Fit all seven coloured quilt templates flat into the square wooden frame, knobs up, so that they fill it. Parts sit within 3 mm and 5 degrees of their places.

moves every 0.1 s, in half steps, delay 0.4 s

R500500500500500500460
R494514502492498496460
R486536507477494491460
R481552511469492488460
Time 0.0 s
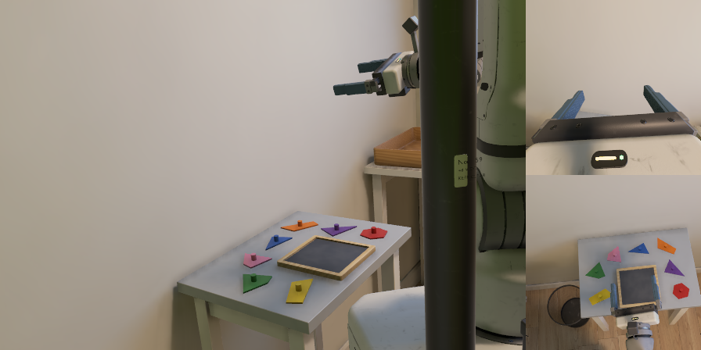C515 R544524512420506560557473578110e580464404

R481558513465494484460
R485558513465496482460
R489558513467498482460
R493560516469500480461
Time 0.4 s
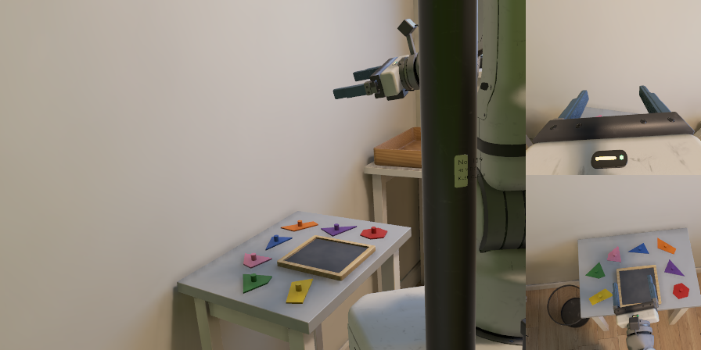C515 R542530513419518556553481583085e580464407

R497560518469502476500
R501558522470506474500
R506556528474508473500
R508552536478512473500
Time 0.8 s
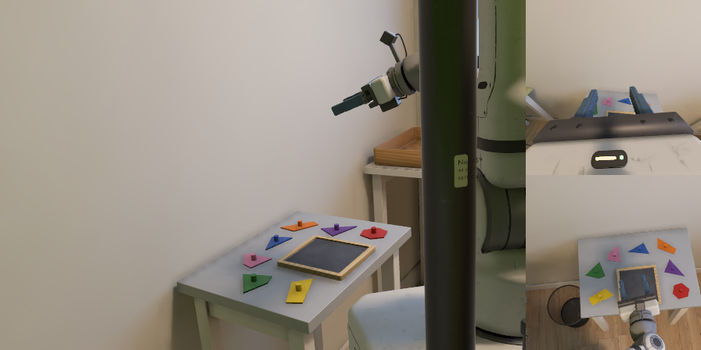C515 R539541516421538549550493586054e580464411

R510546539482514473500
R508532532489512479500
hold
R502502504
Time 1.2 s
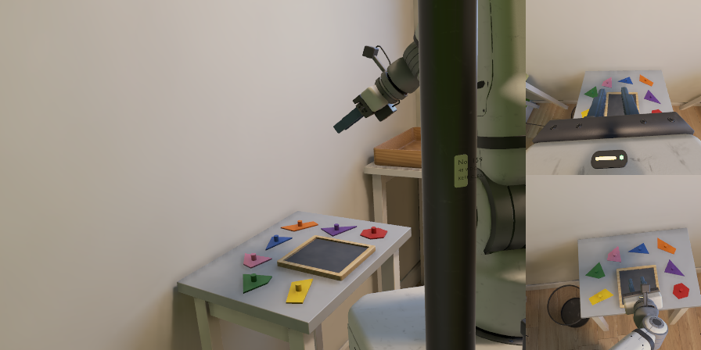C515 R540555522434563542554501584028e580465421

hold
hold
R500504500
R500510498e500510500
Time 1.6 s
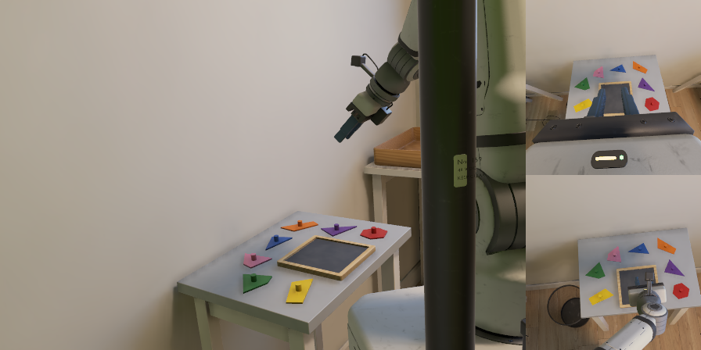C515 R541559526443570542559500581028e579466425

R500522498e500524498
R500532500e500536498
R500542500e500542502
R500552500e500544506
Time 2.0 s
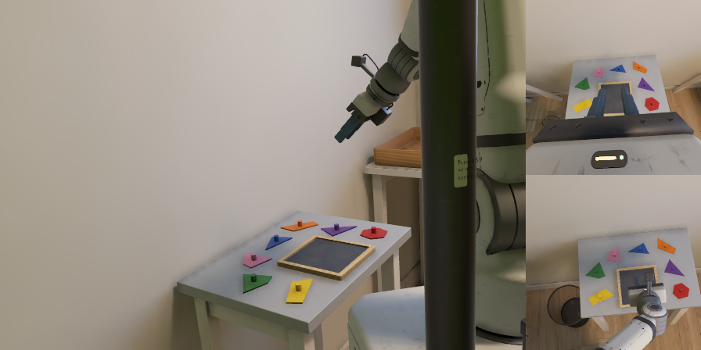C515 R541560526443570542559500581028e579466425

R500554500e500546508
R500548500e500544504
R500542500e500542500
R500540500e500542498
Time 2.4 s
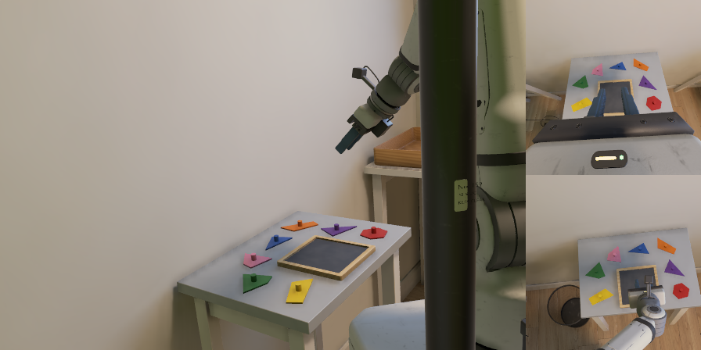C515 R541567526443570542559500581028e579472425

R500542500e500544500
R500544500e500544500
R500542500e500544500
R500542500e500544500
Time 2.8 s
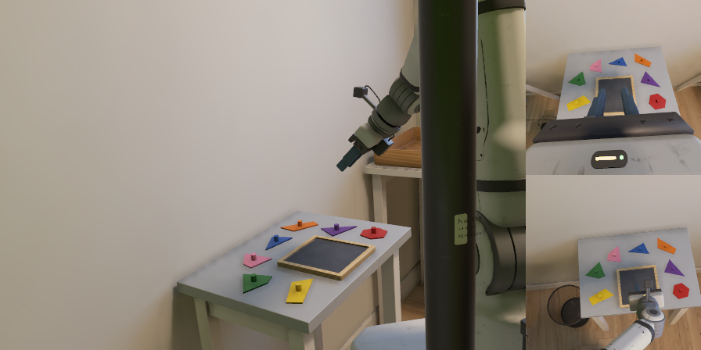C515 R541578526443570542559500581028e579483426

R500542500e500544500
R500542500e500544500
R500542500e500544500
R500544500e500544500
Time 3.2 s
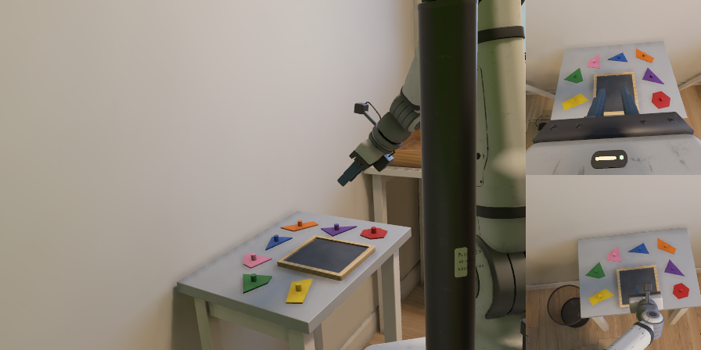C515 R541586526443570542559500581028e579490426

R502544500e500544500
R502542500e500544500
R500542500e500544500
R500544500e500544500
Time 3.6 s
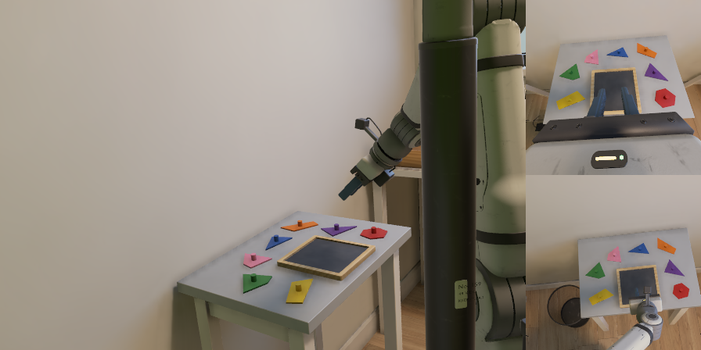C515 R541596526442570542559500581028e579501425

R500542500e500544498
R500534500e500542494
R500524500e500536492
R500514500e500520494
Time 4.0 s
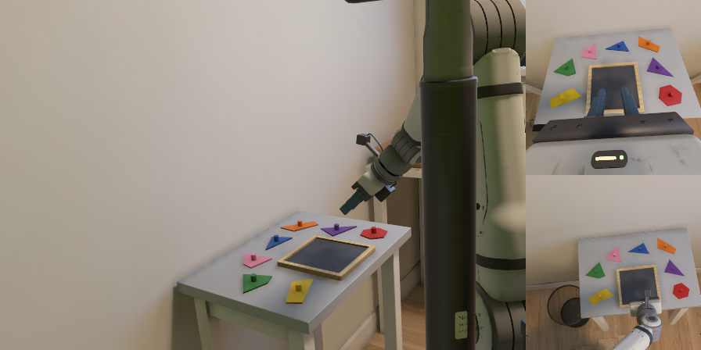C515 R541604526442570542559500581028e579508425

R500504498
hold
hold
hold
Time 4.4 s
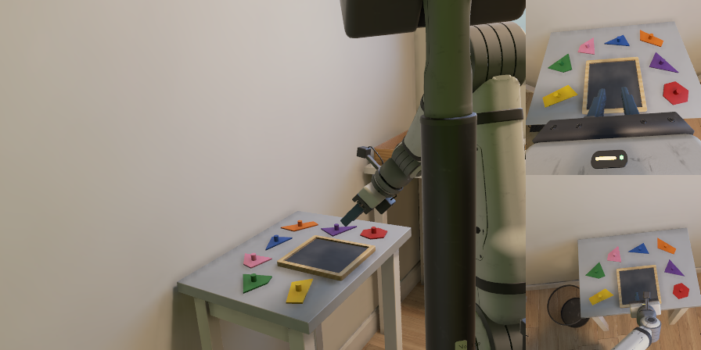C515 R541610526443570542559500581028e579516425

R502502530500498500500
R503504560500496500500
R503516584500496500500
R503524590502496502500
R503530596502496502500
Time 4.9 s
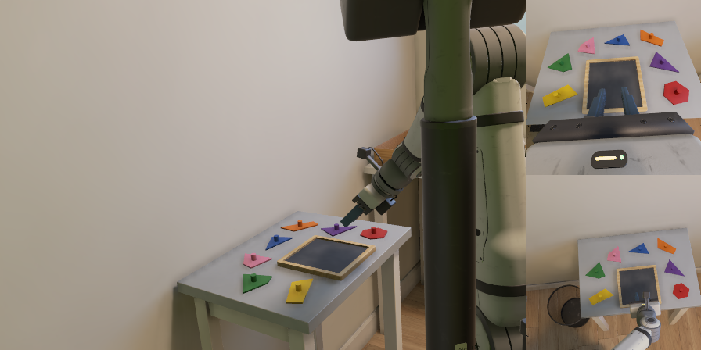C515 R541610526443570542559500581028e579517424

R503532598502496502500
R503532594502496502500
R503534594502496502500
R503536594502496502500
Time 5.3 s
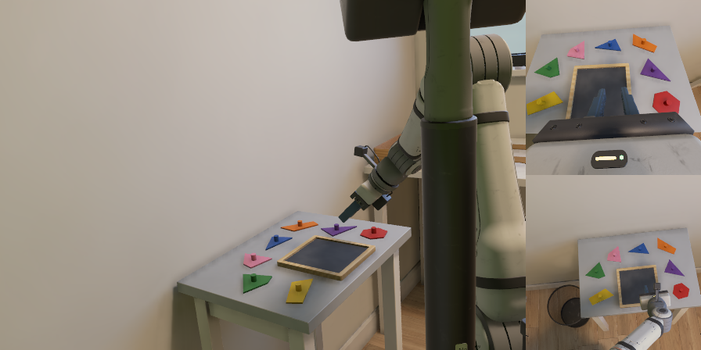C515 R541613541441570540556500583028e579521439

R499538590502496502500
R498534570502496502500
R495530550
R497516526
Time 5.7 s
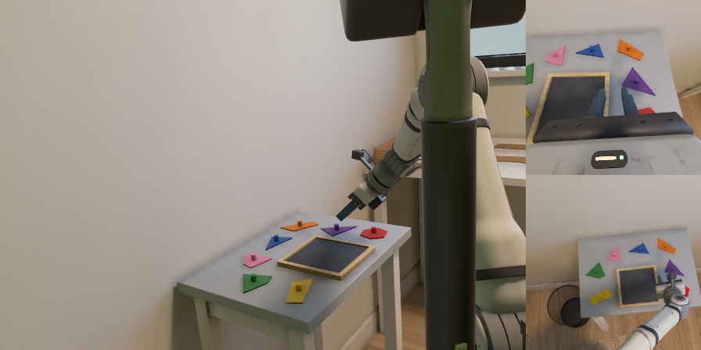C515 R542620563439569539553500585028e579533463

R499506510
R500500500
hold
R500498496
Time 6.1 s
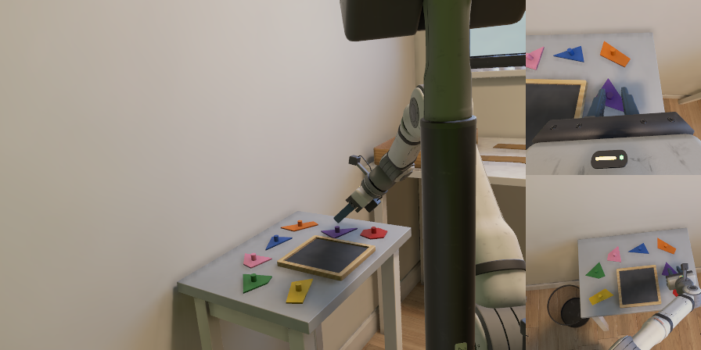C515 R542627575437568537551500586028e579541472

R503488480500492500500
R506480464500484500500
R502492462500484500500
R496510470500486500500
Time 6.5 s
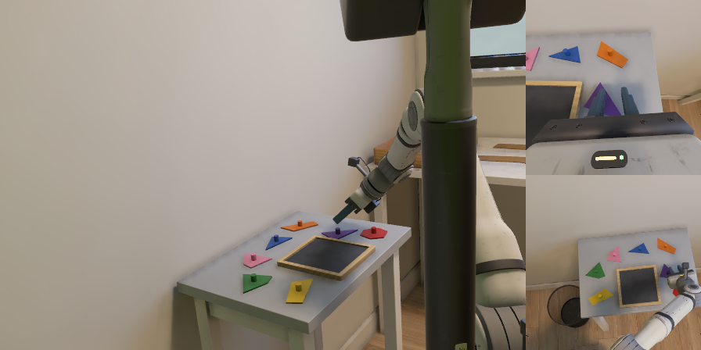C515 R541628577437568538551500586028e579542473

R495514484
hold
hold
R500500500
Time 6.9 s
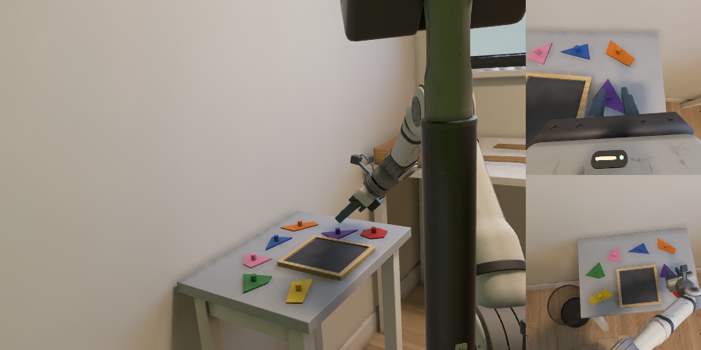C515 R542625571435568533544499590028e580540471

R498504500
R488516503
R480530507
R482532507
R490524505
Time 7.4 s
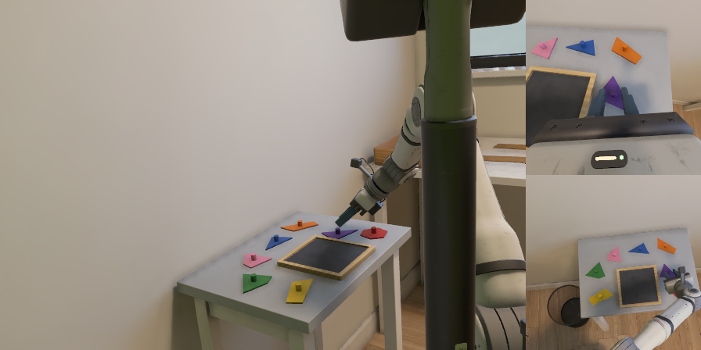C515 R542627569433568530541499591028e580540471

hold
hold
hold
R500500500500500498472
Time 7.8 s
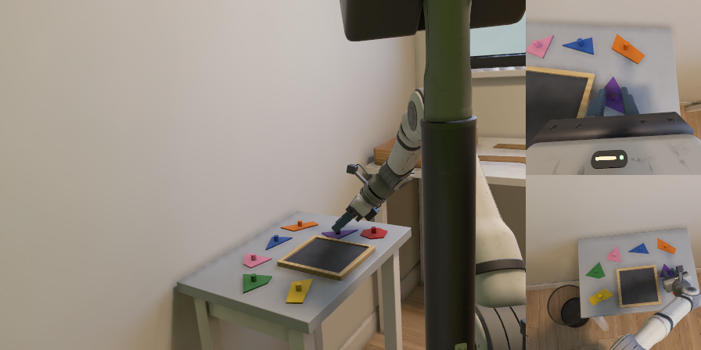C515 R539632570433568530541500591028e579542474

hold
R500500500
hold
hold
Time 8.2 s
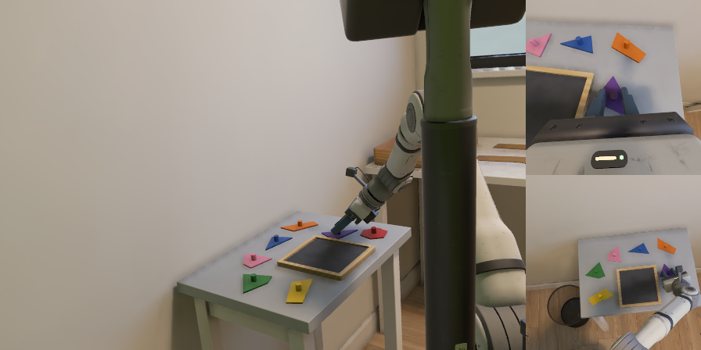C515 R538633570434568530541499591028e579543474

hold
hold
hold
R495474490500508502500
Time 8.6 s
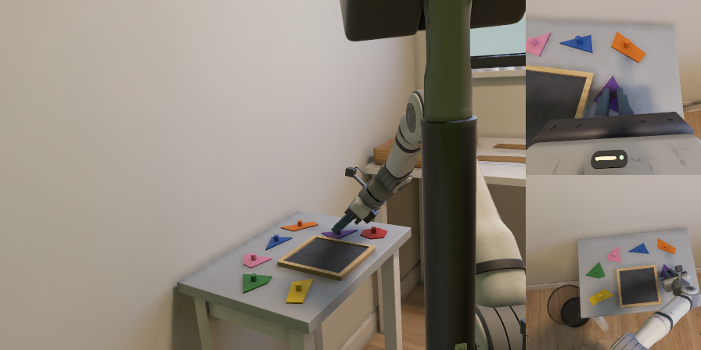C515 R538633571434569530541499591012e579543474

R491452480500516502500
R484448469500526500500
R480468463498532498500
R478482457498536498500
R477486455500538498500
R478492457500538498500
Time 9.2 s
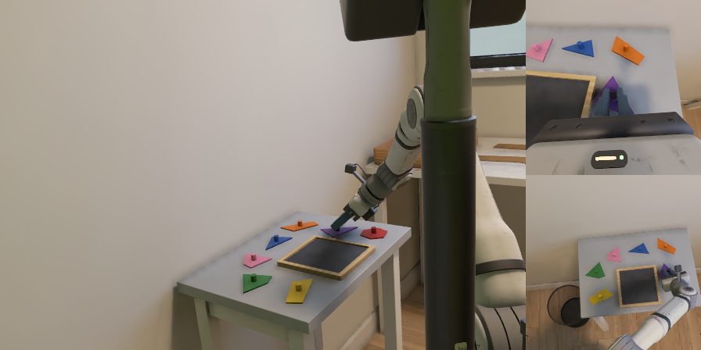C515 R537627568436568536548499588012e577537467

R480494457498536498500
R480496457496536498500
R480496457496536496500
R480498457498538496500
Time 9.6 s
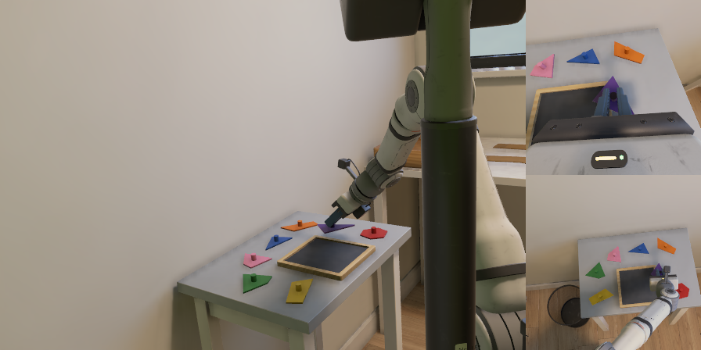C515 R532624560448569550569500572012e573528454

R480498457500538498500
R480500457500538500500
R480502457500536500500
R482504457500536498500
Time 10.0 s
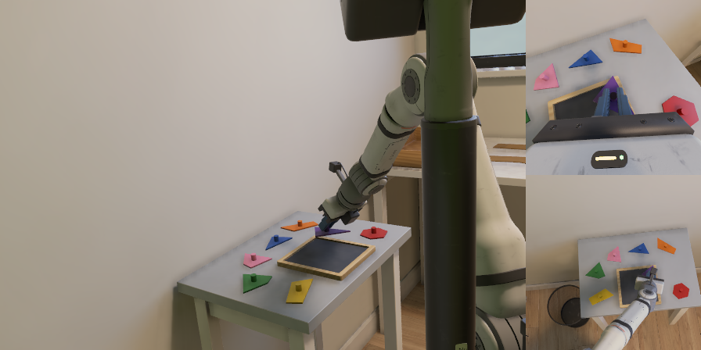C515 R528623551463571560585500552012e569524444

R482504457502536498500
R480506457502538500500
R480506457504538502500
R479512455504536500500
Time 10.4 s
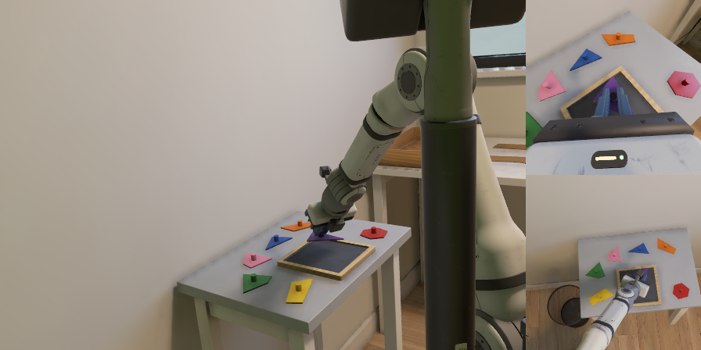C515 R524623543478571567595500531012e566522438

R480516457502534500500
R484522469500526500500
R491526480500518500500
R498520492
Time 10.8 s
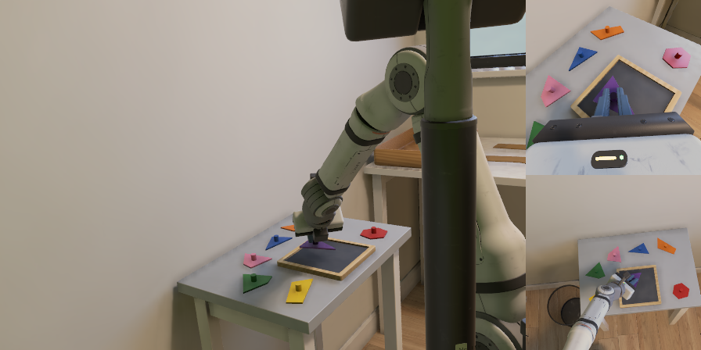C515 R520624533499569572600500501012e559522434

hold
R500500500498500500500
hold
hold
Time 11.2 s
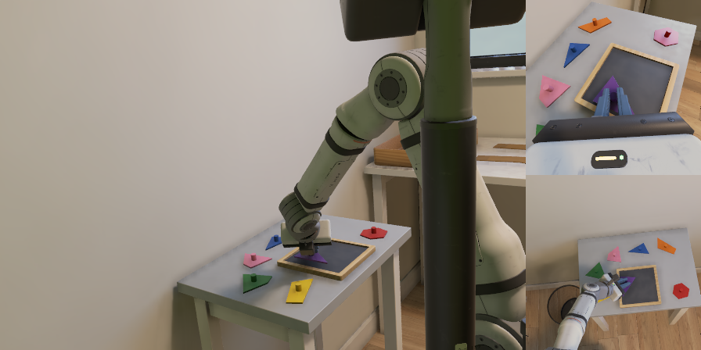C515 R517629527511569572599500484012e554523435

R498502500
R496506500
R496510500500500502500
R498510500
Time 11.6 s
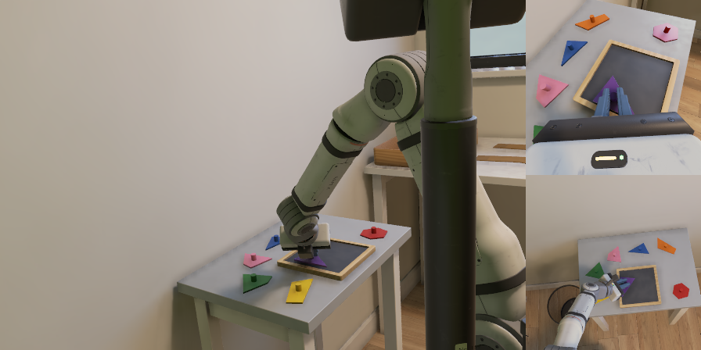C515 R517629527511569571599500484012e554523435

R500508498
R498504496
R498502496
R500504498
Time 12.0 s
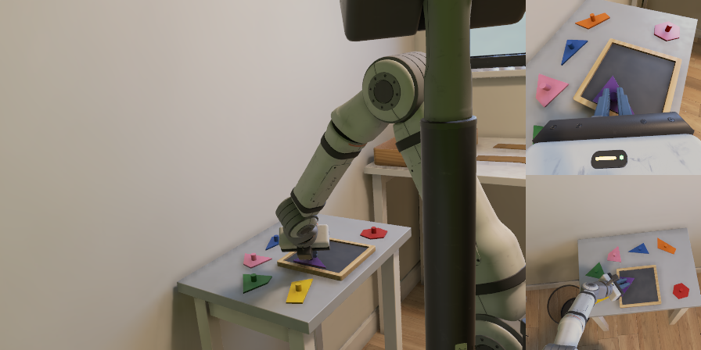C515 R516630527511569571599501484012e553524436

hold
hold
hold
R500502498498500500515
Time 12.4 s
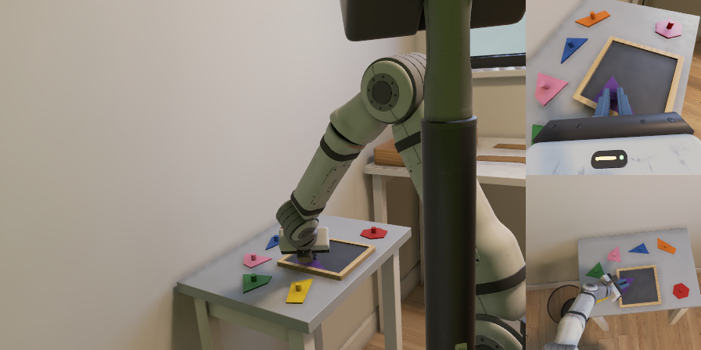C515 R516631527511569571599501484012e552524436

hold
hold
hold
hold
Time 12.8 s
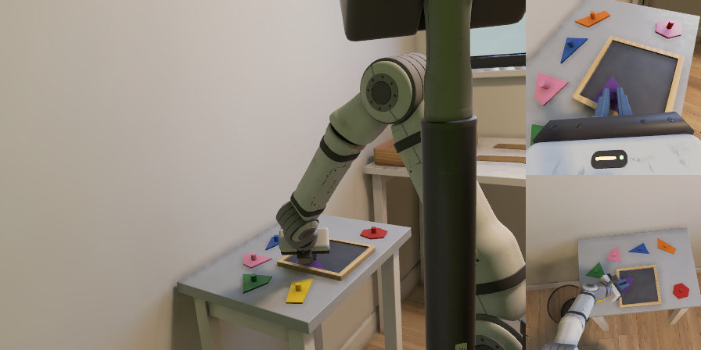C515 R516632527511569572599501484012e552524436

hold
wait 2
R498488502
R492474502500496500500
R474462507500488500500
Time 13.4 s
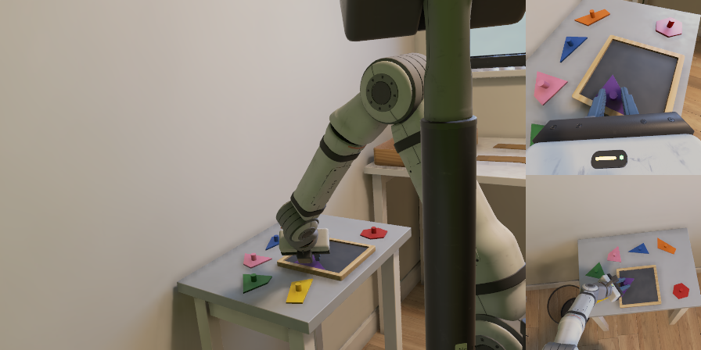C515 R516632527511570571599501484027e552524436

R455460513500478500500
R433468520500470500500
R423478522500464500500
R417488525502462500500
R417494527502460502500
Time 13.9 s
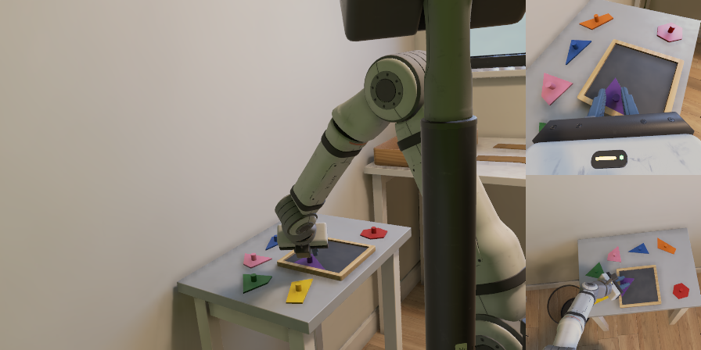C515 R513626528507570572599501490027e554523434

R417504529500460502500
R422512530500464502500
R437524528500474500500
R459532524500484500500
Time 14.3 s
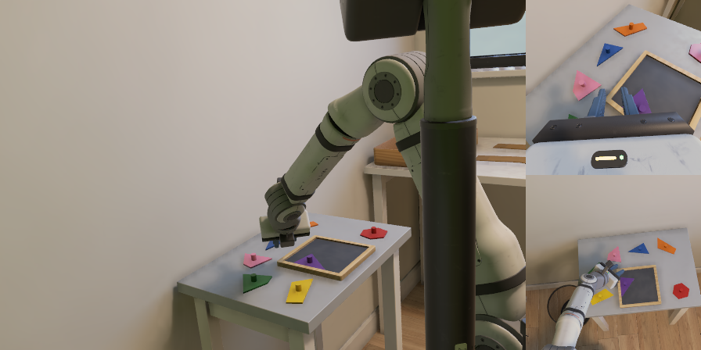C515 R497622532489569572599500514027e552525437

R481524515498492500500
hold
hold
hold
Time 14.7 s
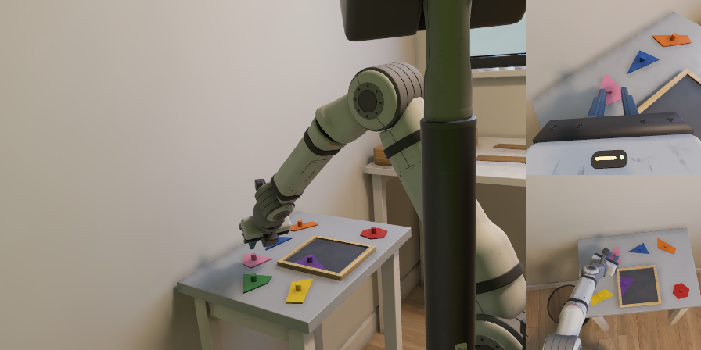C515 R482626538474569567593500536027e546529444

R497514510
R493528518
R493532516
R496520508
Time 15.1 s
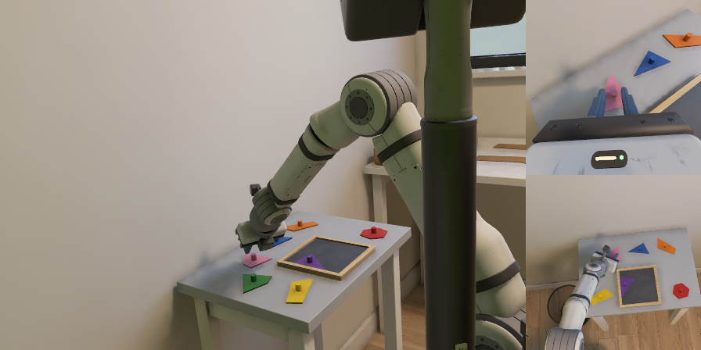C515 R481628539472570566593501538027e545530445

R500508502
hold
hold
R500500500500500500472
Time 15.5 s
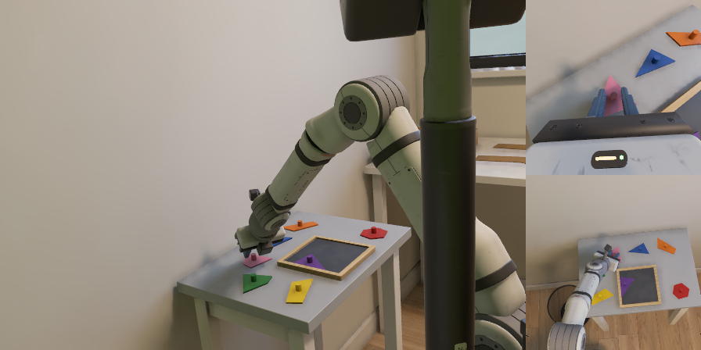C515 R480632542472570566593501538027e543533448

hold
hold
hold
hold
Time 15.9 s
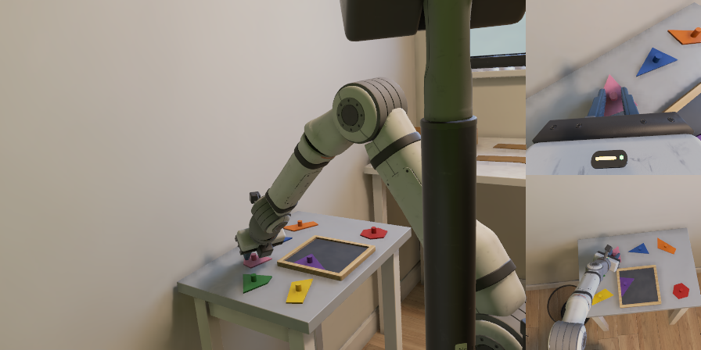C515 R480633542472570566593501538027e543533449

hold
hold
hold
R523476489500496500500
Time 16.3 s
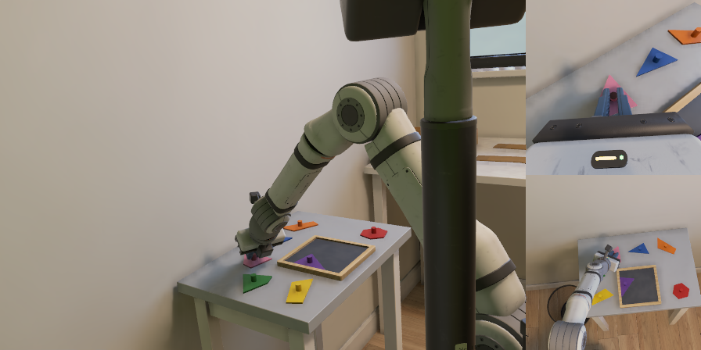C515 R480633542472570566593501538012e543533449

R549456477498492500500
R578450464496488500500
R592468457494486498500
R599480452496484498500
R603486452496484498500
R603494450498484500500
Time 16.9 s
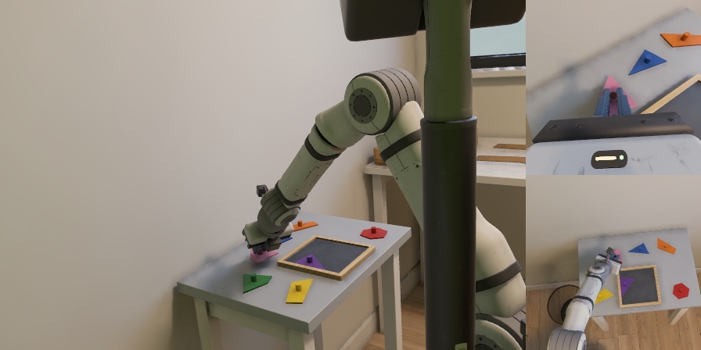C515 R489627538469570564591501542012e551527443

R603498452500484502500
R599506452504486502500
R592516457506488502500
R564528468504492500500
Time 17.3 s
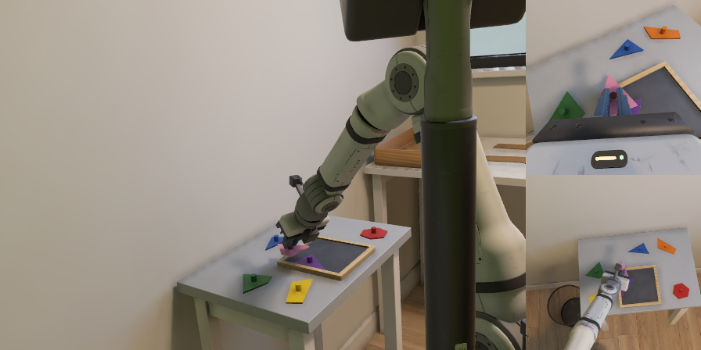C515 R509623529463572559585501552012e565520432

R535534484
R512526495498498498500
hold
hold
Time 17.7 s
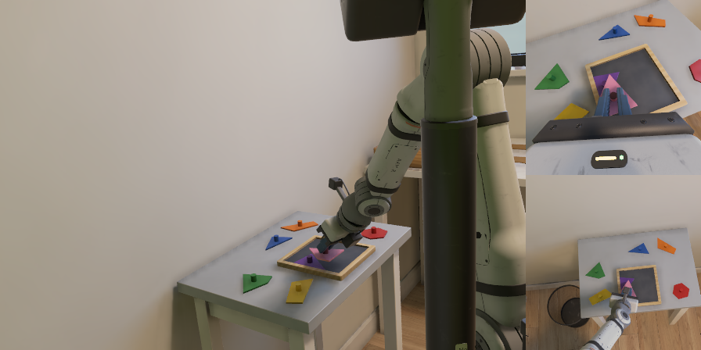C515 R528625520457569558580501560012e573518426

R500500500
hold
R500504500
R500506500
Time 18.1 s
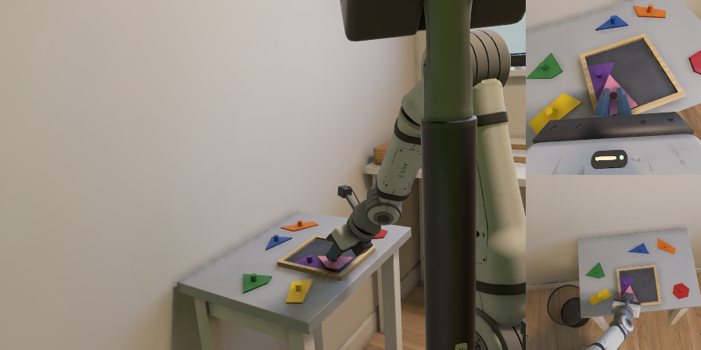C515 R529629520457570557580501560012e573518428

R500508500
R500508498
R500508496
R502504494
R502502494
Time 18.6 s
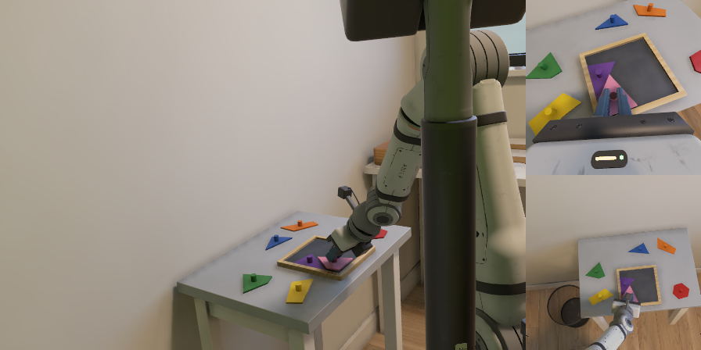C515 R529630520457570557580501560012e573518429

R500504498
R500504498
hold
hold
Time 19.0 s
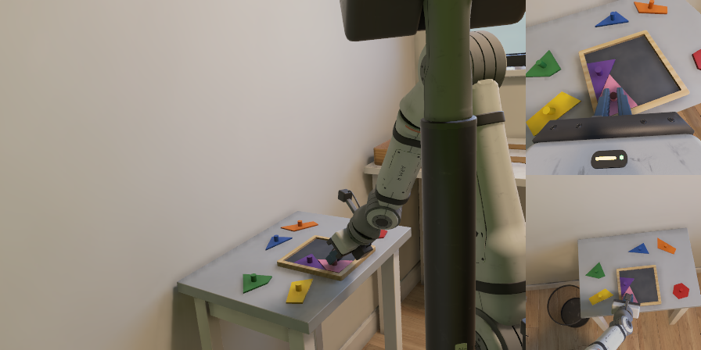C515 R529631519457570557580501560012e572518429

R500500498500500500516
hold
hold
hold
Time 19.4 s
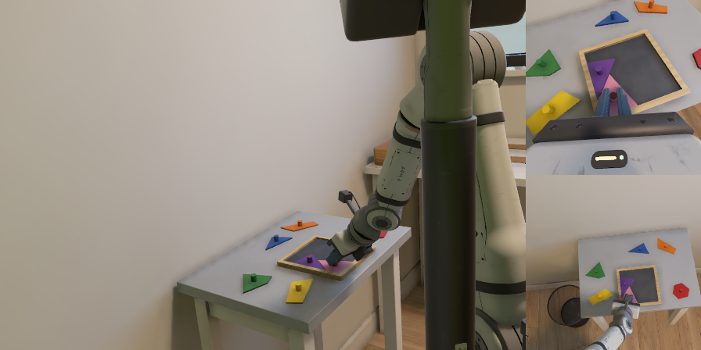C515 R529631519457570557580500560012e572519429

R500500500
hold
hold
hold
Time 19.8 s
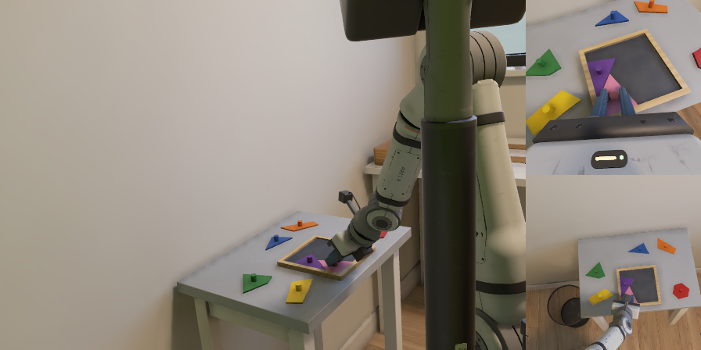C515 R529632519457570557580500560029e572519429

R498490504498498500500
R497480512498494500500
R496474534500488500500
R491478559502480502500
R487482583504472502500
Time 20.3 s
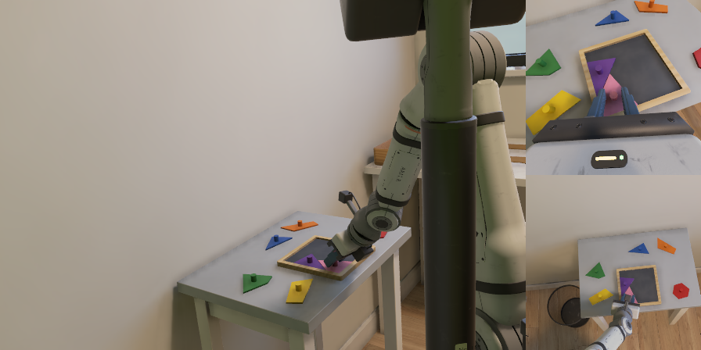C515 R529631519456570556580501561028e572518429

R485486595504468502500
R484490599504466502500
R484494599502464504500
R484496601502464504500
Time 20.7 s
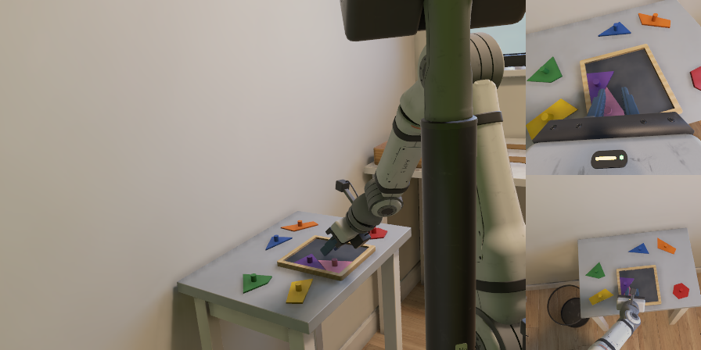C515 R527626530449569551571500571028e573520436

R486496601502464502500
R483498599502464502500
R484498599502464502500
R484500601502464504500
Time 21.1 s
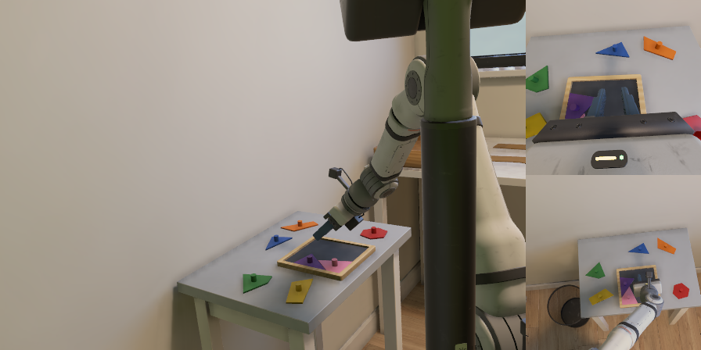C515 R524625550437568537551500586028e572529455

R484500599502466504500
R485502593502470504500
R485502585502472504500
R486506571502476504500
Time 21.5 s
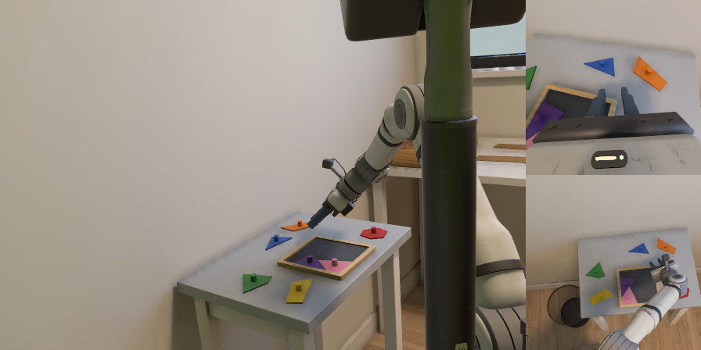C515 R521625568430567522530500595028e572540470

R485512557502480502500
R488508535502488502500
hold
hold
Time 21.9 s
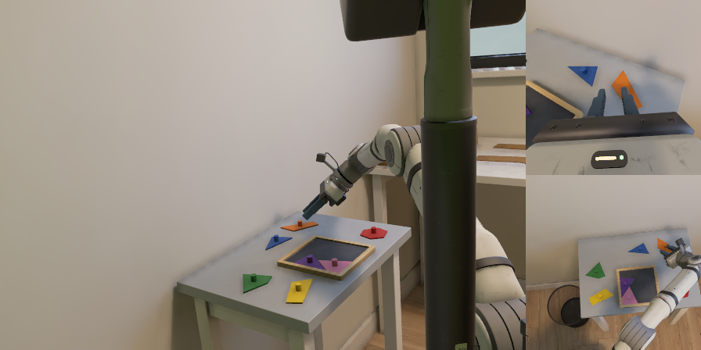C515 R518626588425566505506500600028e571569494

R498496500
hold
hold
hold
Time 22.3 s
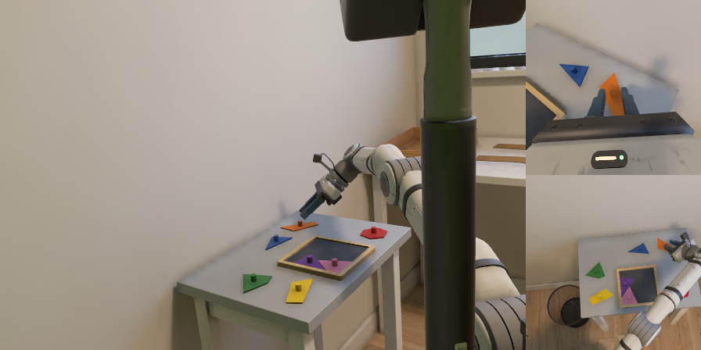C515 R517627592425566501501499600028e570581499

R500496500
hold
hold
hold
R490516499
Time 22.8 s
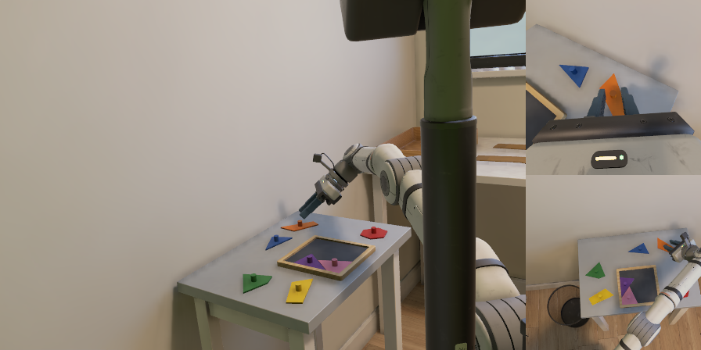C515 R516627592424565501501499600028e570581499

R480530497
R480534495
R490522497
R498510498
hold
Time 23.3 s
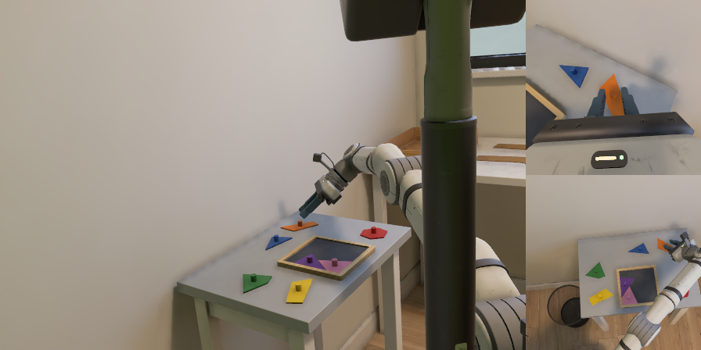C515 R515629592424565501501499600028e569582499

R500500500
R500498500500500498471
hold
hold
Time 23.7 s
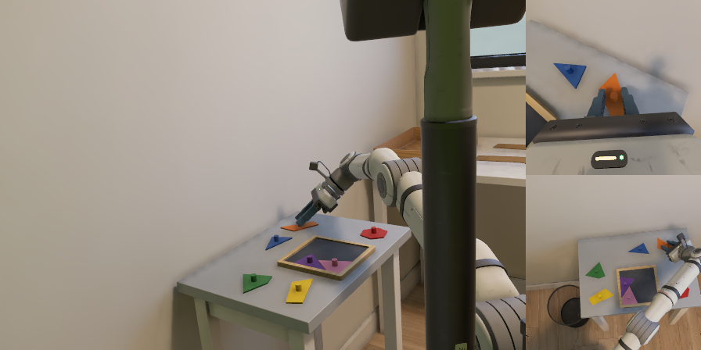C515 R513633591424565501501499600028e569582499

hold
hold
hold
hold
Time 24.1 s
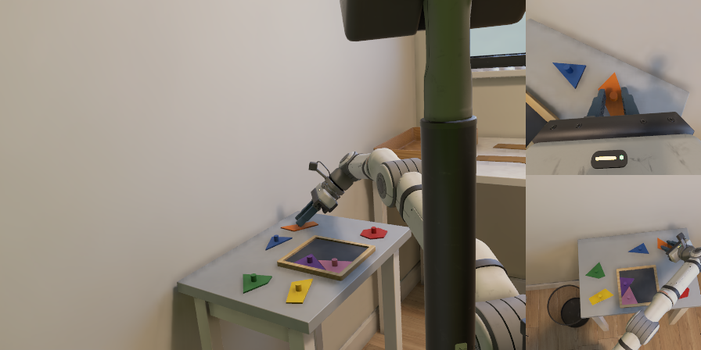C515 R513633591425566501501499600023e568582499

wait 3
R500488492500512500500
R499478482500526500500
R499476474500536500500
R500486472500538500500
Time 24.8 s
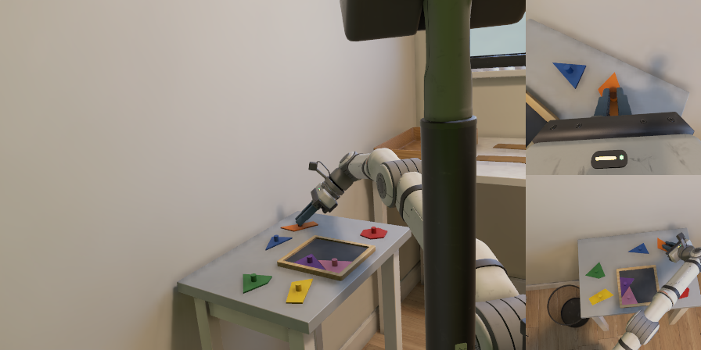C515 R513633592425566501501499600012e568582499

R500492472498538498500
R500492472500540498500
R501494474500540498500
R500494472500540498500
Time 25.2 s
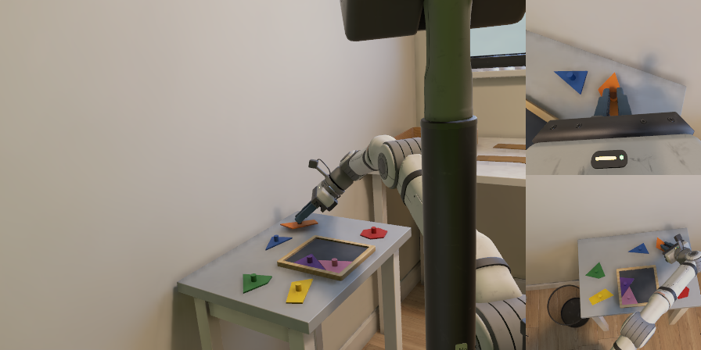C515 R513630588426565515520499598012e568562490

R501494474500540498500
R500494472500540500500
R500496472498540500500
R500496472498540500500
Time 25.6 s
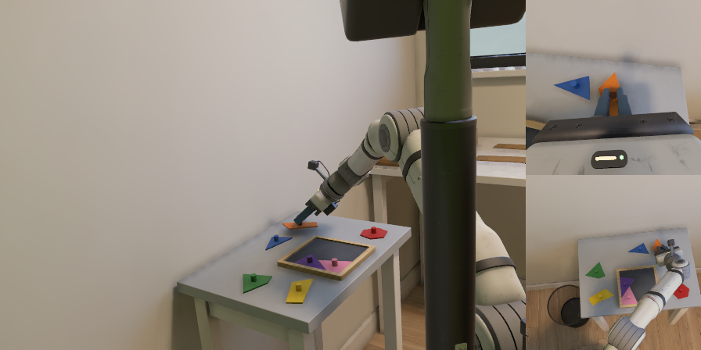C515 R513629583433566535546500589012e566548478

R501496474500540498500
R501496474500538498500
R500496472500538498500
R500498472500540500500
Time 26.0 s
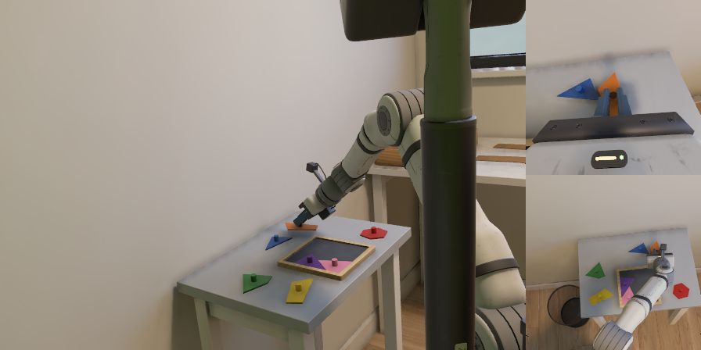C515 R513627577446566552570500572012e563539469

R498496472500540500500
R501496474500540500500
R502498472500540498500
R502500472500540498500
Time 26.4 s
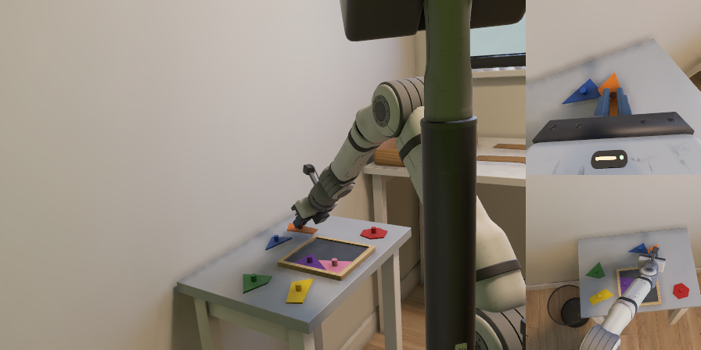C515 R513627572460566563585500553012e561535463

R500498472500540498500
R500498472500540500500
R500498472500540500500
R500498472500540500500
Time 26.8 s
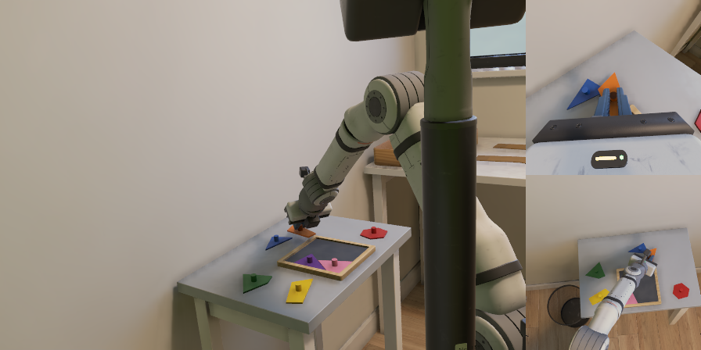C515 R513626567480566572596500527012e556533456

R500498472500540500500
R500498472500540500500
R500496472500540498500
R500498470498540498500
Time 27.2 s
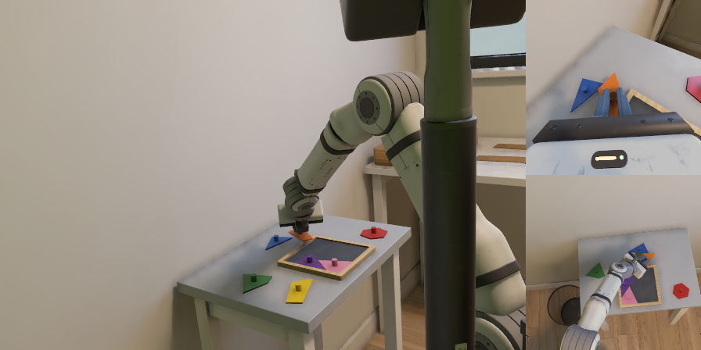C515 R513626561501566575600501499012e551532453

R500498470500540500500
R500500472500540500500
R500500472500540500500
R500500472500540500500
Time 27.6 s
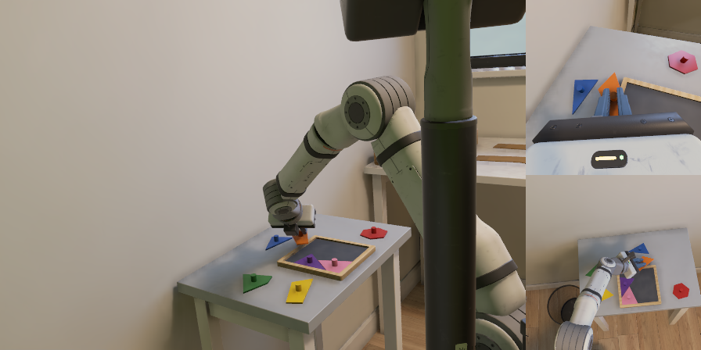C515 R513625555524566571594500467012e544534452

R500500470500540500500
R500502470500540498500
R500502472500540498500
R500504472500538500500
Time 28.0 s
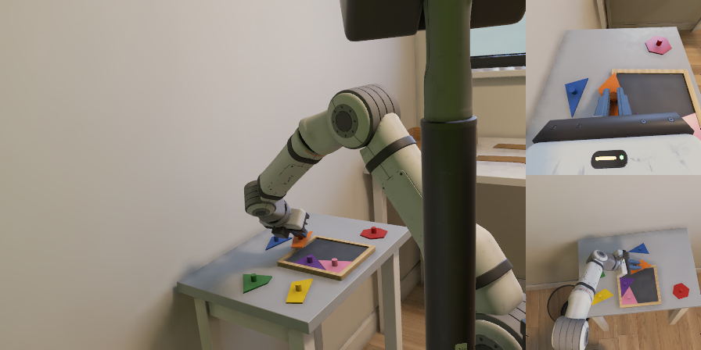C515 R513626549541567562583501445012e540537453

R501510476500534500500
R501518480500526500500
R499514488500514500500
R500504496500506500500
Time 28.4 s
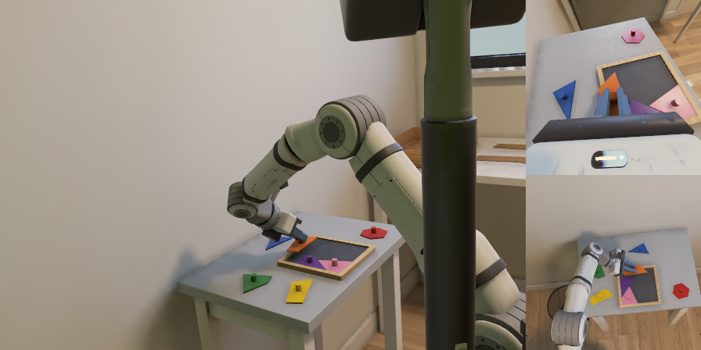C515 R513626542558567546562501421012e534542456

hold
hold
hold
hold
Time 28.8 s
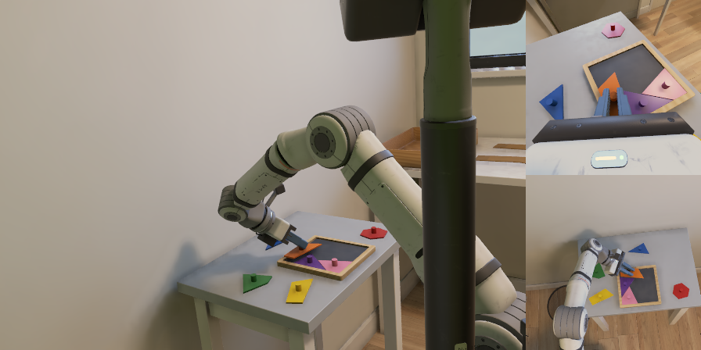C515 R513629539564567537549501413012e531545458

R500504498
R500506498502498500500
R500508500
R500506500
R500506500
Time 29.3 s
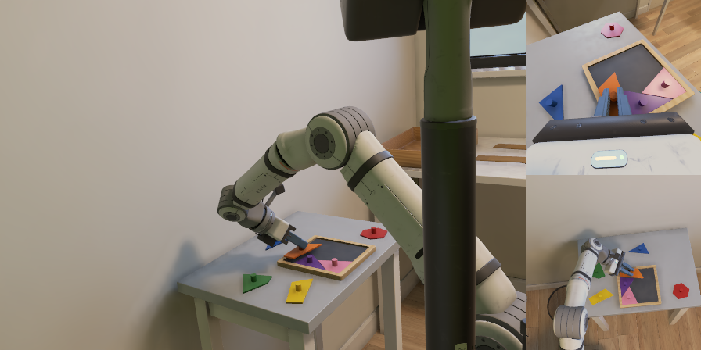C515 R513629539565567536549501413012e531545458

R500506498
R496504496
R492502494
R494502494
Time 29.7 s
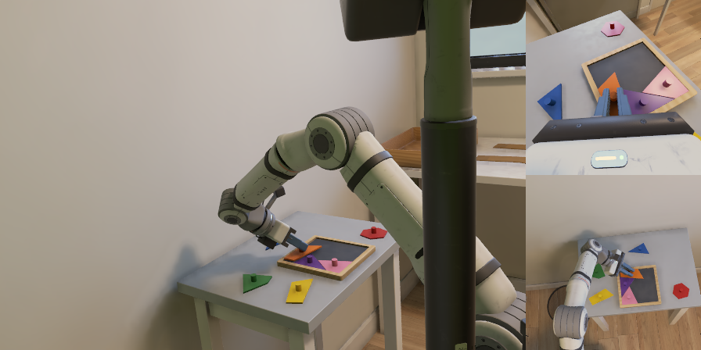C515 R513630539564567538549501413012e531546458

R498504498
hold
hold
hold
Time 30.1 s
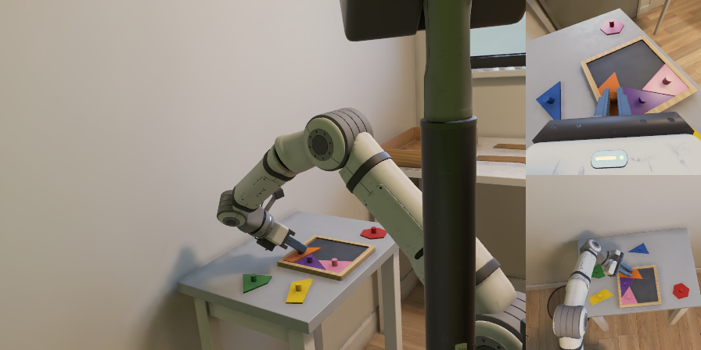C515 R512631538565567537549501413012e530546458

R498500500500500500515
hold
hold
hold
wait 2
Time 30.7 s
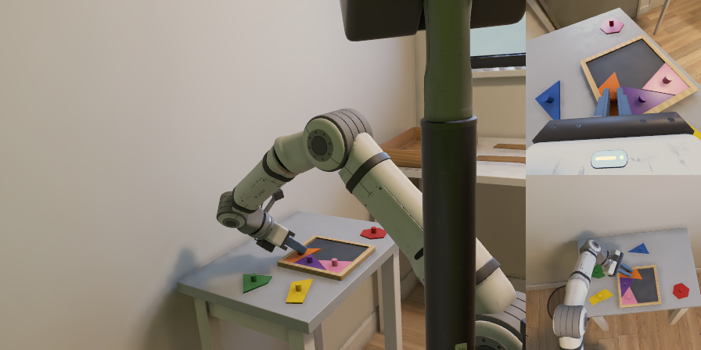C515 R512631538565566537549501413014e530546458

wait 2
R499474488498498502500
R496450472498496502500
R491446444498492504500
R486466423498488502500
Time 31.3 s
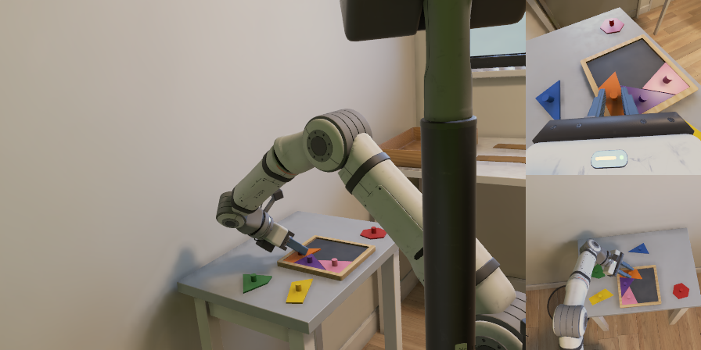C515 R512631538565567537549501413027e530546458

R483482409498486504500
R483492405496486504500
R485498405496486504500
R483504405496486504500
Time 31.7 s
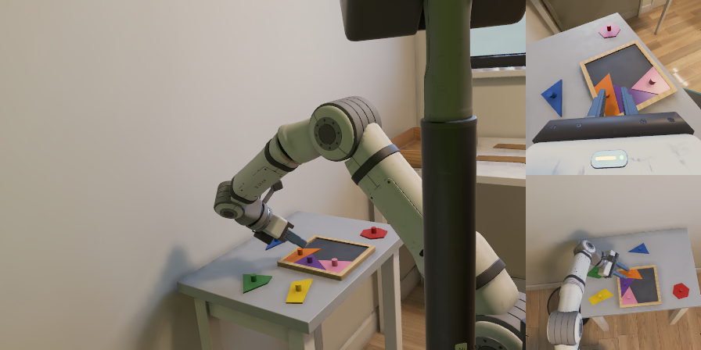C515 R511624530562568539553501415027e533540452

R485508405496488504500
R487516413496488504500
R494522436496490504500
R502528462496494502500
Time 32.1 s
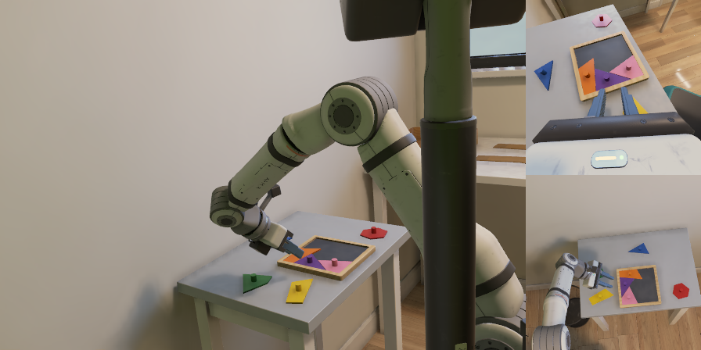C515 R507622508554571545563502422027e538530436

R503520484
R500508494498498500500
hold
R502500500500500500500
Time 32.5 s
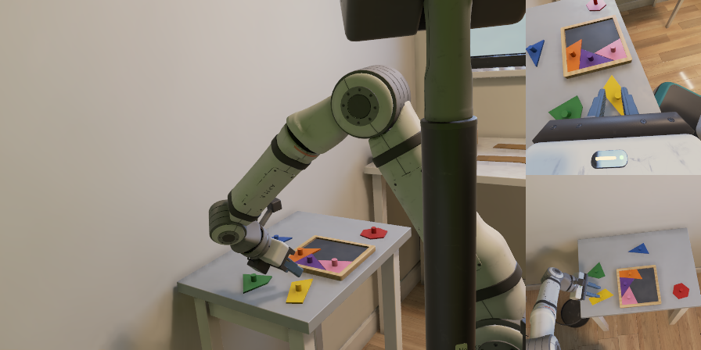C515 R505626495549573547568502427027e540527429

hold
hold
hold
hold
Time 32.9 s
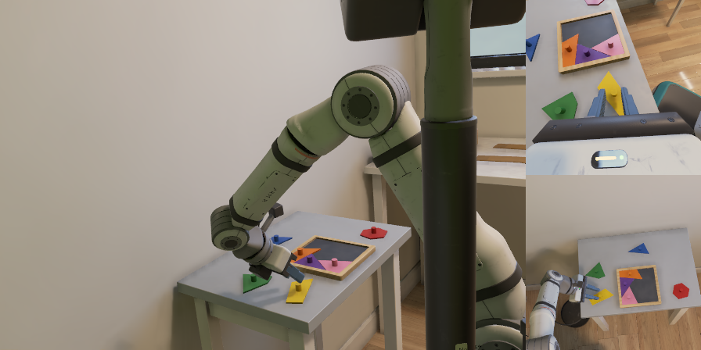C515 R505628494549573547569501427027e539527429

R506516508
R515532513
R515534511
R508522506
R502512502
hold
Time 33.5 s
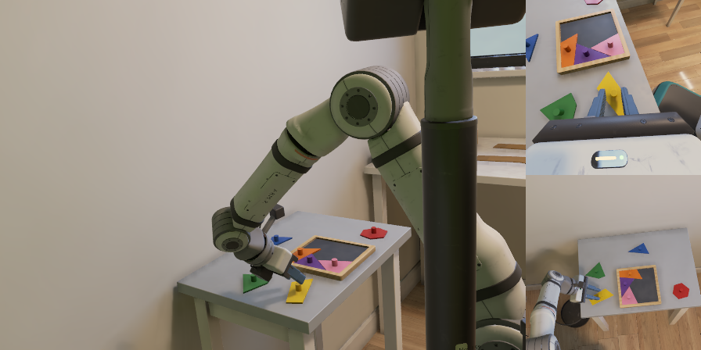C515 R507631495549573547568501427027e538528431

hold
R500498500500500500472
hold
hold
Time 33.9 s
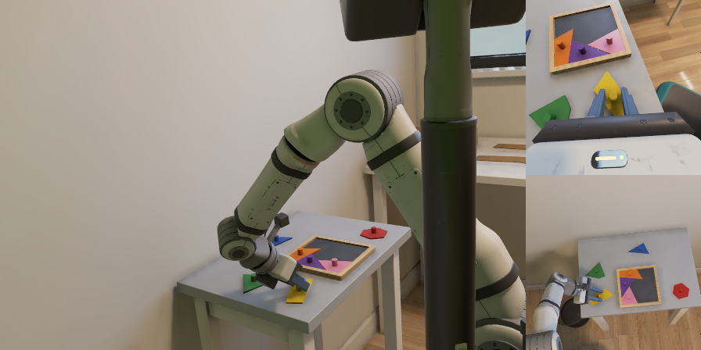C515 R508634496549573547568501427027e537529432

hold
hold
hold
hold
hold
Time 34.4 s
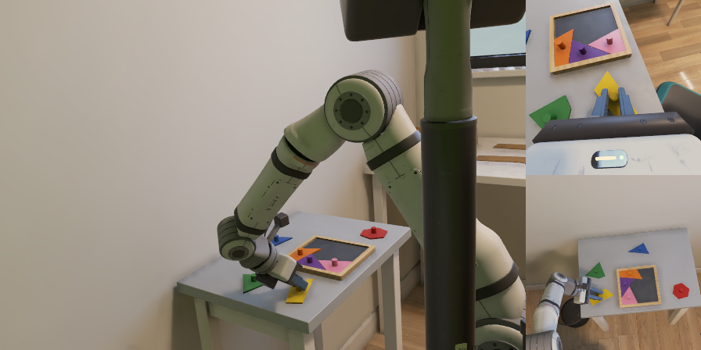C515 R508634496549573547568501427013e537529432

hold
hold
R502502500
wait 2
R504484506500490500500
R511468511500478500500
R515464515500468500500
R515478519500462500500
R515486521500460500500
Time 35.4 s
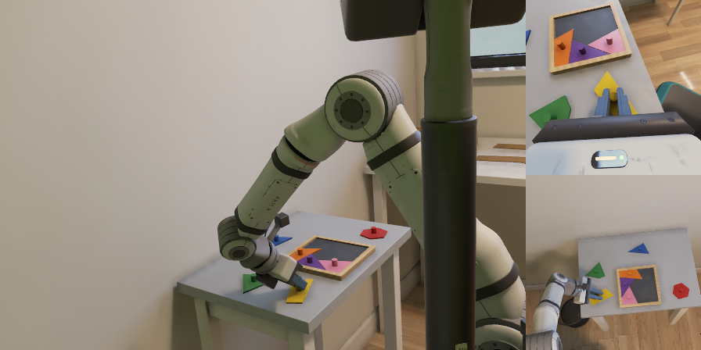C515 R508634496549573547568501427012e537529432

R517488521500462500500
R515490519500462500500
R515494519500460500500
R515494517500460500500
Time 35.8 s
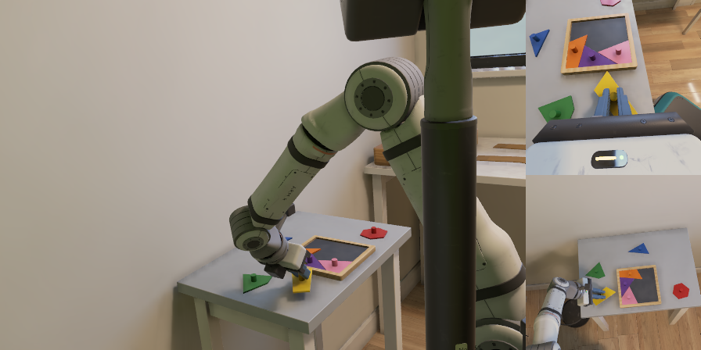C515 R510628499539573556582501442012e546524428

R517494517498462500500
R515494519498462500500
R515496519500460500500
R515496517500460500500
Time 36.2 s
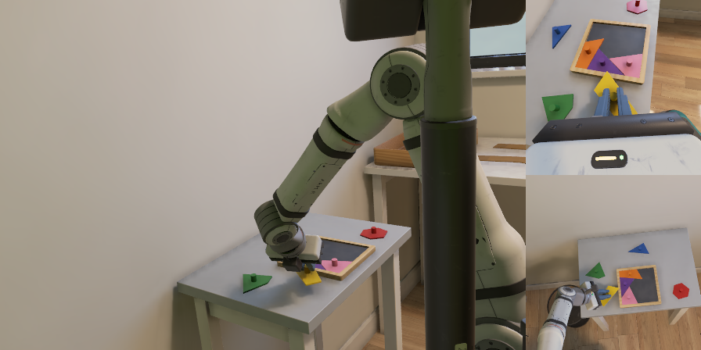C515 R514626504519573565596501471012e557520423

R517496517498462500500
R515496517496462500500
R515496517496462500500
R515496517496460500500
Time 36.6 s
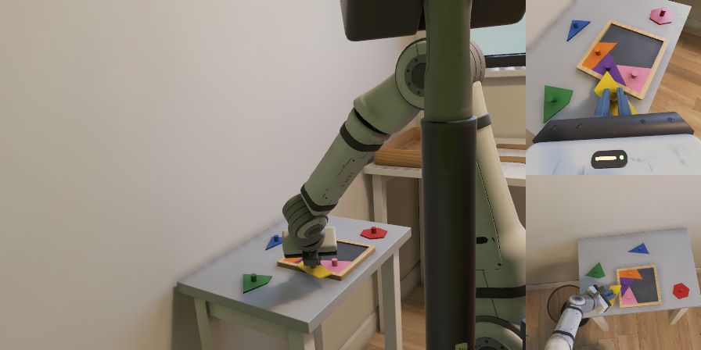C515 R517626508501573568600500498012e565518421

R515498517498460500500
R515498519498462500500
R515498517500462500500
R517496517500462502500
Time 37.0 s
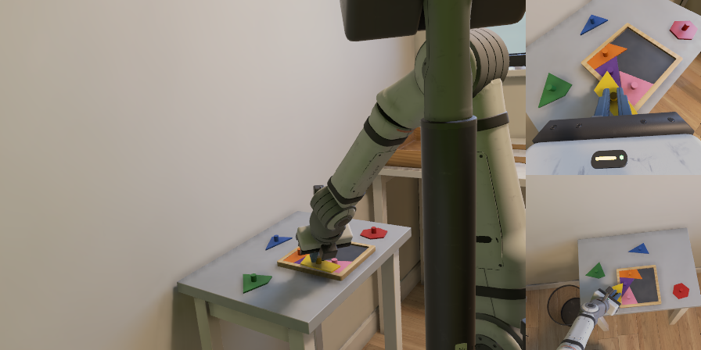C515 R520625511485575565598500522012e569517419

R515498517500462502500
R515498517502462502500
R515498517502460502500
R517498517502460502500
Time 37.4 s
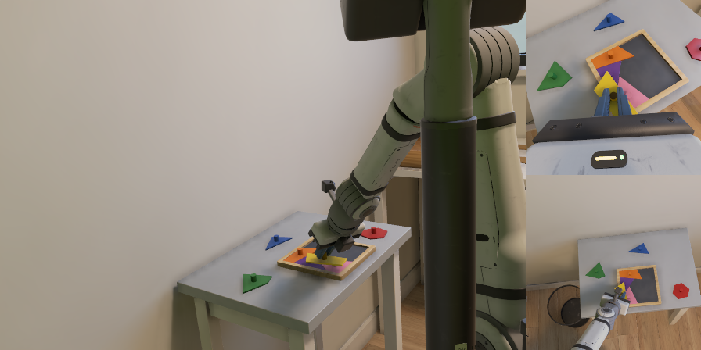C515 R524624515466575556586500551012e573517421

R517498517502462502500
R515500517502462502500
R515498517500462502500
R515500517500460502500
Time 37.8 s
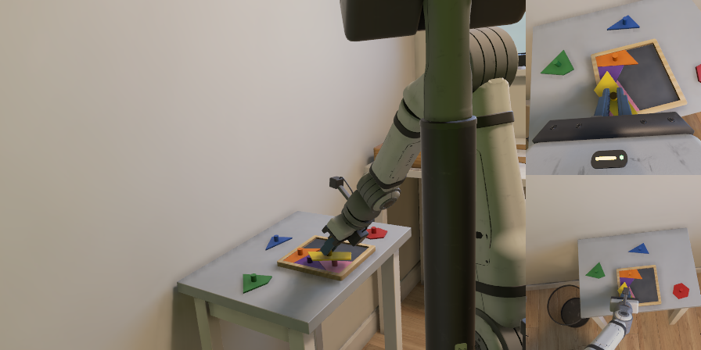C515 R527624519451574545568500573012e574518427

R517500517500460500500
R517500517500462500500
R517500517500462500500
R517502515500462500500
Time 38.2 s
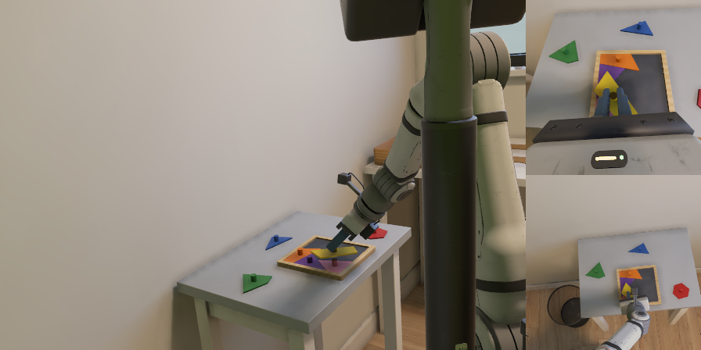C515 R530624522440573531546500589012e576520436

R517504517500460500500
R517504517500460502500
R519504517500462502500
R519506515502462500500
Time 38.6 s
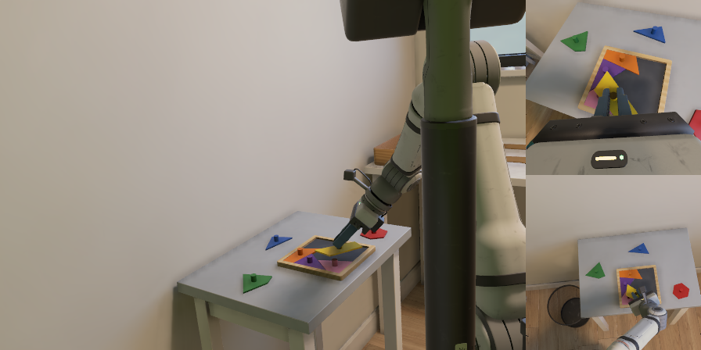C515 R534624525434574513519500598012e578524446

R517510515502462500500
R515518513500468500500
R511524509500478500500
R504516504500488500500
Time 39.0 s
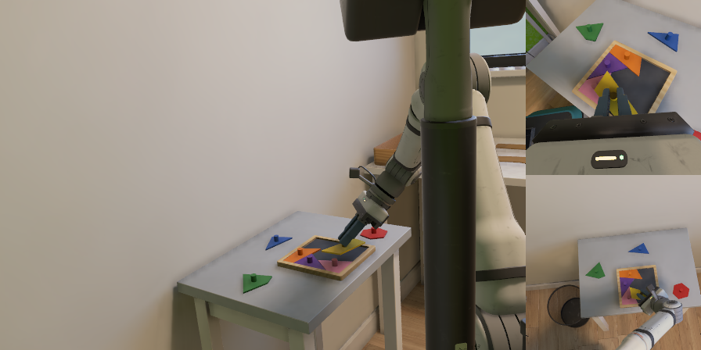C515 R538625529432573495492500600012e579530457

hold
R500500500
hold
hold
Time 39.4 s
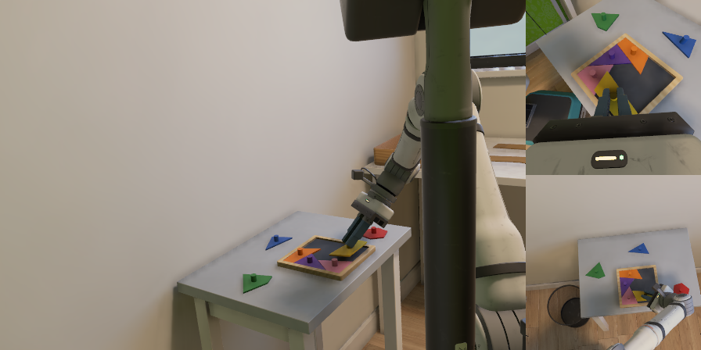C515 R540628531435574482473499596012e579534464

R502502500
R502506498
R502510498
R500510500
R506508500
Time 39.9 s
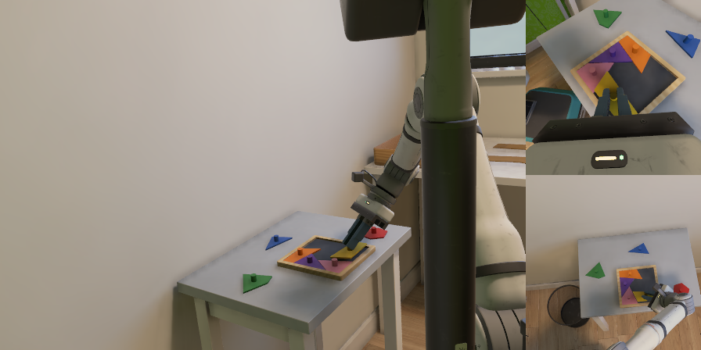C515 R541629531435574481471499596012e579535465

R510504497
R508502496
R502504498
hold
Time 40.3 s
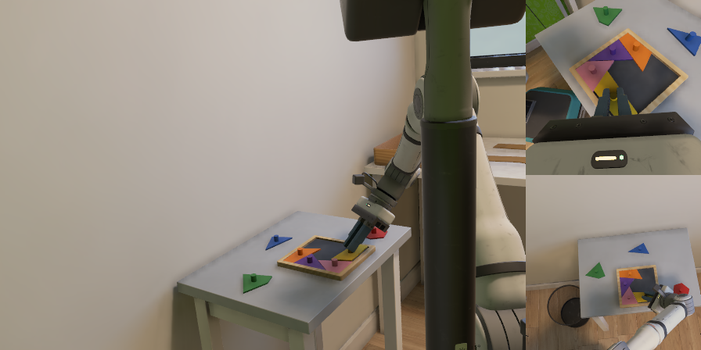C515 R541631531435574481471499596012e580535466

hold
R502502500500500498516
hold
hold
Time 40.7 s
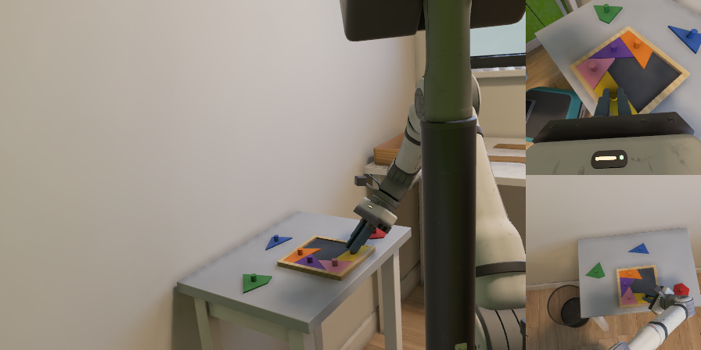C515 R542632531435573481471499596012e580536466

hold
hold
hold
hold
hold
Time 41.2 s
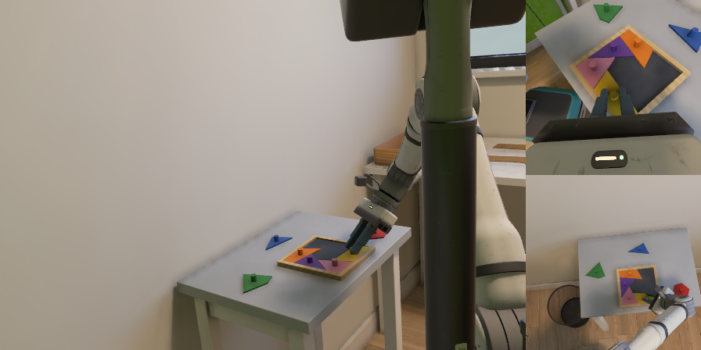C515 R542632531435574481471500596028e580536466

R498488500
R492474504500502500500
R475464521500506502500
R454462543500512504500
R435470560498516504500
R426478568498520504500
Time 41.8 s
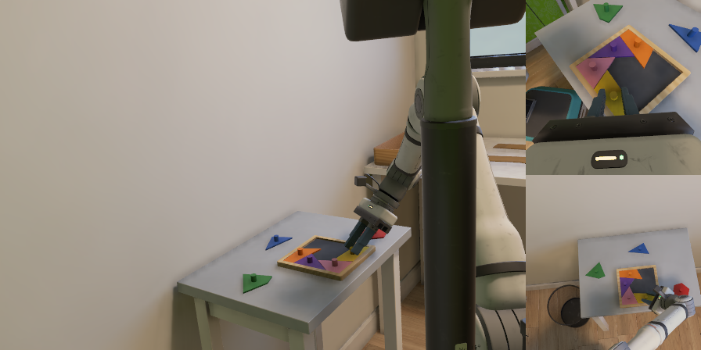C515 R542631531435574481471500596028e580535466

R420486573498522506500
R418490573500522506500
R418496573500522506500
R418500573500522506500
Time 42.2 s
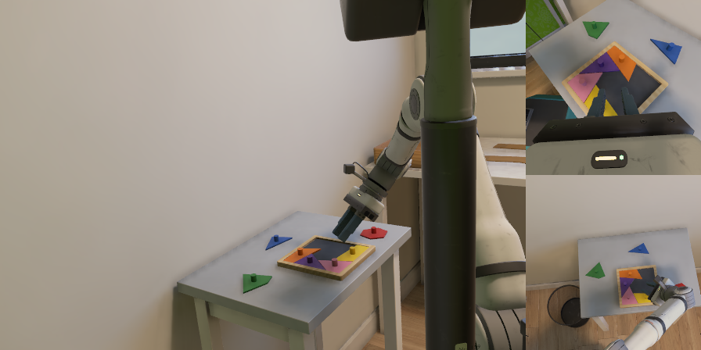C515 R532624540432572486480500598028e576537468

R418506573500522506500
R420512567502522506500
R435524550502516504500
R454530531502510504500
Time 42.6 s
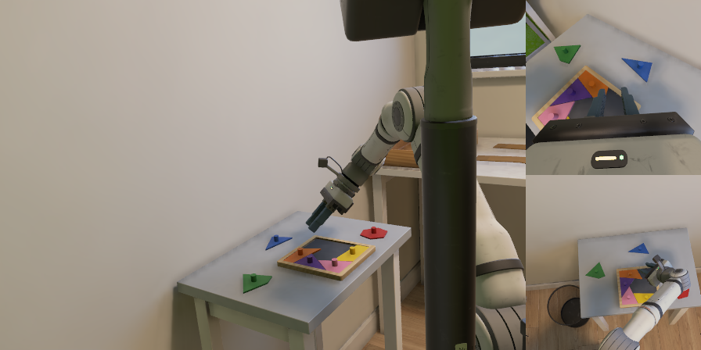C515 R515622555428570496494500600028e569544474

R477522515
R492510504
hold
hold
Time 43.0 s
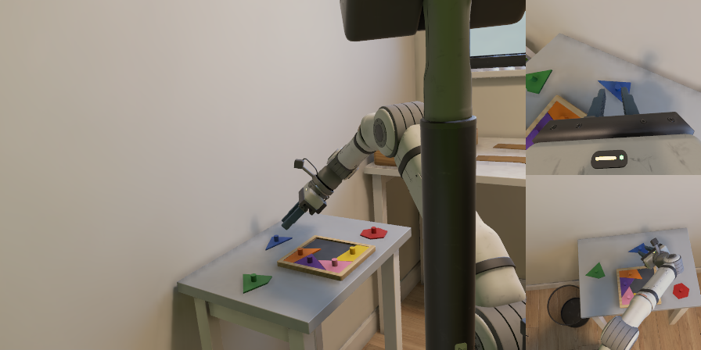C515 R500625566426567505507500600028e562551480

R488516499
R478530499
R480534499
R490522501
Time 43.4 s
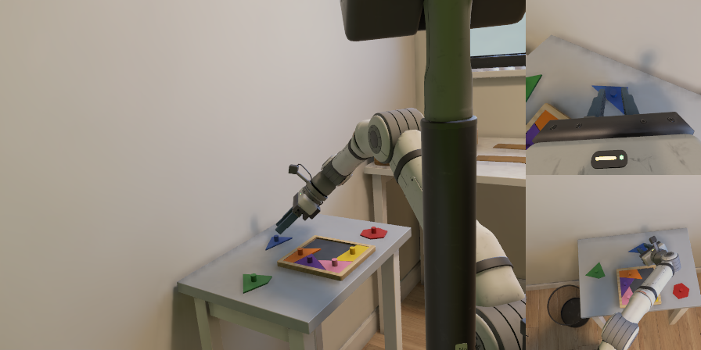C515 R498628568426567506508500600028e562552481

R496510498
hold
hold
R500498500500500500471
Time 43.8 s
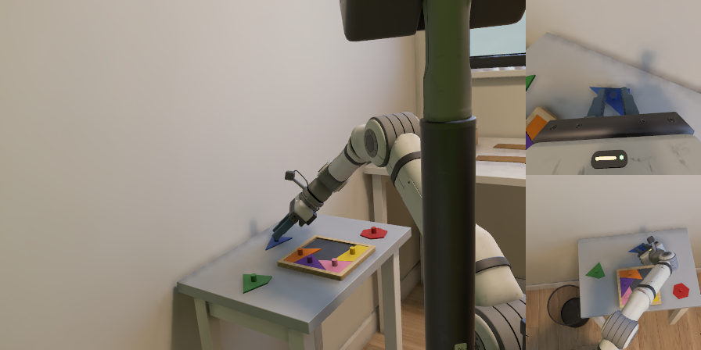C515 R495632568426567506508500600028e560554482

hold
hold
hold
hold
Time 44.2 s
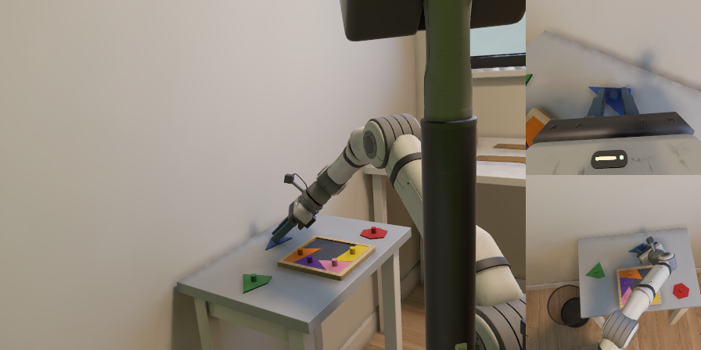C515 R495634568426567506508500600028e560555483

hold
hold
hold
R510488495500512500500
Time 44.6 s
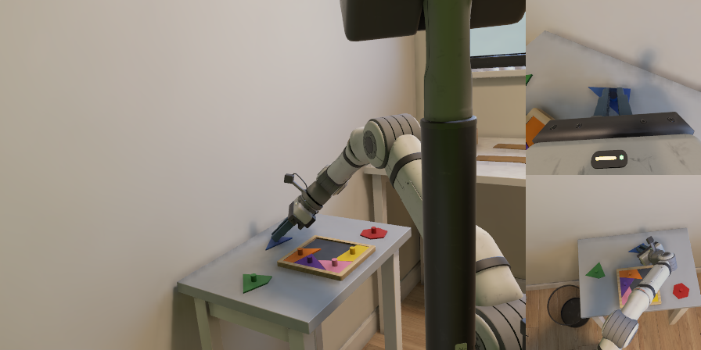C515 R495634568426567506508500600012e560555483

R520476491500526500500
R525474487500534500500
R527484486500538498500
R527492486500540498500
R529490484500540500500
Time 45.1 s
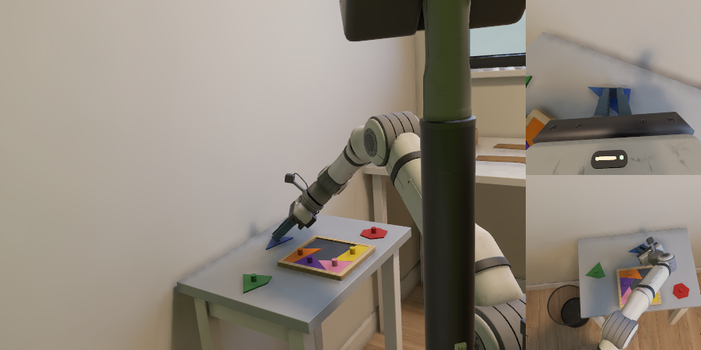C515 R496632567426566512516500599012e561551479

R531494486498538500500
R531494486498538498500
R529494486498540498500
R529494484500540498500
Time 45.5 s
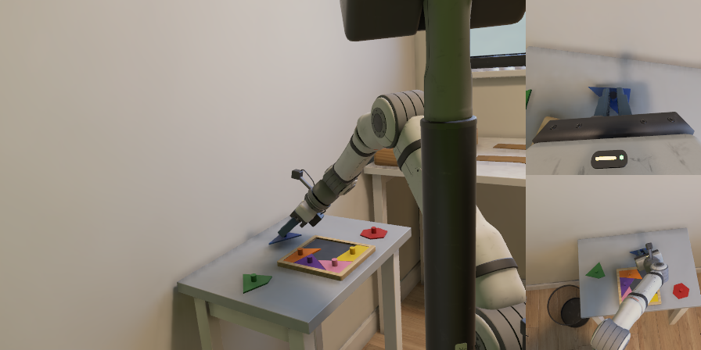C515 R501629564432567530539500592012e562543472

R529496486498538496500
R529496486498538496500
R529496486496538496500
R529498484496540496500
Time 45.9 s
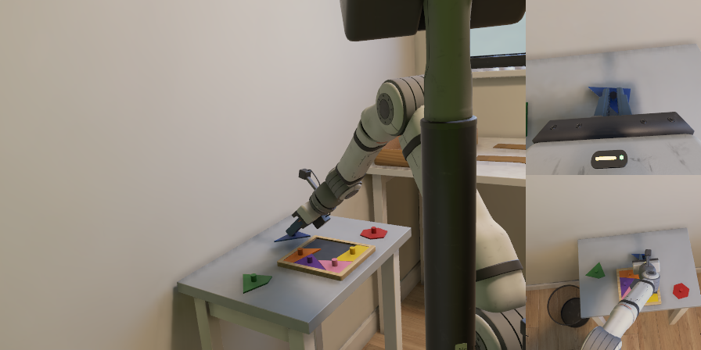C515 R507628562442567546563501577012e563535463

R531496484498540498500
R529498484500538498500
R529498486500538498500
R529500486500540498500
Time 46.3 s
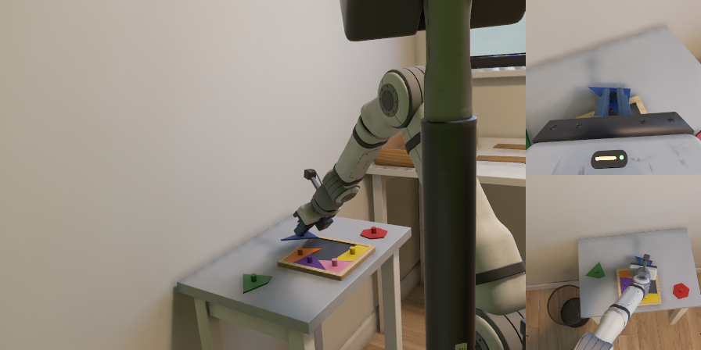C515 R513627559458569559582501558012e563531456

R529498484502540500500
R531498482502538500500
R531498484504538500500
R531500484504540500500
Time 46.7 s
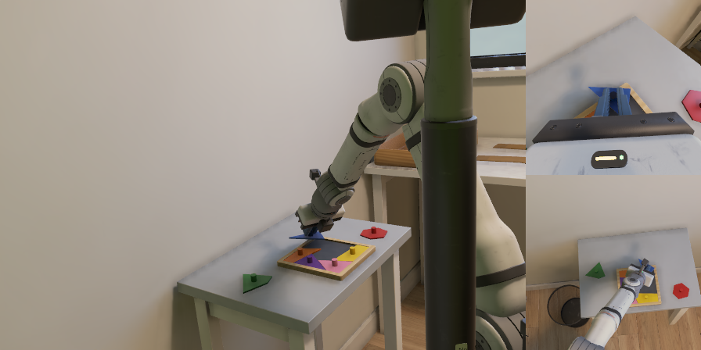C515 R520627556479570568596501529012e561527449

R529498484504540500500
R531498484502540500500
R531500484502538500500
R531502484502538500500
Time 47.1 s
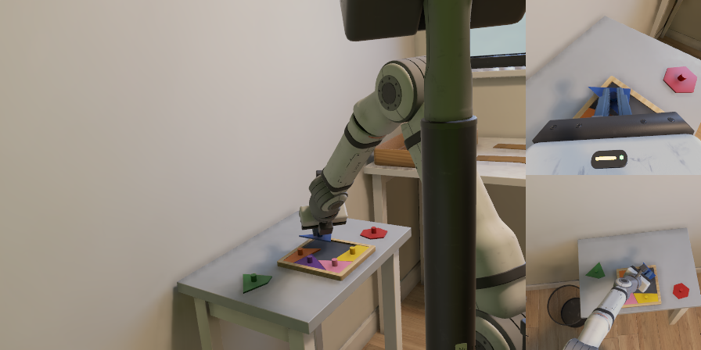C515 R527626552498568573600501502012e559526446

R529504482500538500500
R529506482500538498500
R525512487500534498500
R519518489500526500500
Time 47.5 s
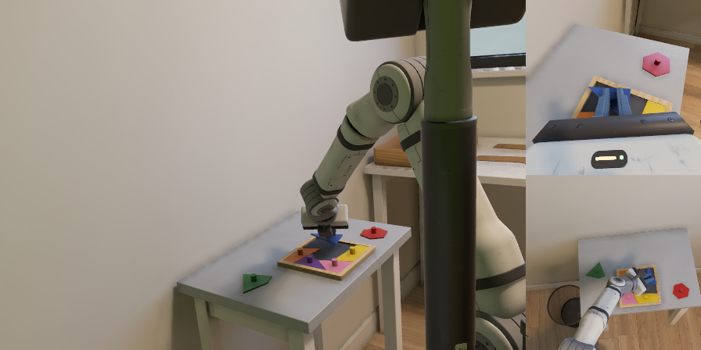C515 R533626549518567572597502475012e557527445

R512512493500514500500
R504504498
hold
hold
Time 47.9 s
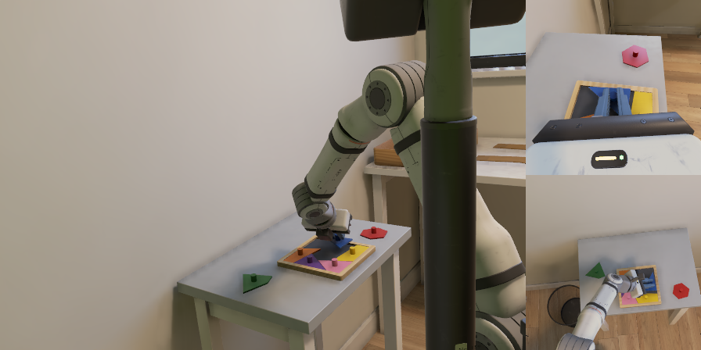C515 R538629546534567566588502453012e554528448

R500504502
R502506502
R502508502
R500508500
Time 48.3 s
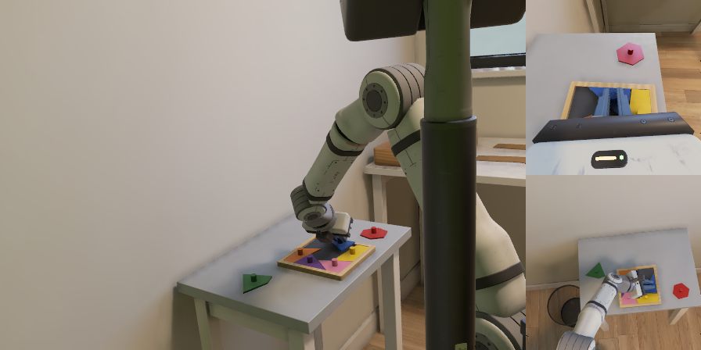C515 R538629546536567565587501451012e554529448

R502506502
R504504502
R504502502
R502504500
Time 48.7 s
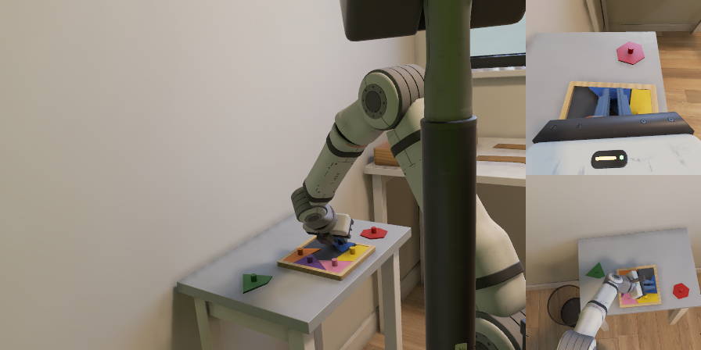C515 R539631546536567565587501451012e553529449

hold
hold
R502502500500500500516
hold
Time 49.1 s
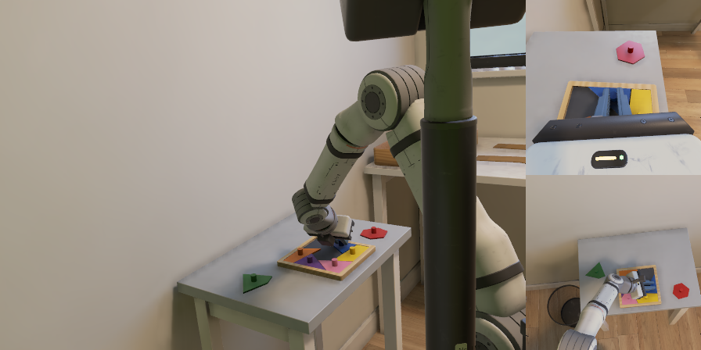C515 R539632547536567565587501451012e553530450

hold
hold
hold
hold
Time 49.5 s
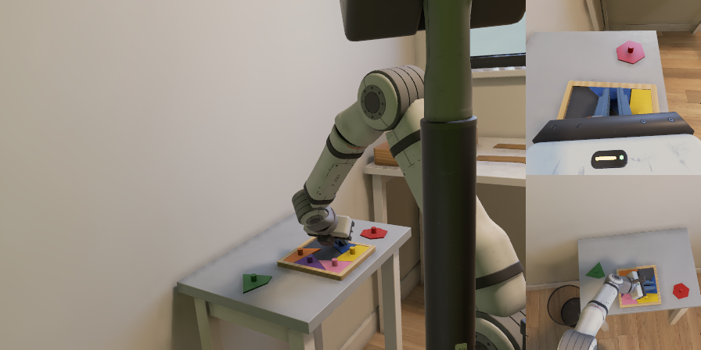C515 R539632547536567565587501451021e553530450

R494492496500498500500
R485482491
R465478476500494500500
R444478463500490500500
R425482450498486500500
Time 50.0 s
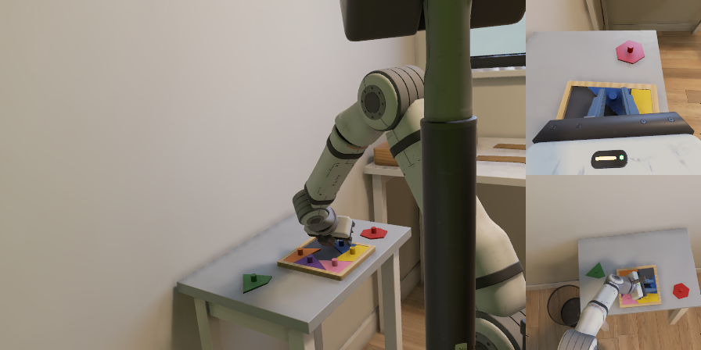C515 R539632547535567565587501451028e553530450

R417484445498484500500
R413488443498482500500
R411490441500482500500
R411492441500482500500
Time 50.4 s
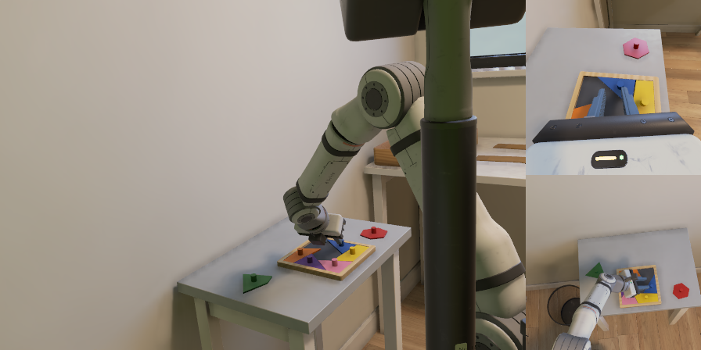C515 R531628541532567567590501456028e553528445

R411494441498484500500
R413496443498484502500
R411496443498482502500
R411498445498482500500
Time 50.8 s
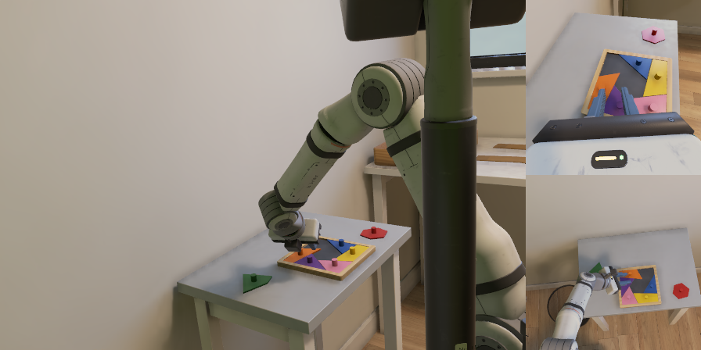C515 R512625529524567570595501467028e549526438

R413504449498484500500
R432514462500486500500
R453520479500490500500
R475516491
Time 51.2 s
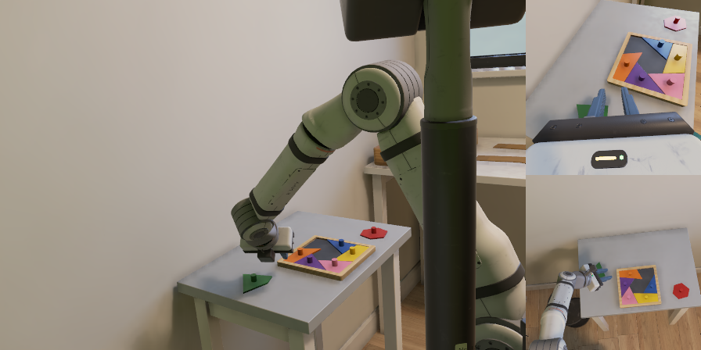C515 R492624515514568572598501480028e543526431

hold
hold
hold
R503516512
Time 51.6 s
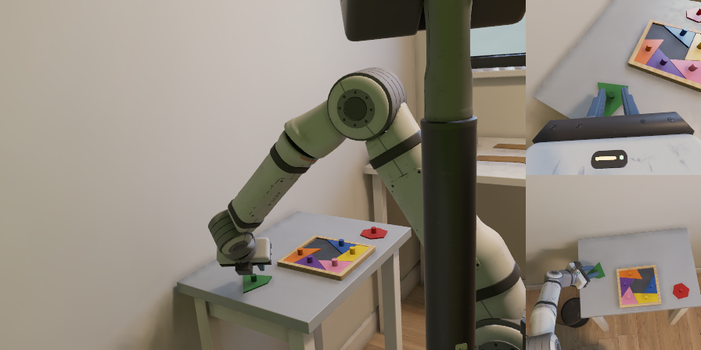C515 R481627510509568572599501487028e538528430

R503530520
R501532518
R500520508500500502500
R500510502
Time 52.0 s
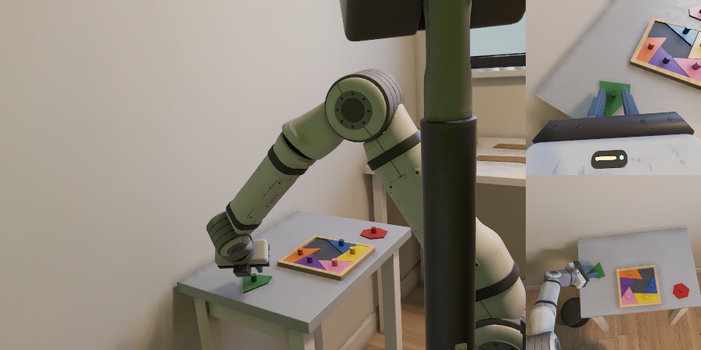C515 R481628510509568572599501487028e537529431

hold
R500500500
R500498500500498500472
hold
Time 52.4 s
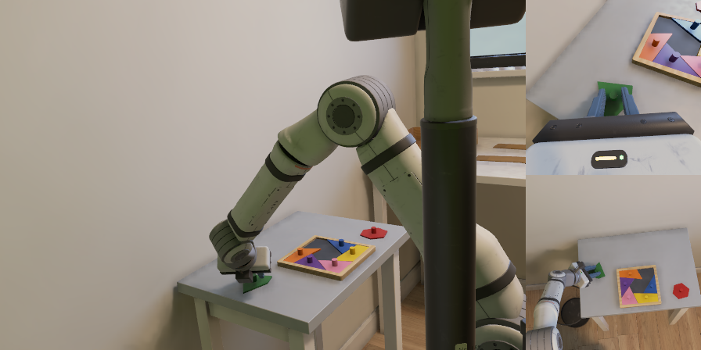C515 R481633513508569572599501487028e535531434

hold
hold
hold
hold
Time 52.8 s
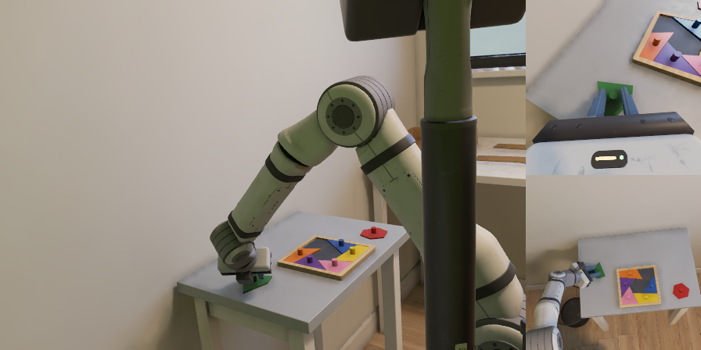C515 R481633513508569572599501488018e535531434

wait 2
R513482511500490500500
R525464525500478500500
R540462536498468500500
R542474540498464500500
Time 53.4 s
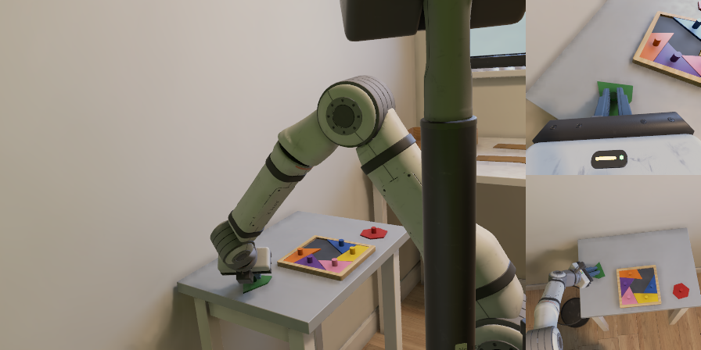C515 R481633513508569572599501488012e535531434

R545484544498462500500
R546486541496460500500
R546488541496460498500
R546488541496460498500
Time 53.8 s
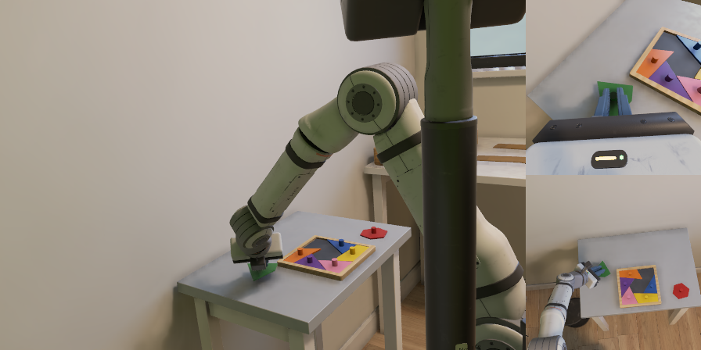C515 R488627519494569572600501508012e546525433

R544492542496460498500
R544492542498460500500
R544492542500462502500
R544494542500460502500
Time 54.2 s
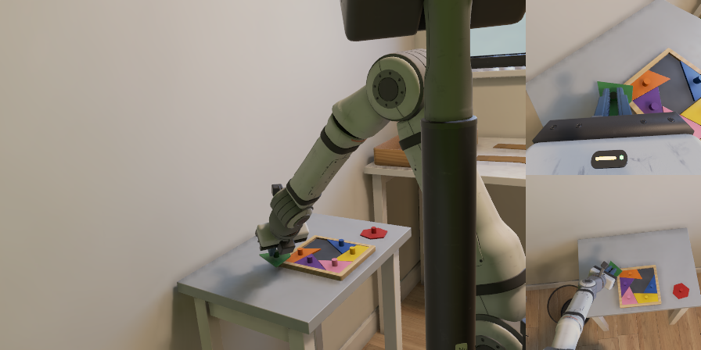C515 R497625528475571566593500536012e556523434

R544496542502460502500
R544498542502460502500
R544498542504462504500
R546502541502462504500
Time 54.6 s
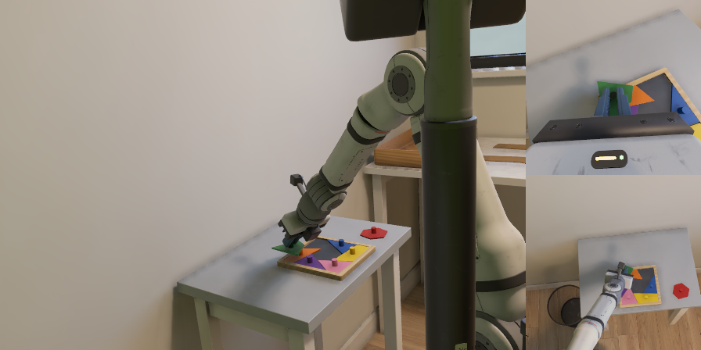C515 R505624535459571557582501557012e562522438

R546508541502460504500
R544514540502462502500
R532526528500472500500
R519530515500484500500
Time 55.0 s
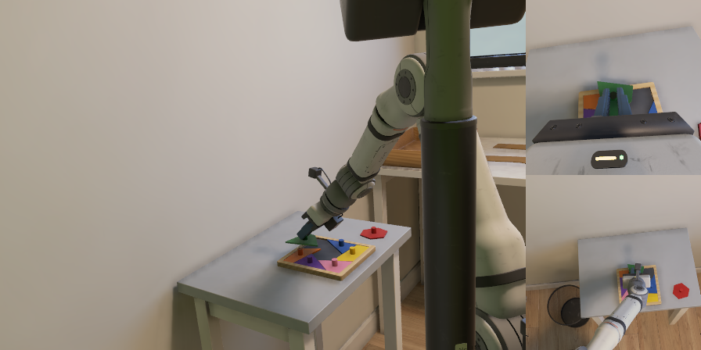C515 R516623545442569543560500580012e569526449

R506522506
hold
R500500500500500498500
hold
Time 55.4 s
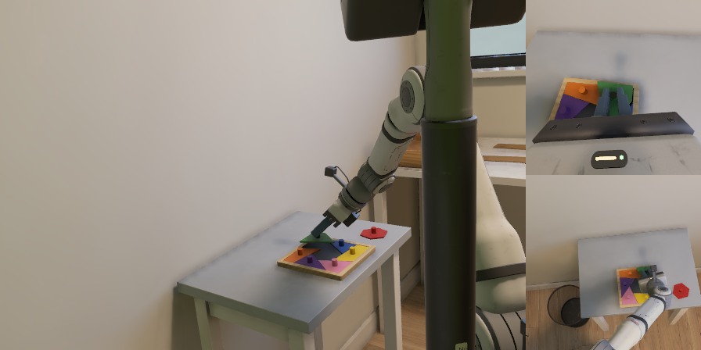C515 R523628551434569530542500591012e572532460

hold
R500502500
R500504500
R500506500
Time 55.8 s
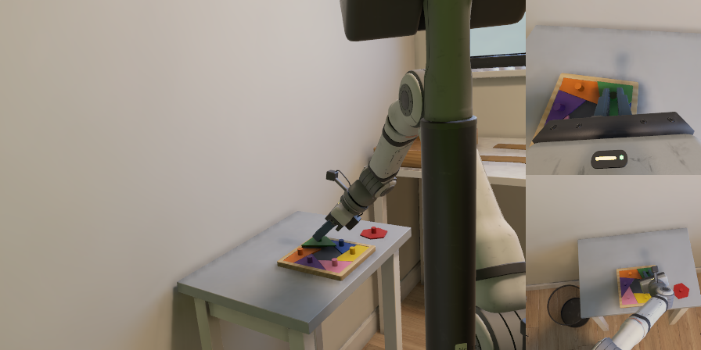C515 R523629551434569530541500591012e572532461

R500504500
R500506500
R500506500
hold
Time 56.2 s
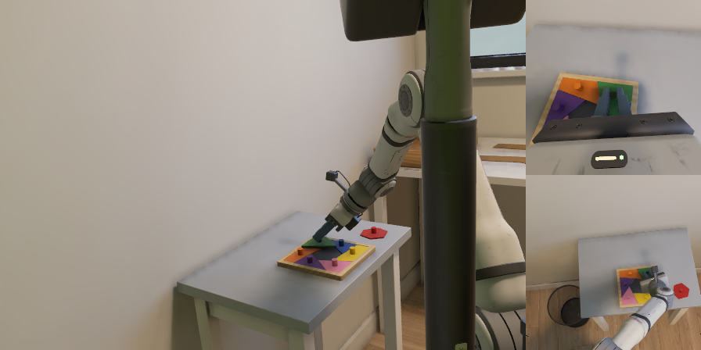C515 R523630552434569530541500591012e572533461

R500502502
R500504502
R500504502
hold
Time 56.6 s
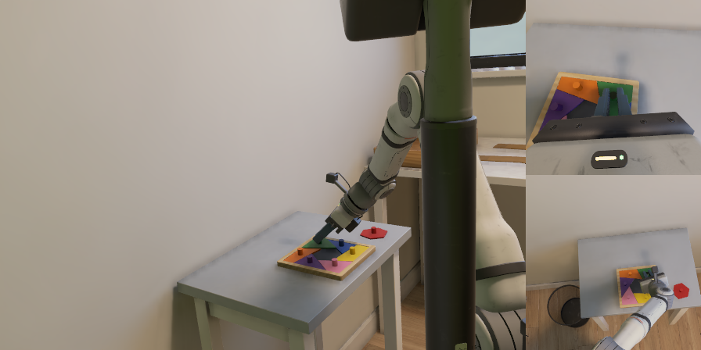C515 R523631552434569530541500591012e572533462

hold
R500504502500500500515
hold
hold
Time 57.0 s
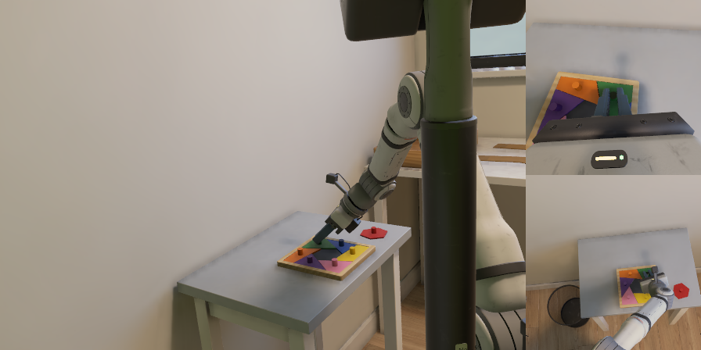C515 R523631552434569530541500591012e572533462

R500500500
hold
hold
hold
hold
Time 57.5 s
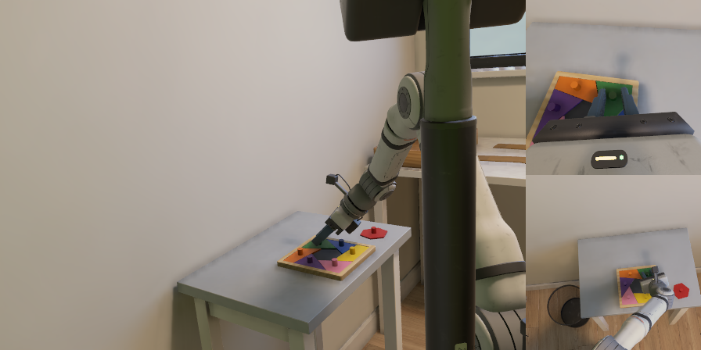C515 R523632552434569530541500591027e572534462

R506490500500498498500
R514480503
R537474510500494500500
R561476517500488502500
R584478525500484502500
R594482527500484500500
R598488529500482500500
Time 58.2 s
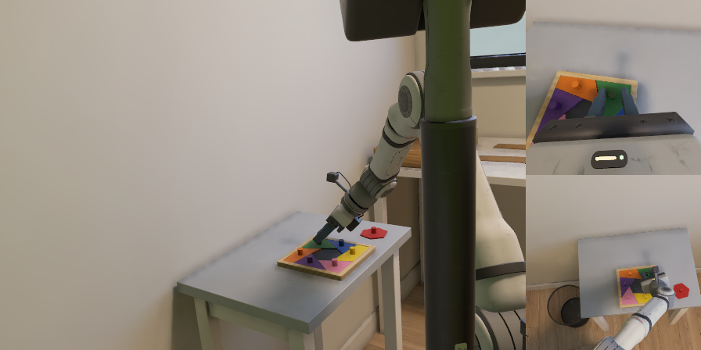C515 R524630552434570529540499592027e573533462

R600492528500482500500
R600496528500482502500
R594500529500484502500
R569512524500486500500
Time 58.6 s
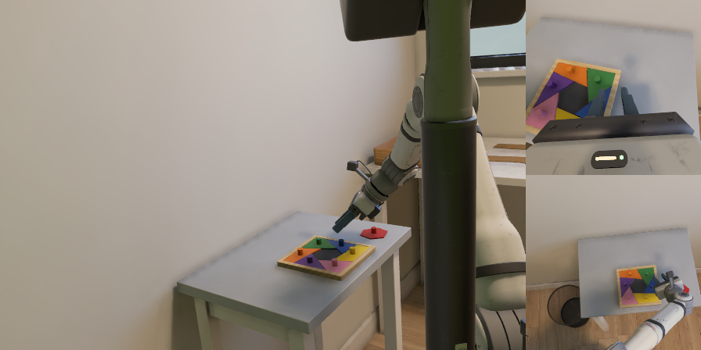C515 R542625557431569522530500595027e582536466

R541522518500490500500
R517516509
R506506504
hold
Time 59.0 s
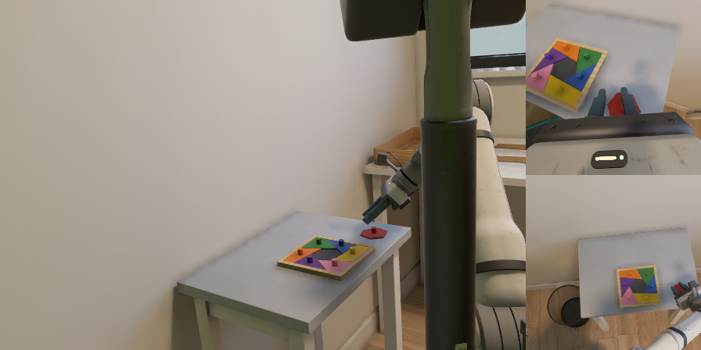C515 R560624562429569514519500598027e590542472

hold
R488516501
R480532501
R480534503
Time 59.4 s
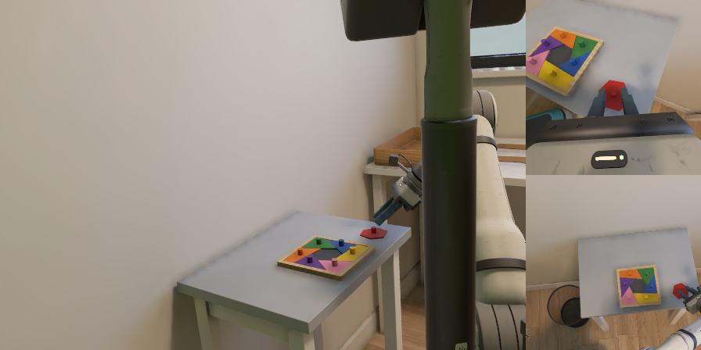C515 R566628565428569511515500599027e593546477

R490522501
R496510500
hold
R500500500
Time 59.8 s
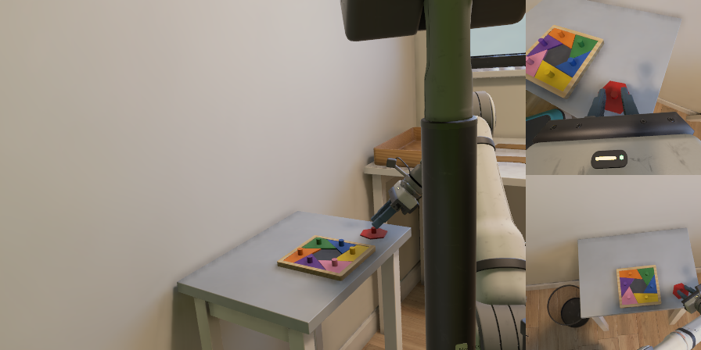C515 R564631565428569511515500599027e592547478

R500500498500500500472
hold
hold
hold
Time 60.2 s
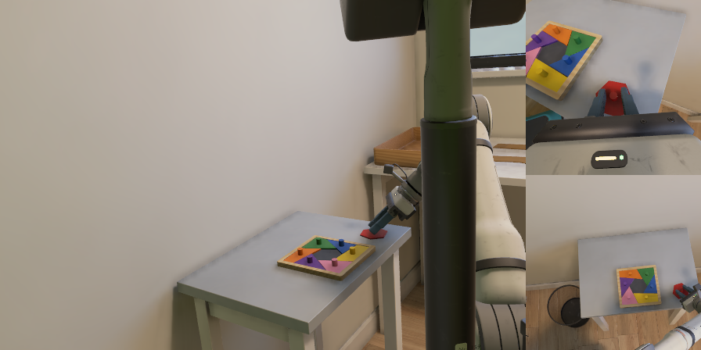C515 R562634565428569511515500599027e592548479

hold
hold
hold
hold
R494484496500512500500
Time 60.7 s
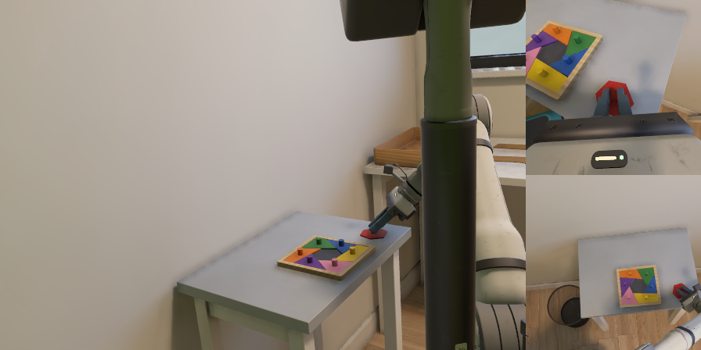C515 R562634565428569511515500599013e592548479

R487470491500524500500
R483466485500532498500
R481480485500536498500
R481488485500540500500
R481488483500540500500
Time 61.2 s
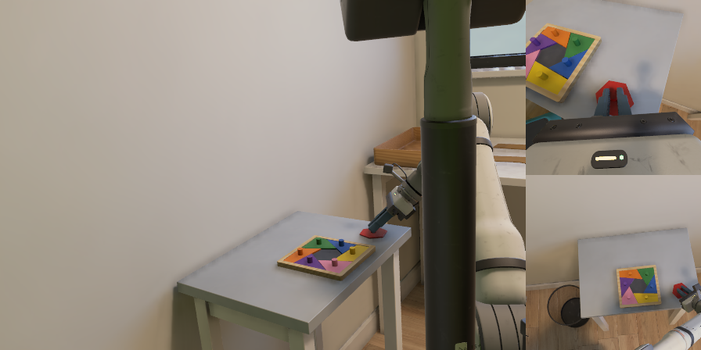C515 R561631564429569516523500597012e591544475

R481490483500540500500
R481492483500540498500
R481492483498540498500
R481492483498538498500
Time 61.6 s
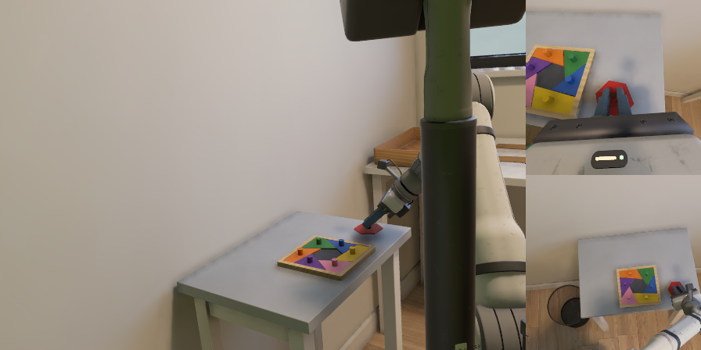C515 R558628562435569533545500589012e588537467

R481494485498538500500
R481494485500540500500
R481494483498540498500
R481496483496540496500
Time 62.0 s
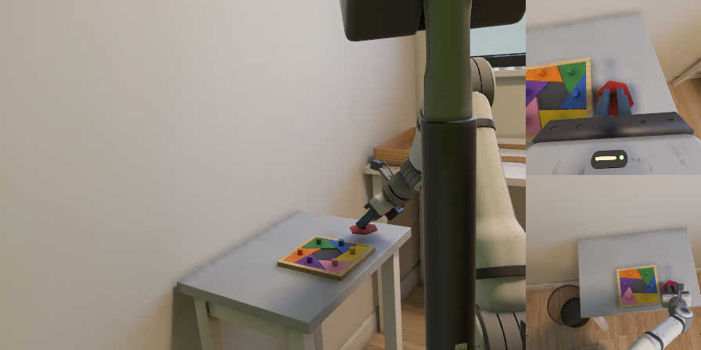C515 R553626558449570551570500571012e581528455

R483496485496540498500
R483496485498538498500
R483496483498538498500
R481496483500540498500
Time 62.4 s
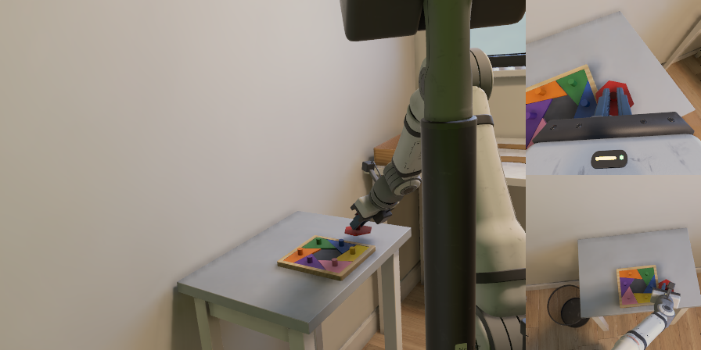C515 R549625555465571562588501548012e576525447

R481496483500540498500
R483498483502540498500
R483498483502540500500
R481496483504538500500
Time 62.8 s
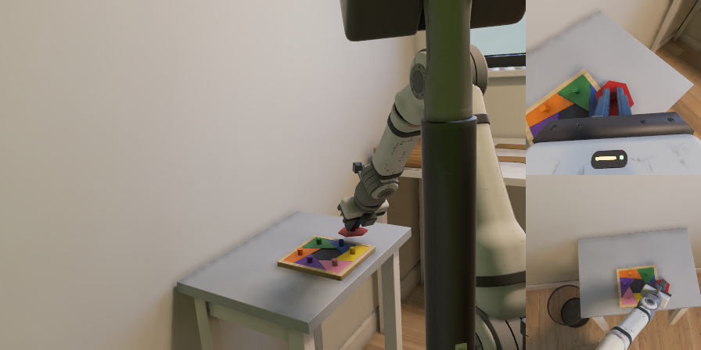C515 R546624552484571568598501522012e571523442

R481496483504538500500
R481498481504540500500
R481500481502540500500
R481500483500540500500
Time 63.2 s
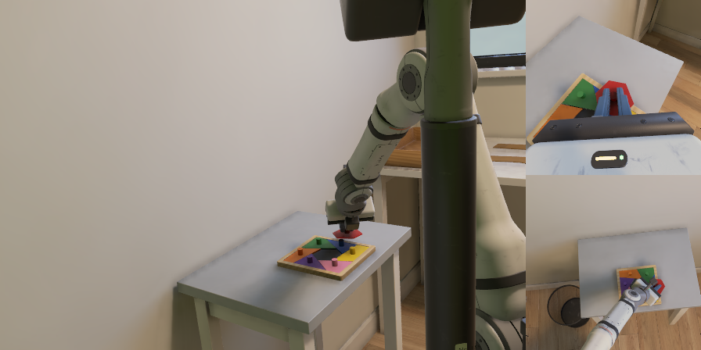C515 R542624548504571571600501494012e566523440

R483498483500540500500
R481500481500540500500
R481500481500538498500
R481502483500538498500
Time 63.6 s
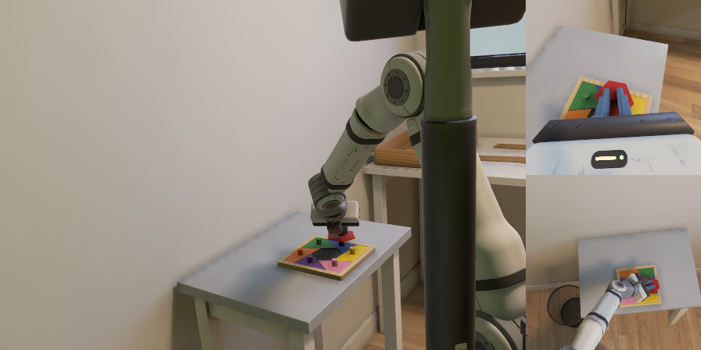C515 R538623544523569568594501466012e560524441

R481504483500540500500
R481506481500540500500
R481508481500540500500
R483512481500538500500
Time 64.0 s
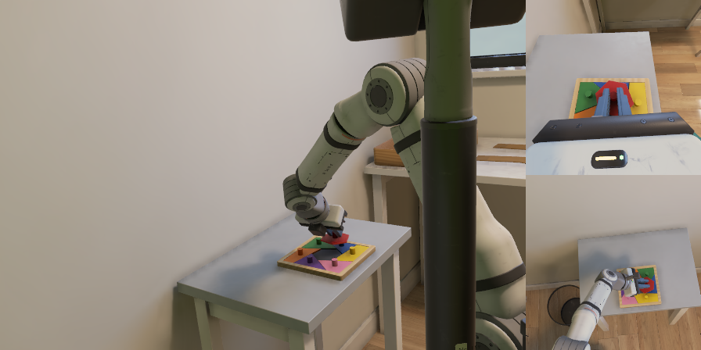C515 R535624541539569560583501444012e554527444

R485522487500530500500
R491528490500520500500
R496522496500510500500
R500508498
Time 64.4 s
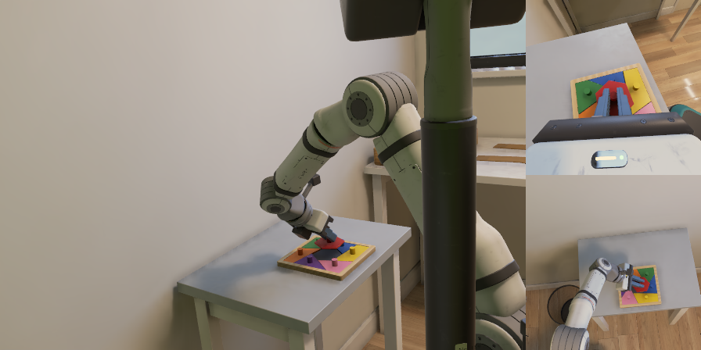C515 R531625537554570547564501423012e547531448

hold
hold
R500502500
R500506500
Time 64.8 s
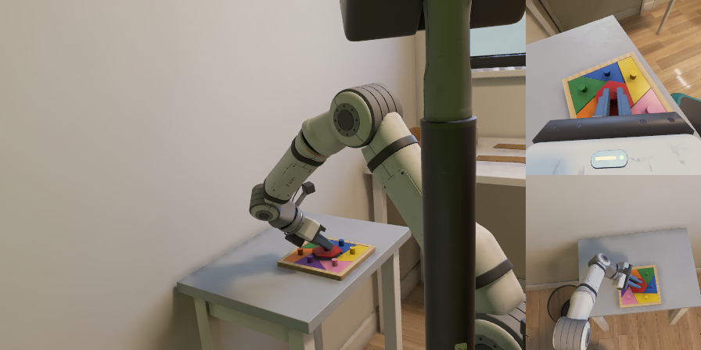C515 R529630535560570539554501416012e542536453

R500508500
R500506500
R500506498
R500506498
R500506500
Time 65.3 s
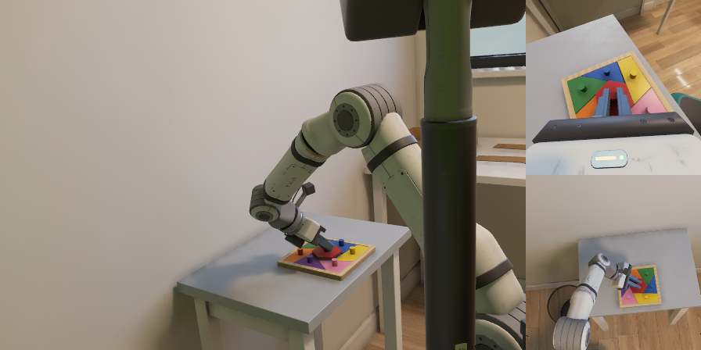C515 R529630535560570539554501416012e542536453

R500506500
hold
R500504500500500500500
hold
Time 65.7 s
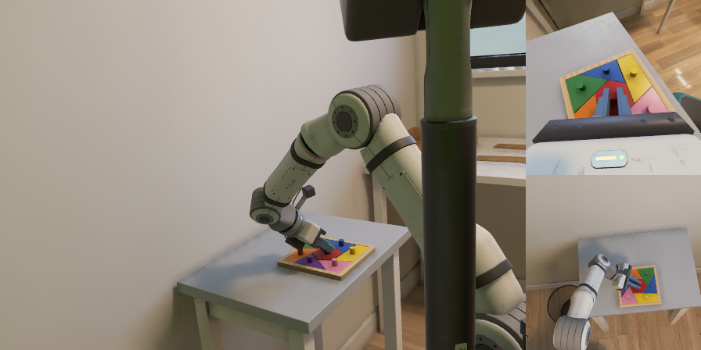C515 R529632535560570539554501416012e541537454

hold
R502504500500500500515
hold
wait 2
R500500500
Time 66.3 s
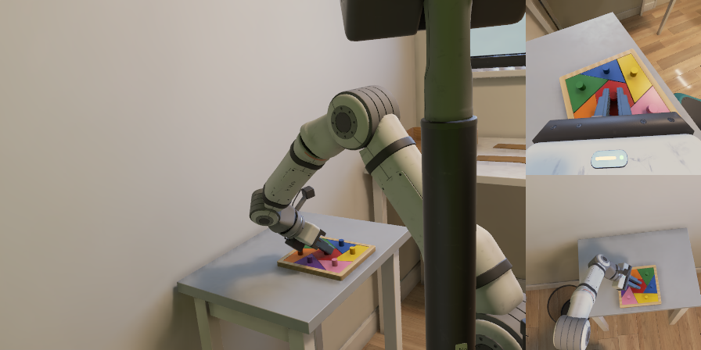C515 R529632535560569540554502416012e541537454

hold
hold
hold
R490476495
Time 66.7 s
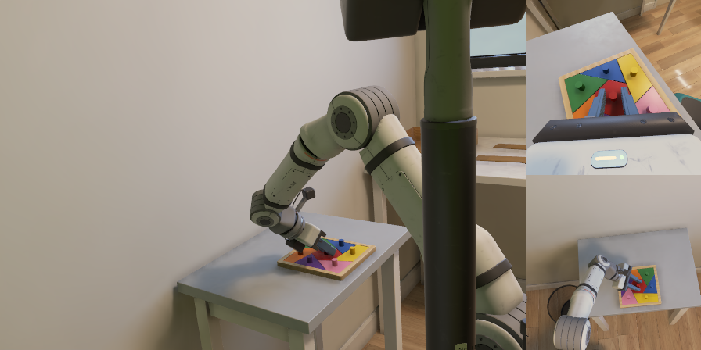C515 R529633535560569540554501416027e541537454

R479450487
R467430478
R460428474500500500540
R455428474500500500540
R454430473500500500540
R458442472500500500540
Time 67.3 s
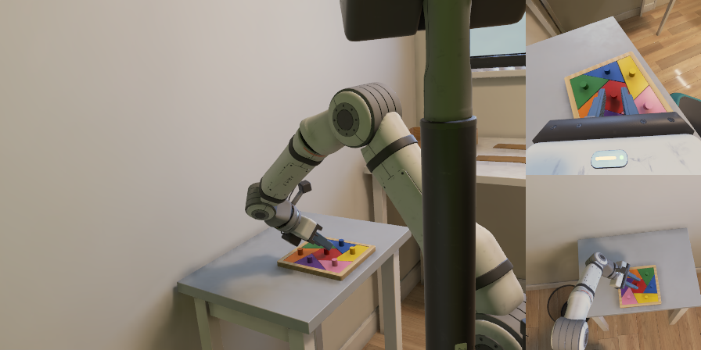C515 R526626533560569540554502416027e541535452

R463458476500502500540
R477480485498502500533
hold
R500498500500500500500
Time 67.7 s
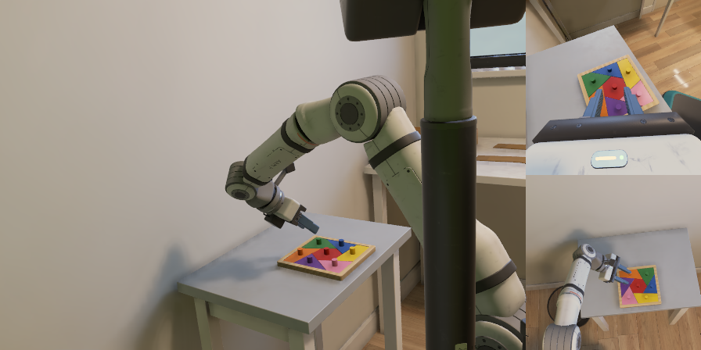C515 R516610527560569540554502416047e541531444

hold
R500500500
hold
hold
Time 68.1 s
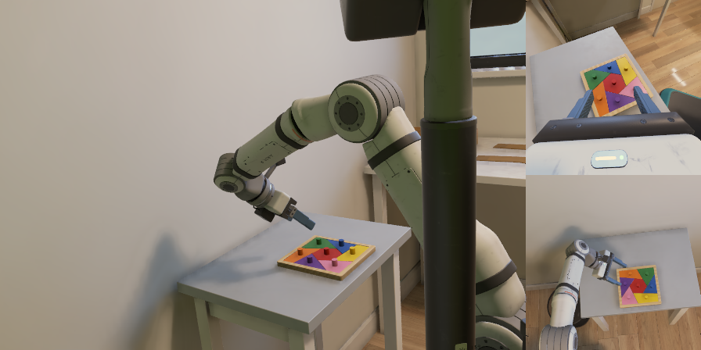C515 R513608525560570539553501416080e540532443

hold
hold
hold
hold
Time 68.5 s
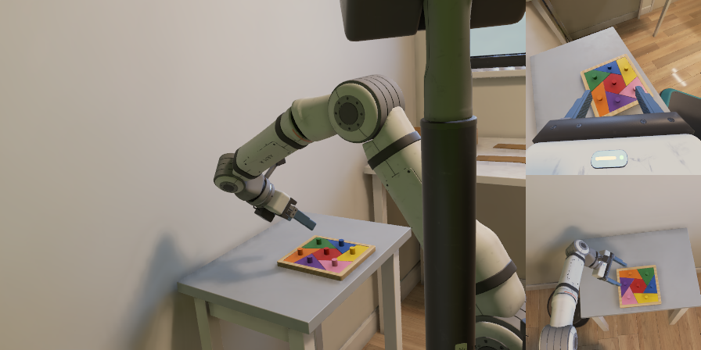C515 R513608525560569539554501416080e540532443

hold
hold
hold
hold
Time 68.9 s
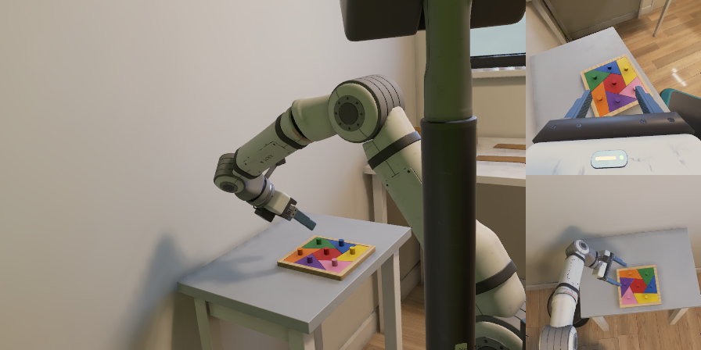C515 R513608525560569539554501416080e540531443

done
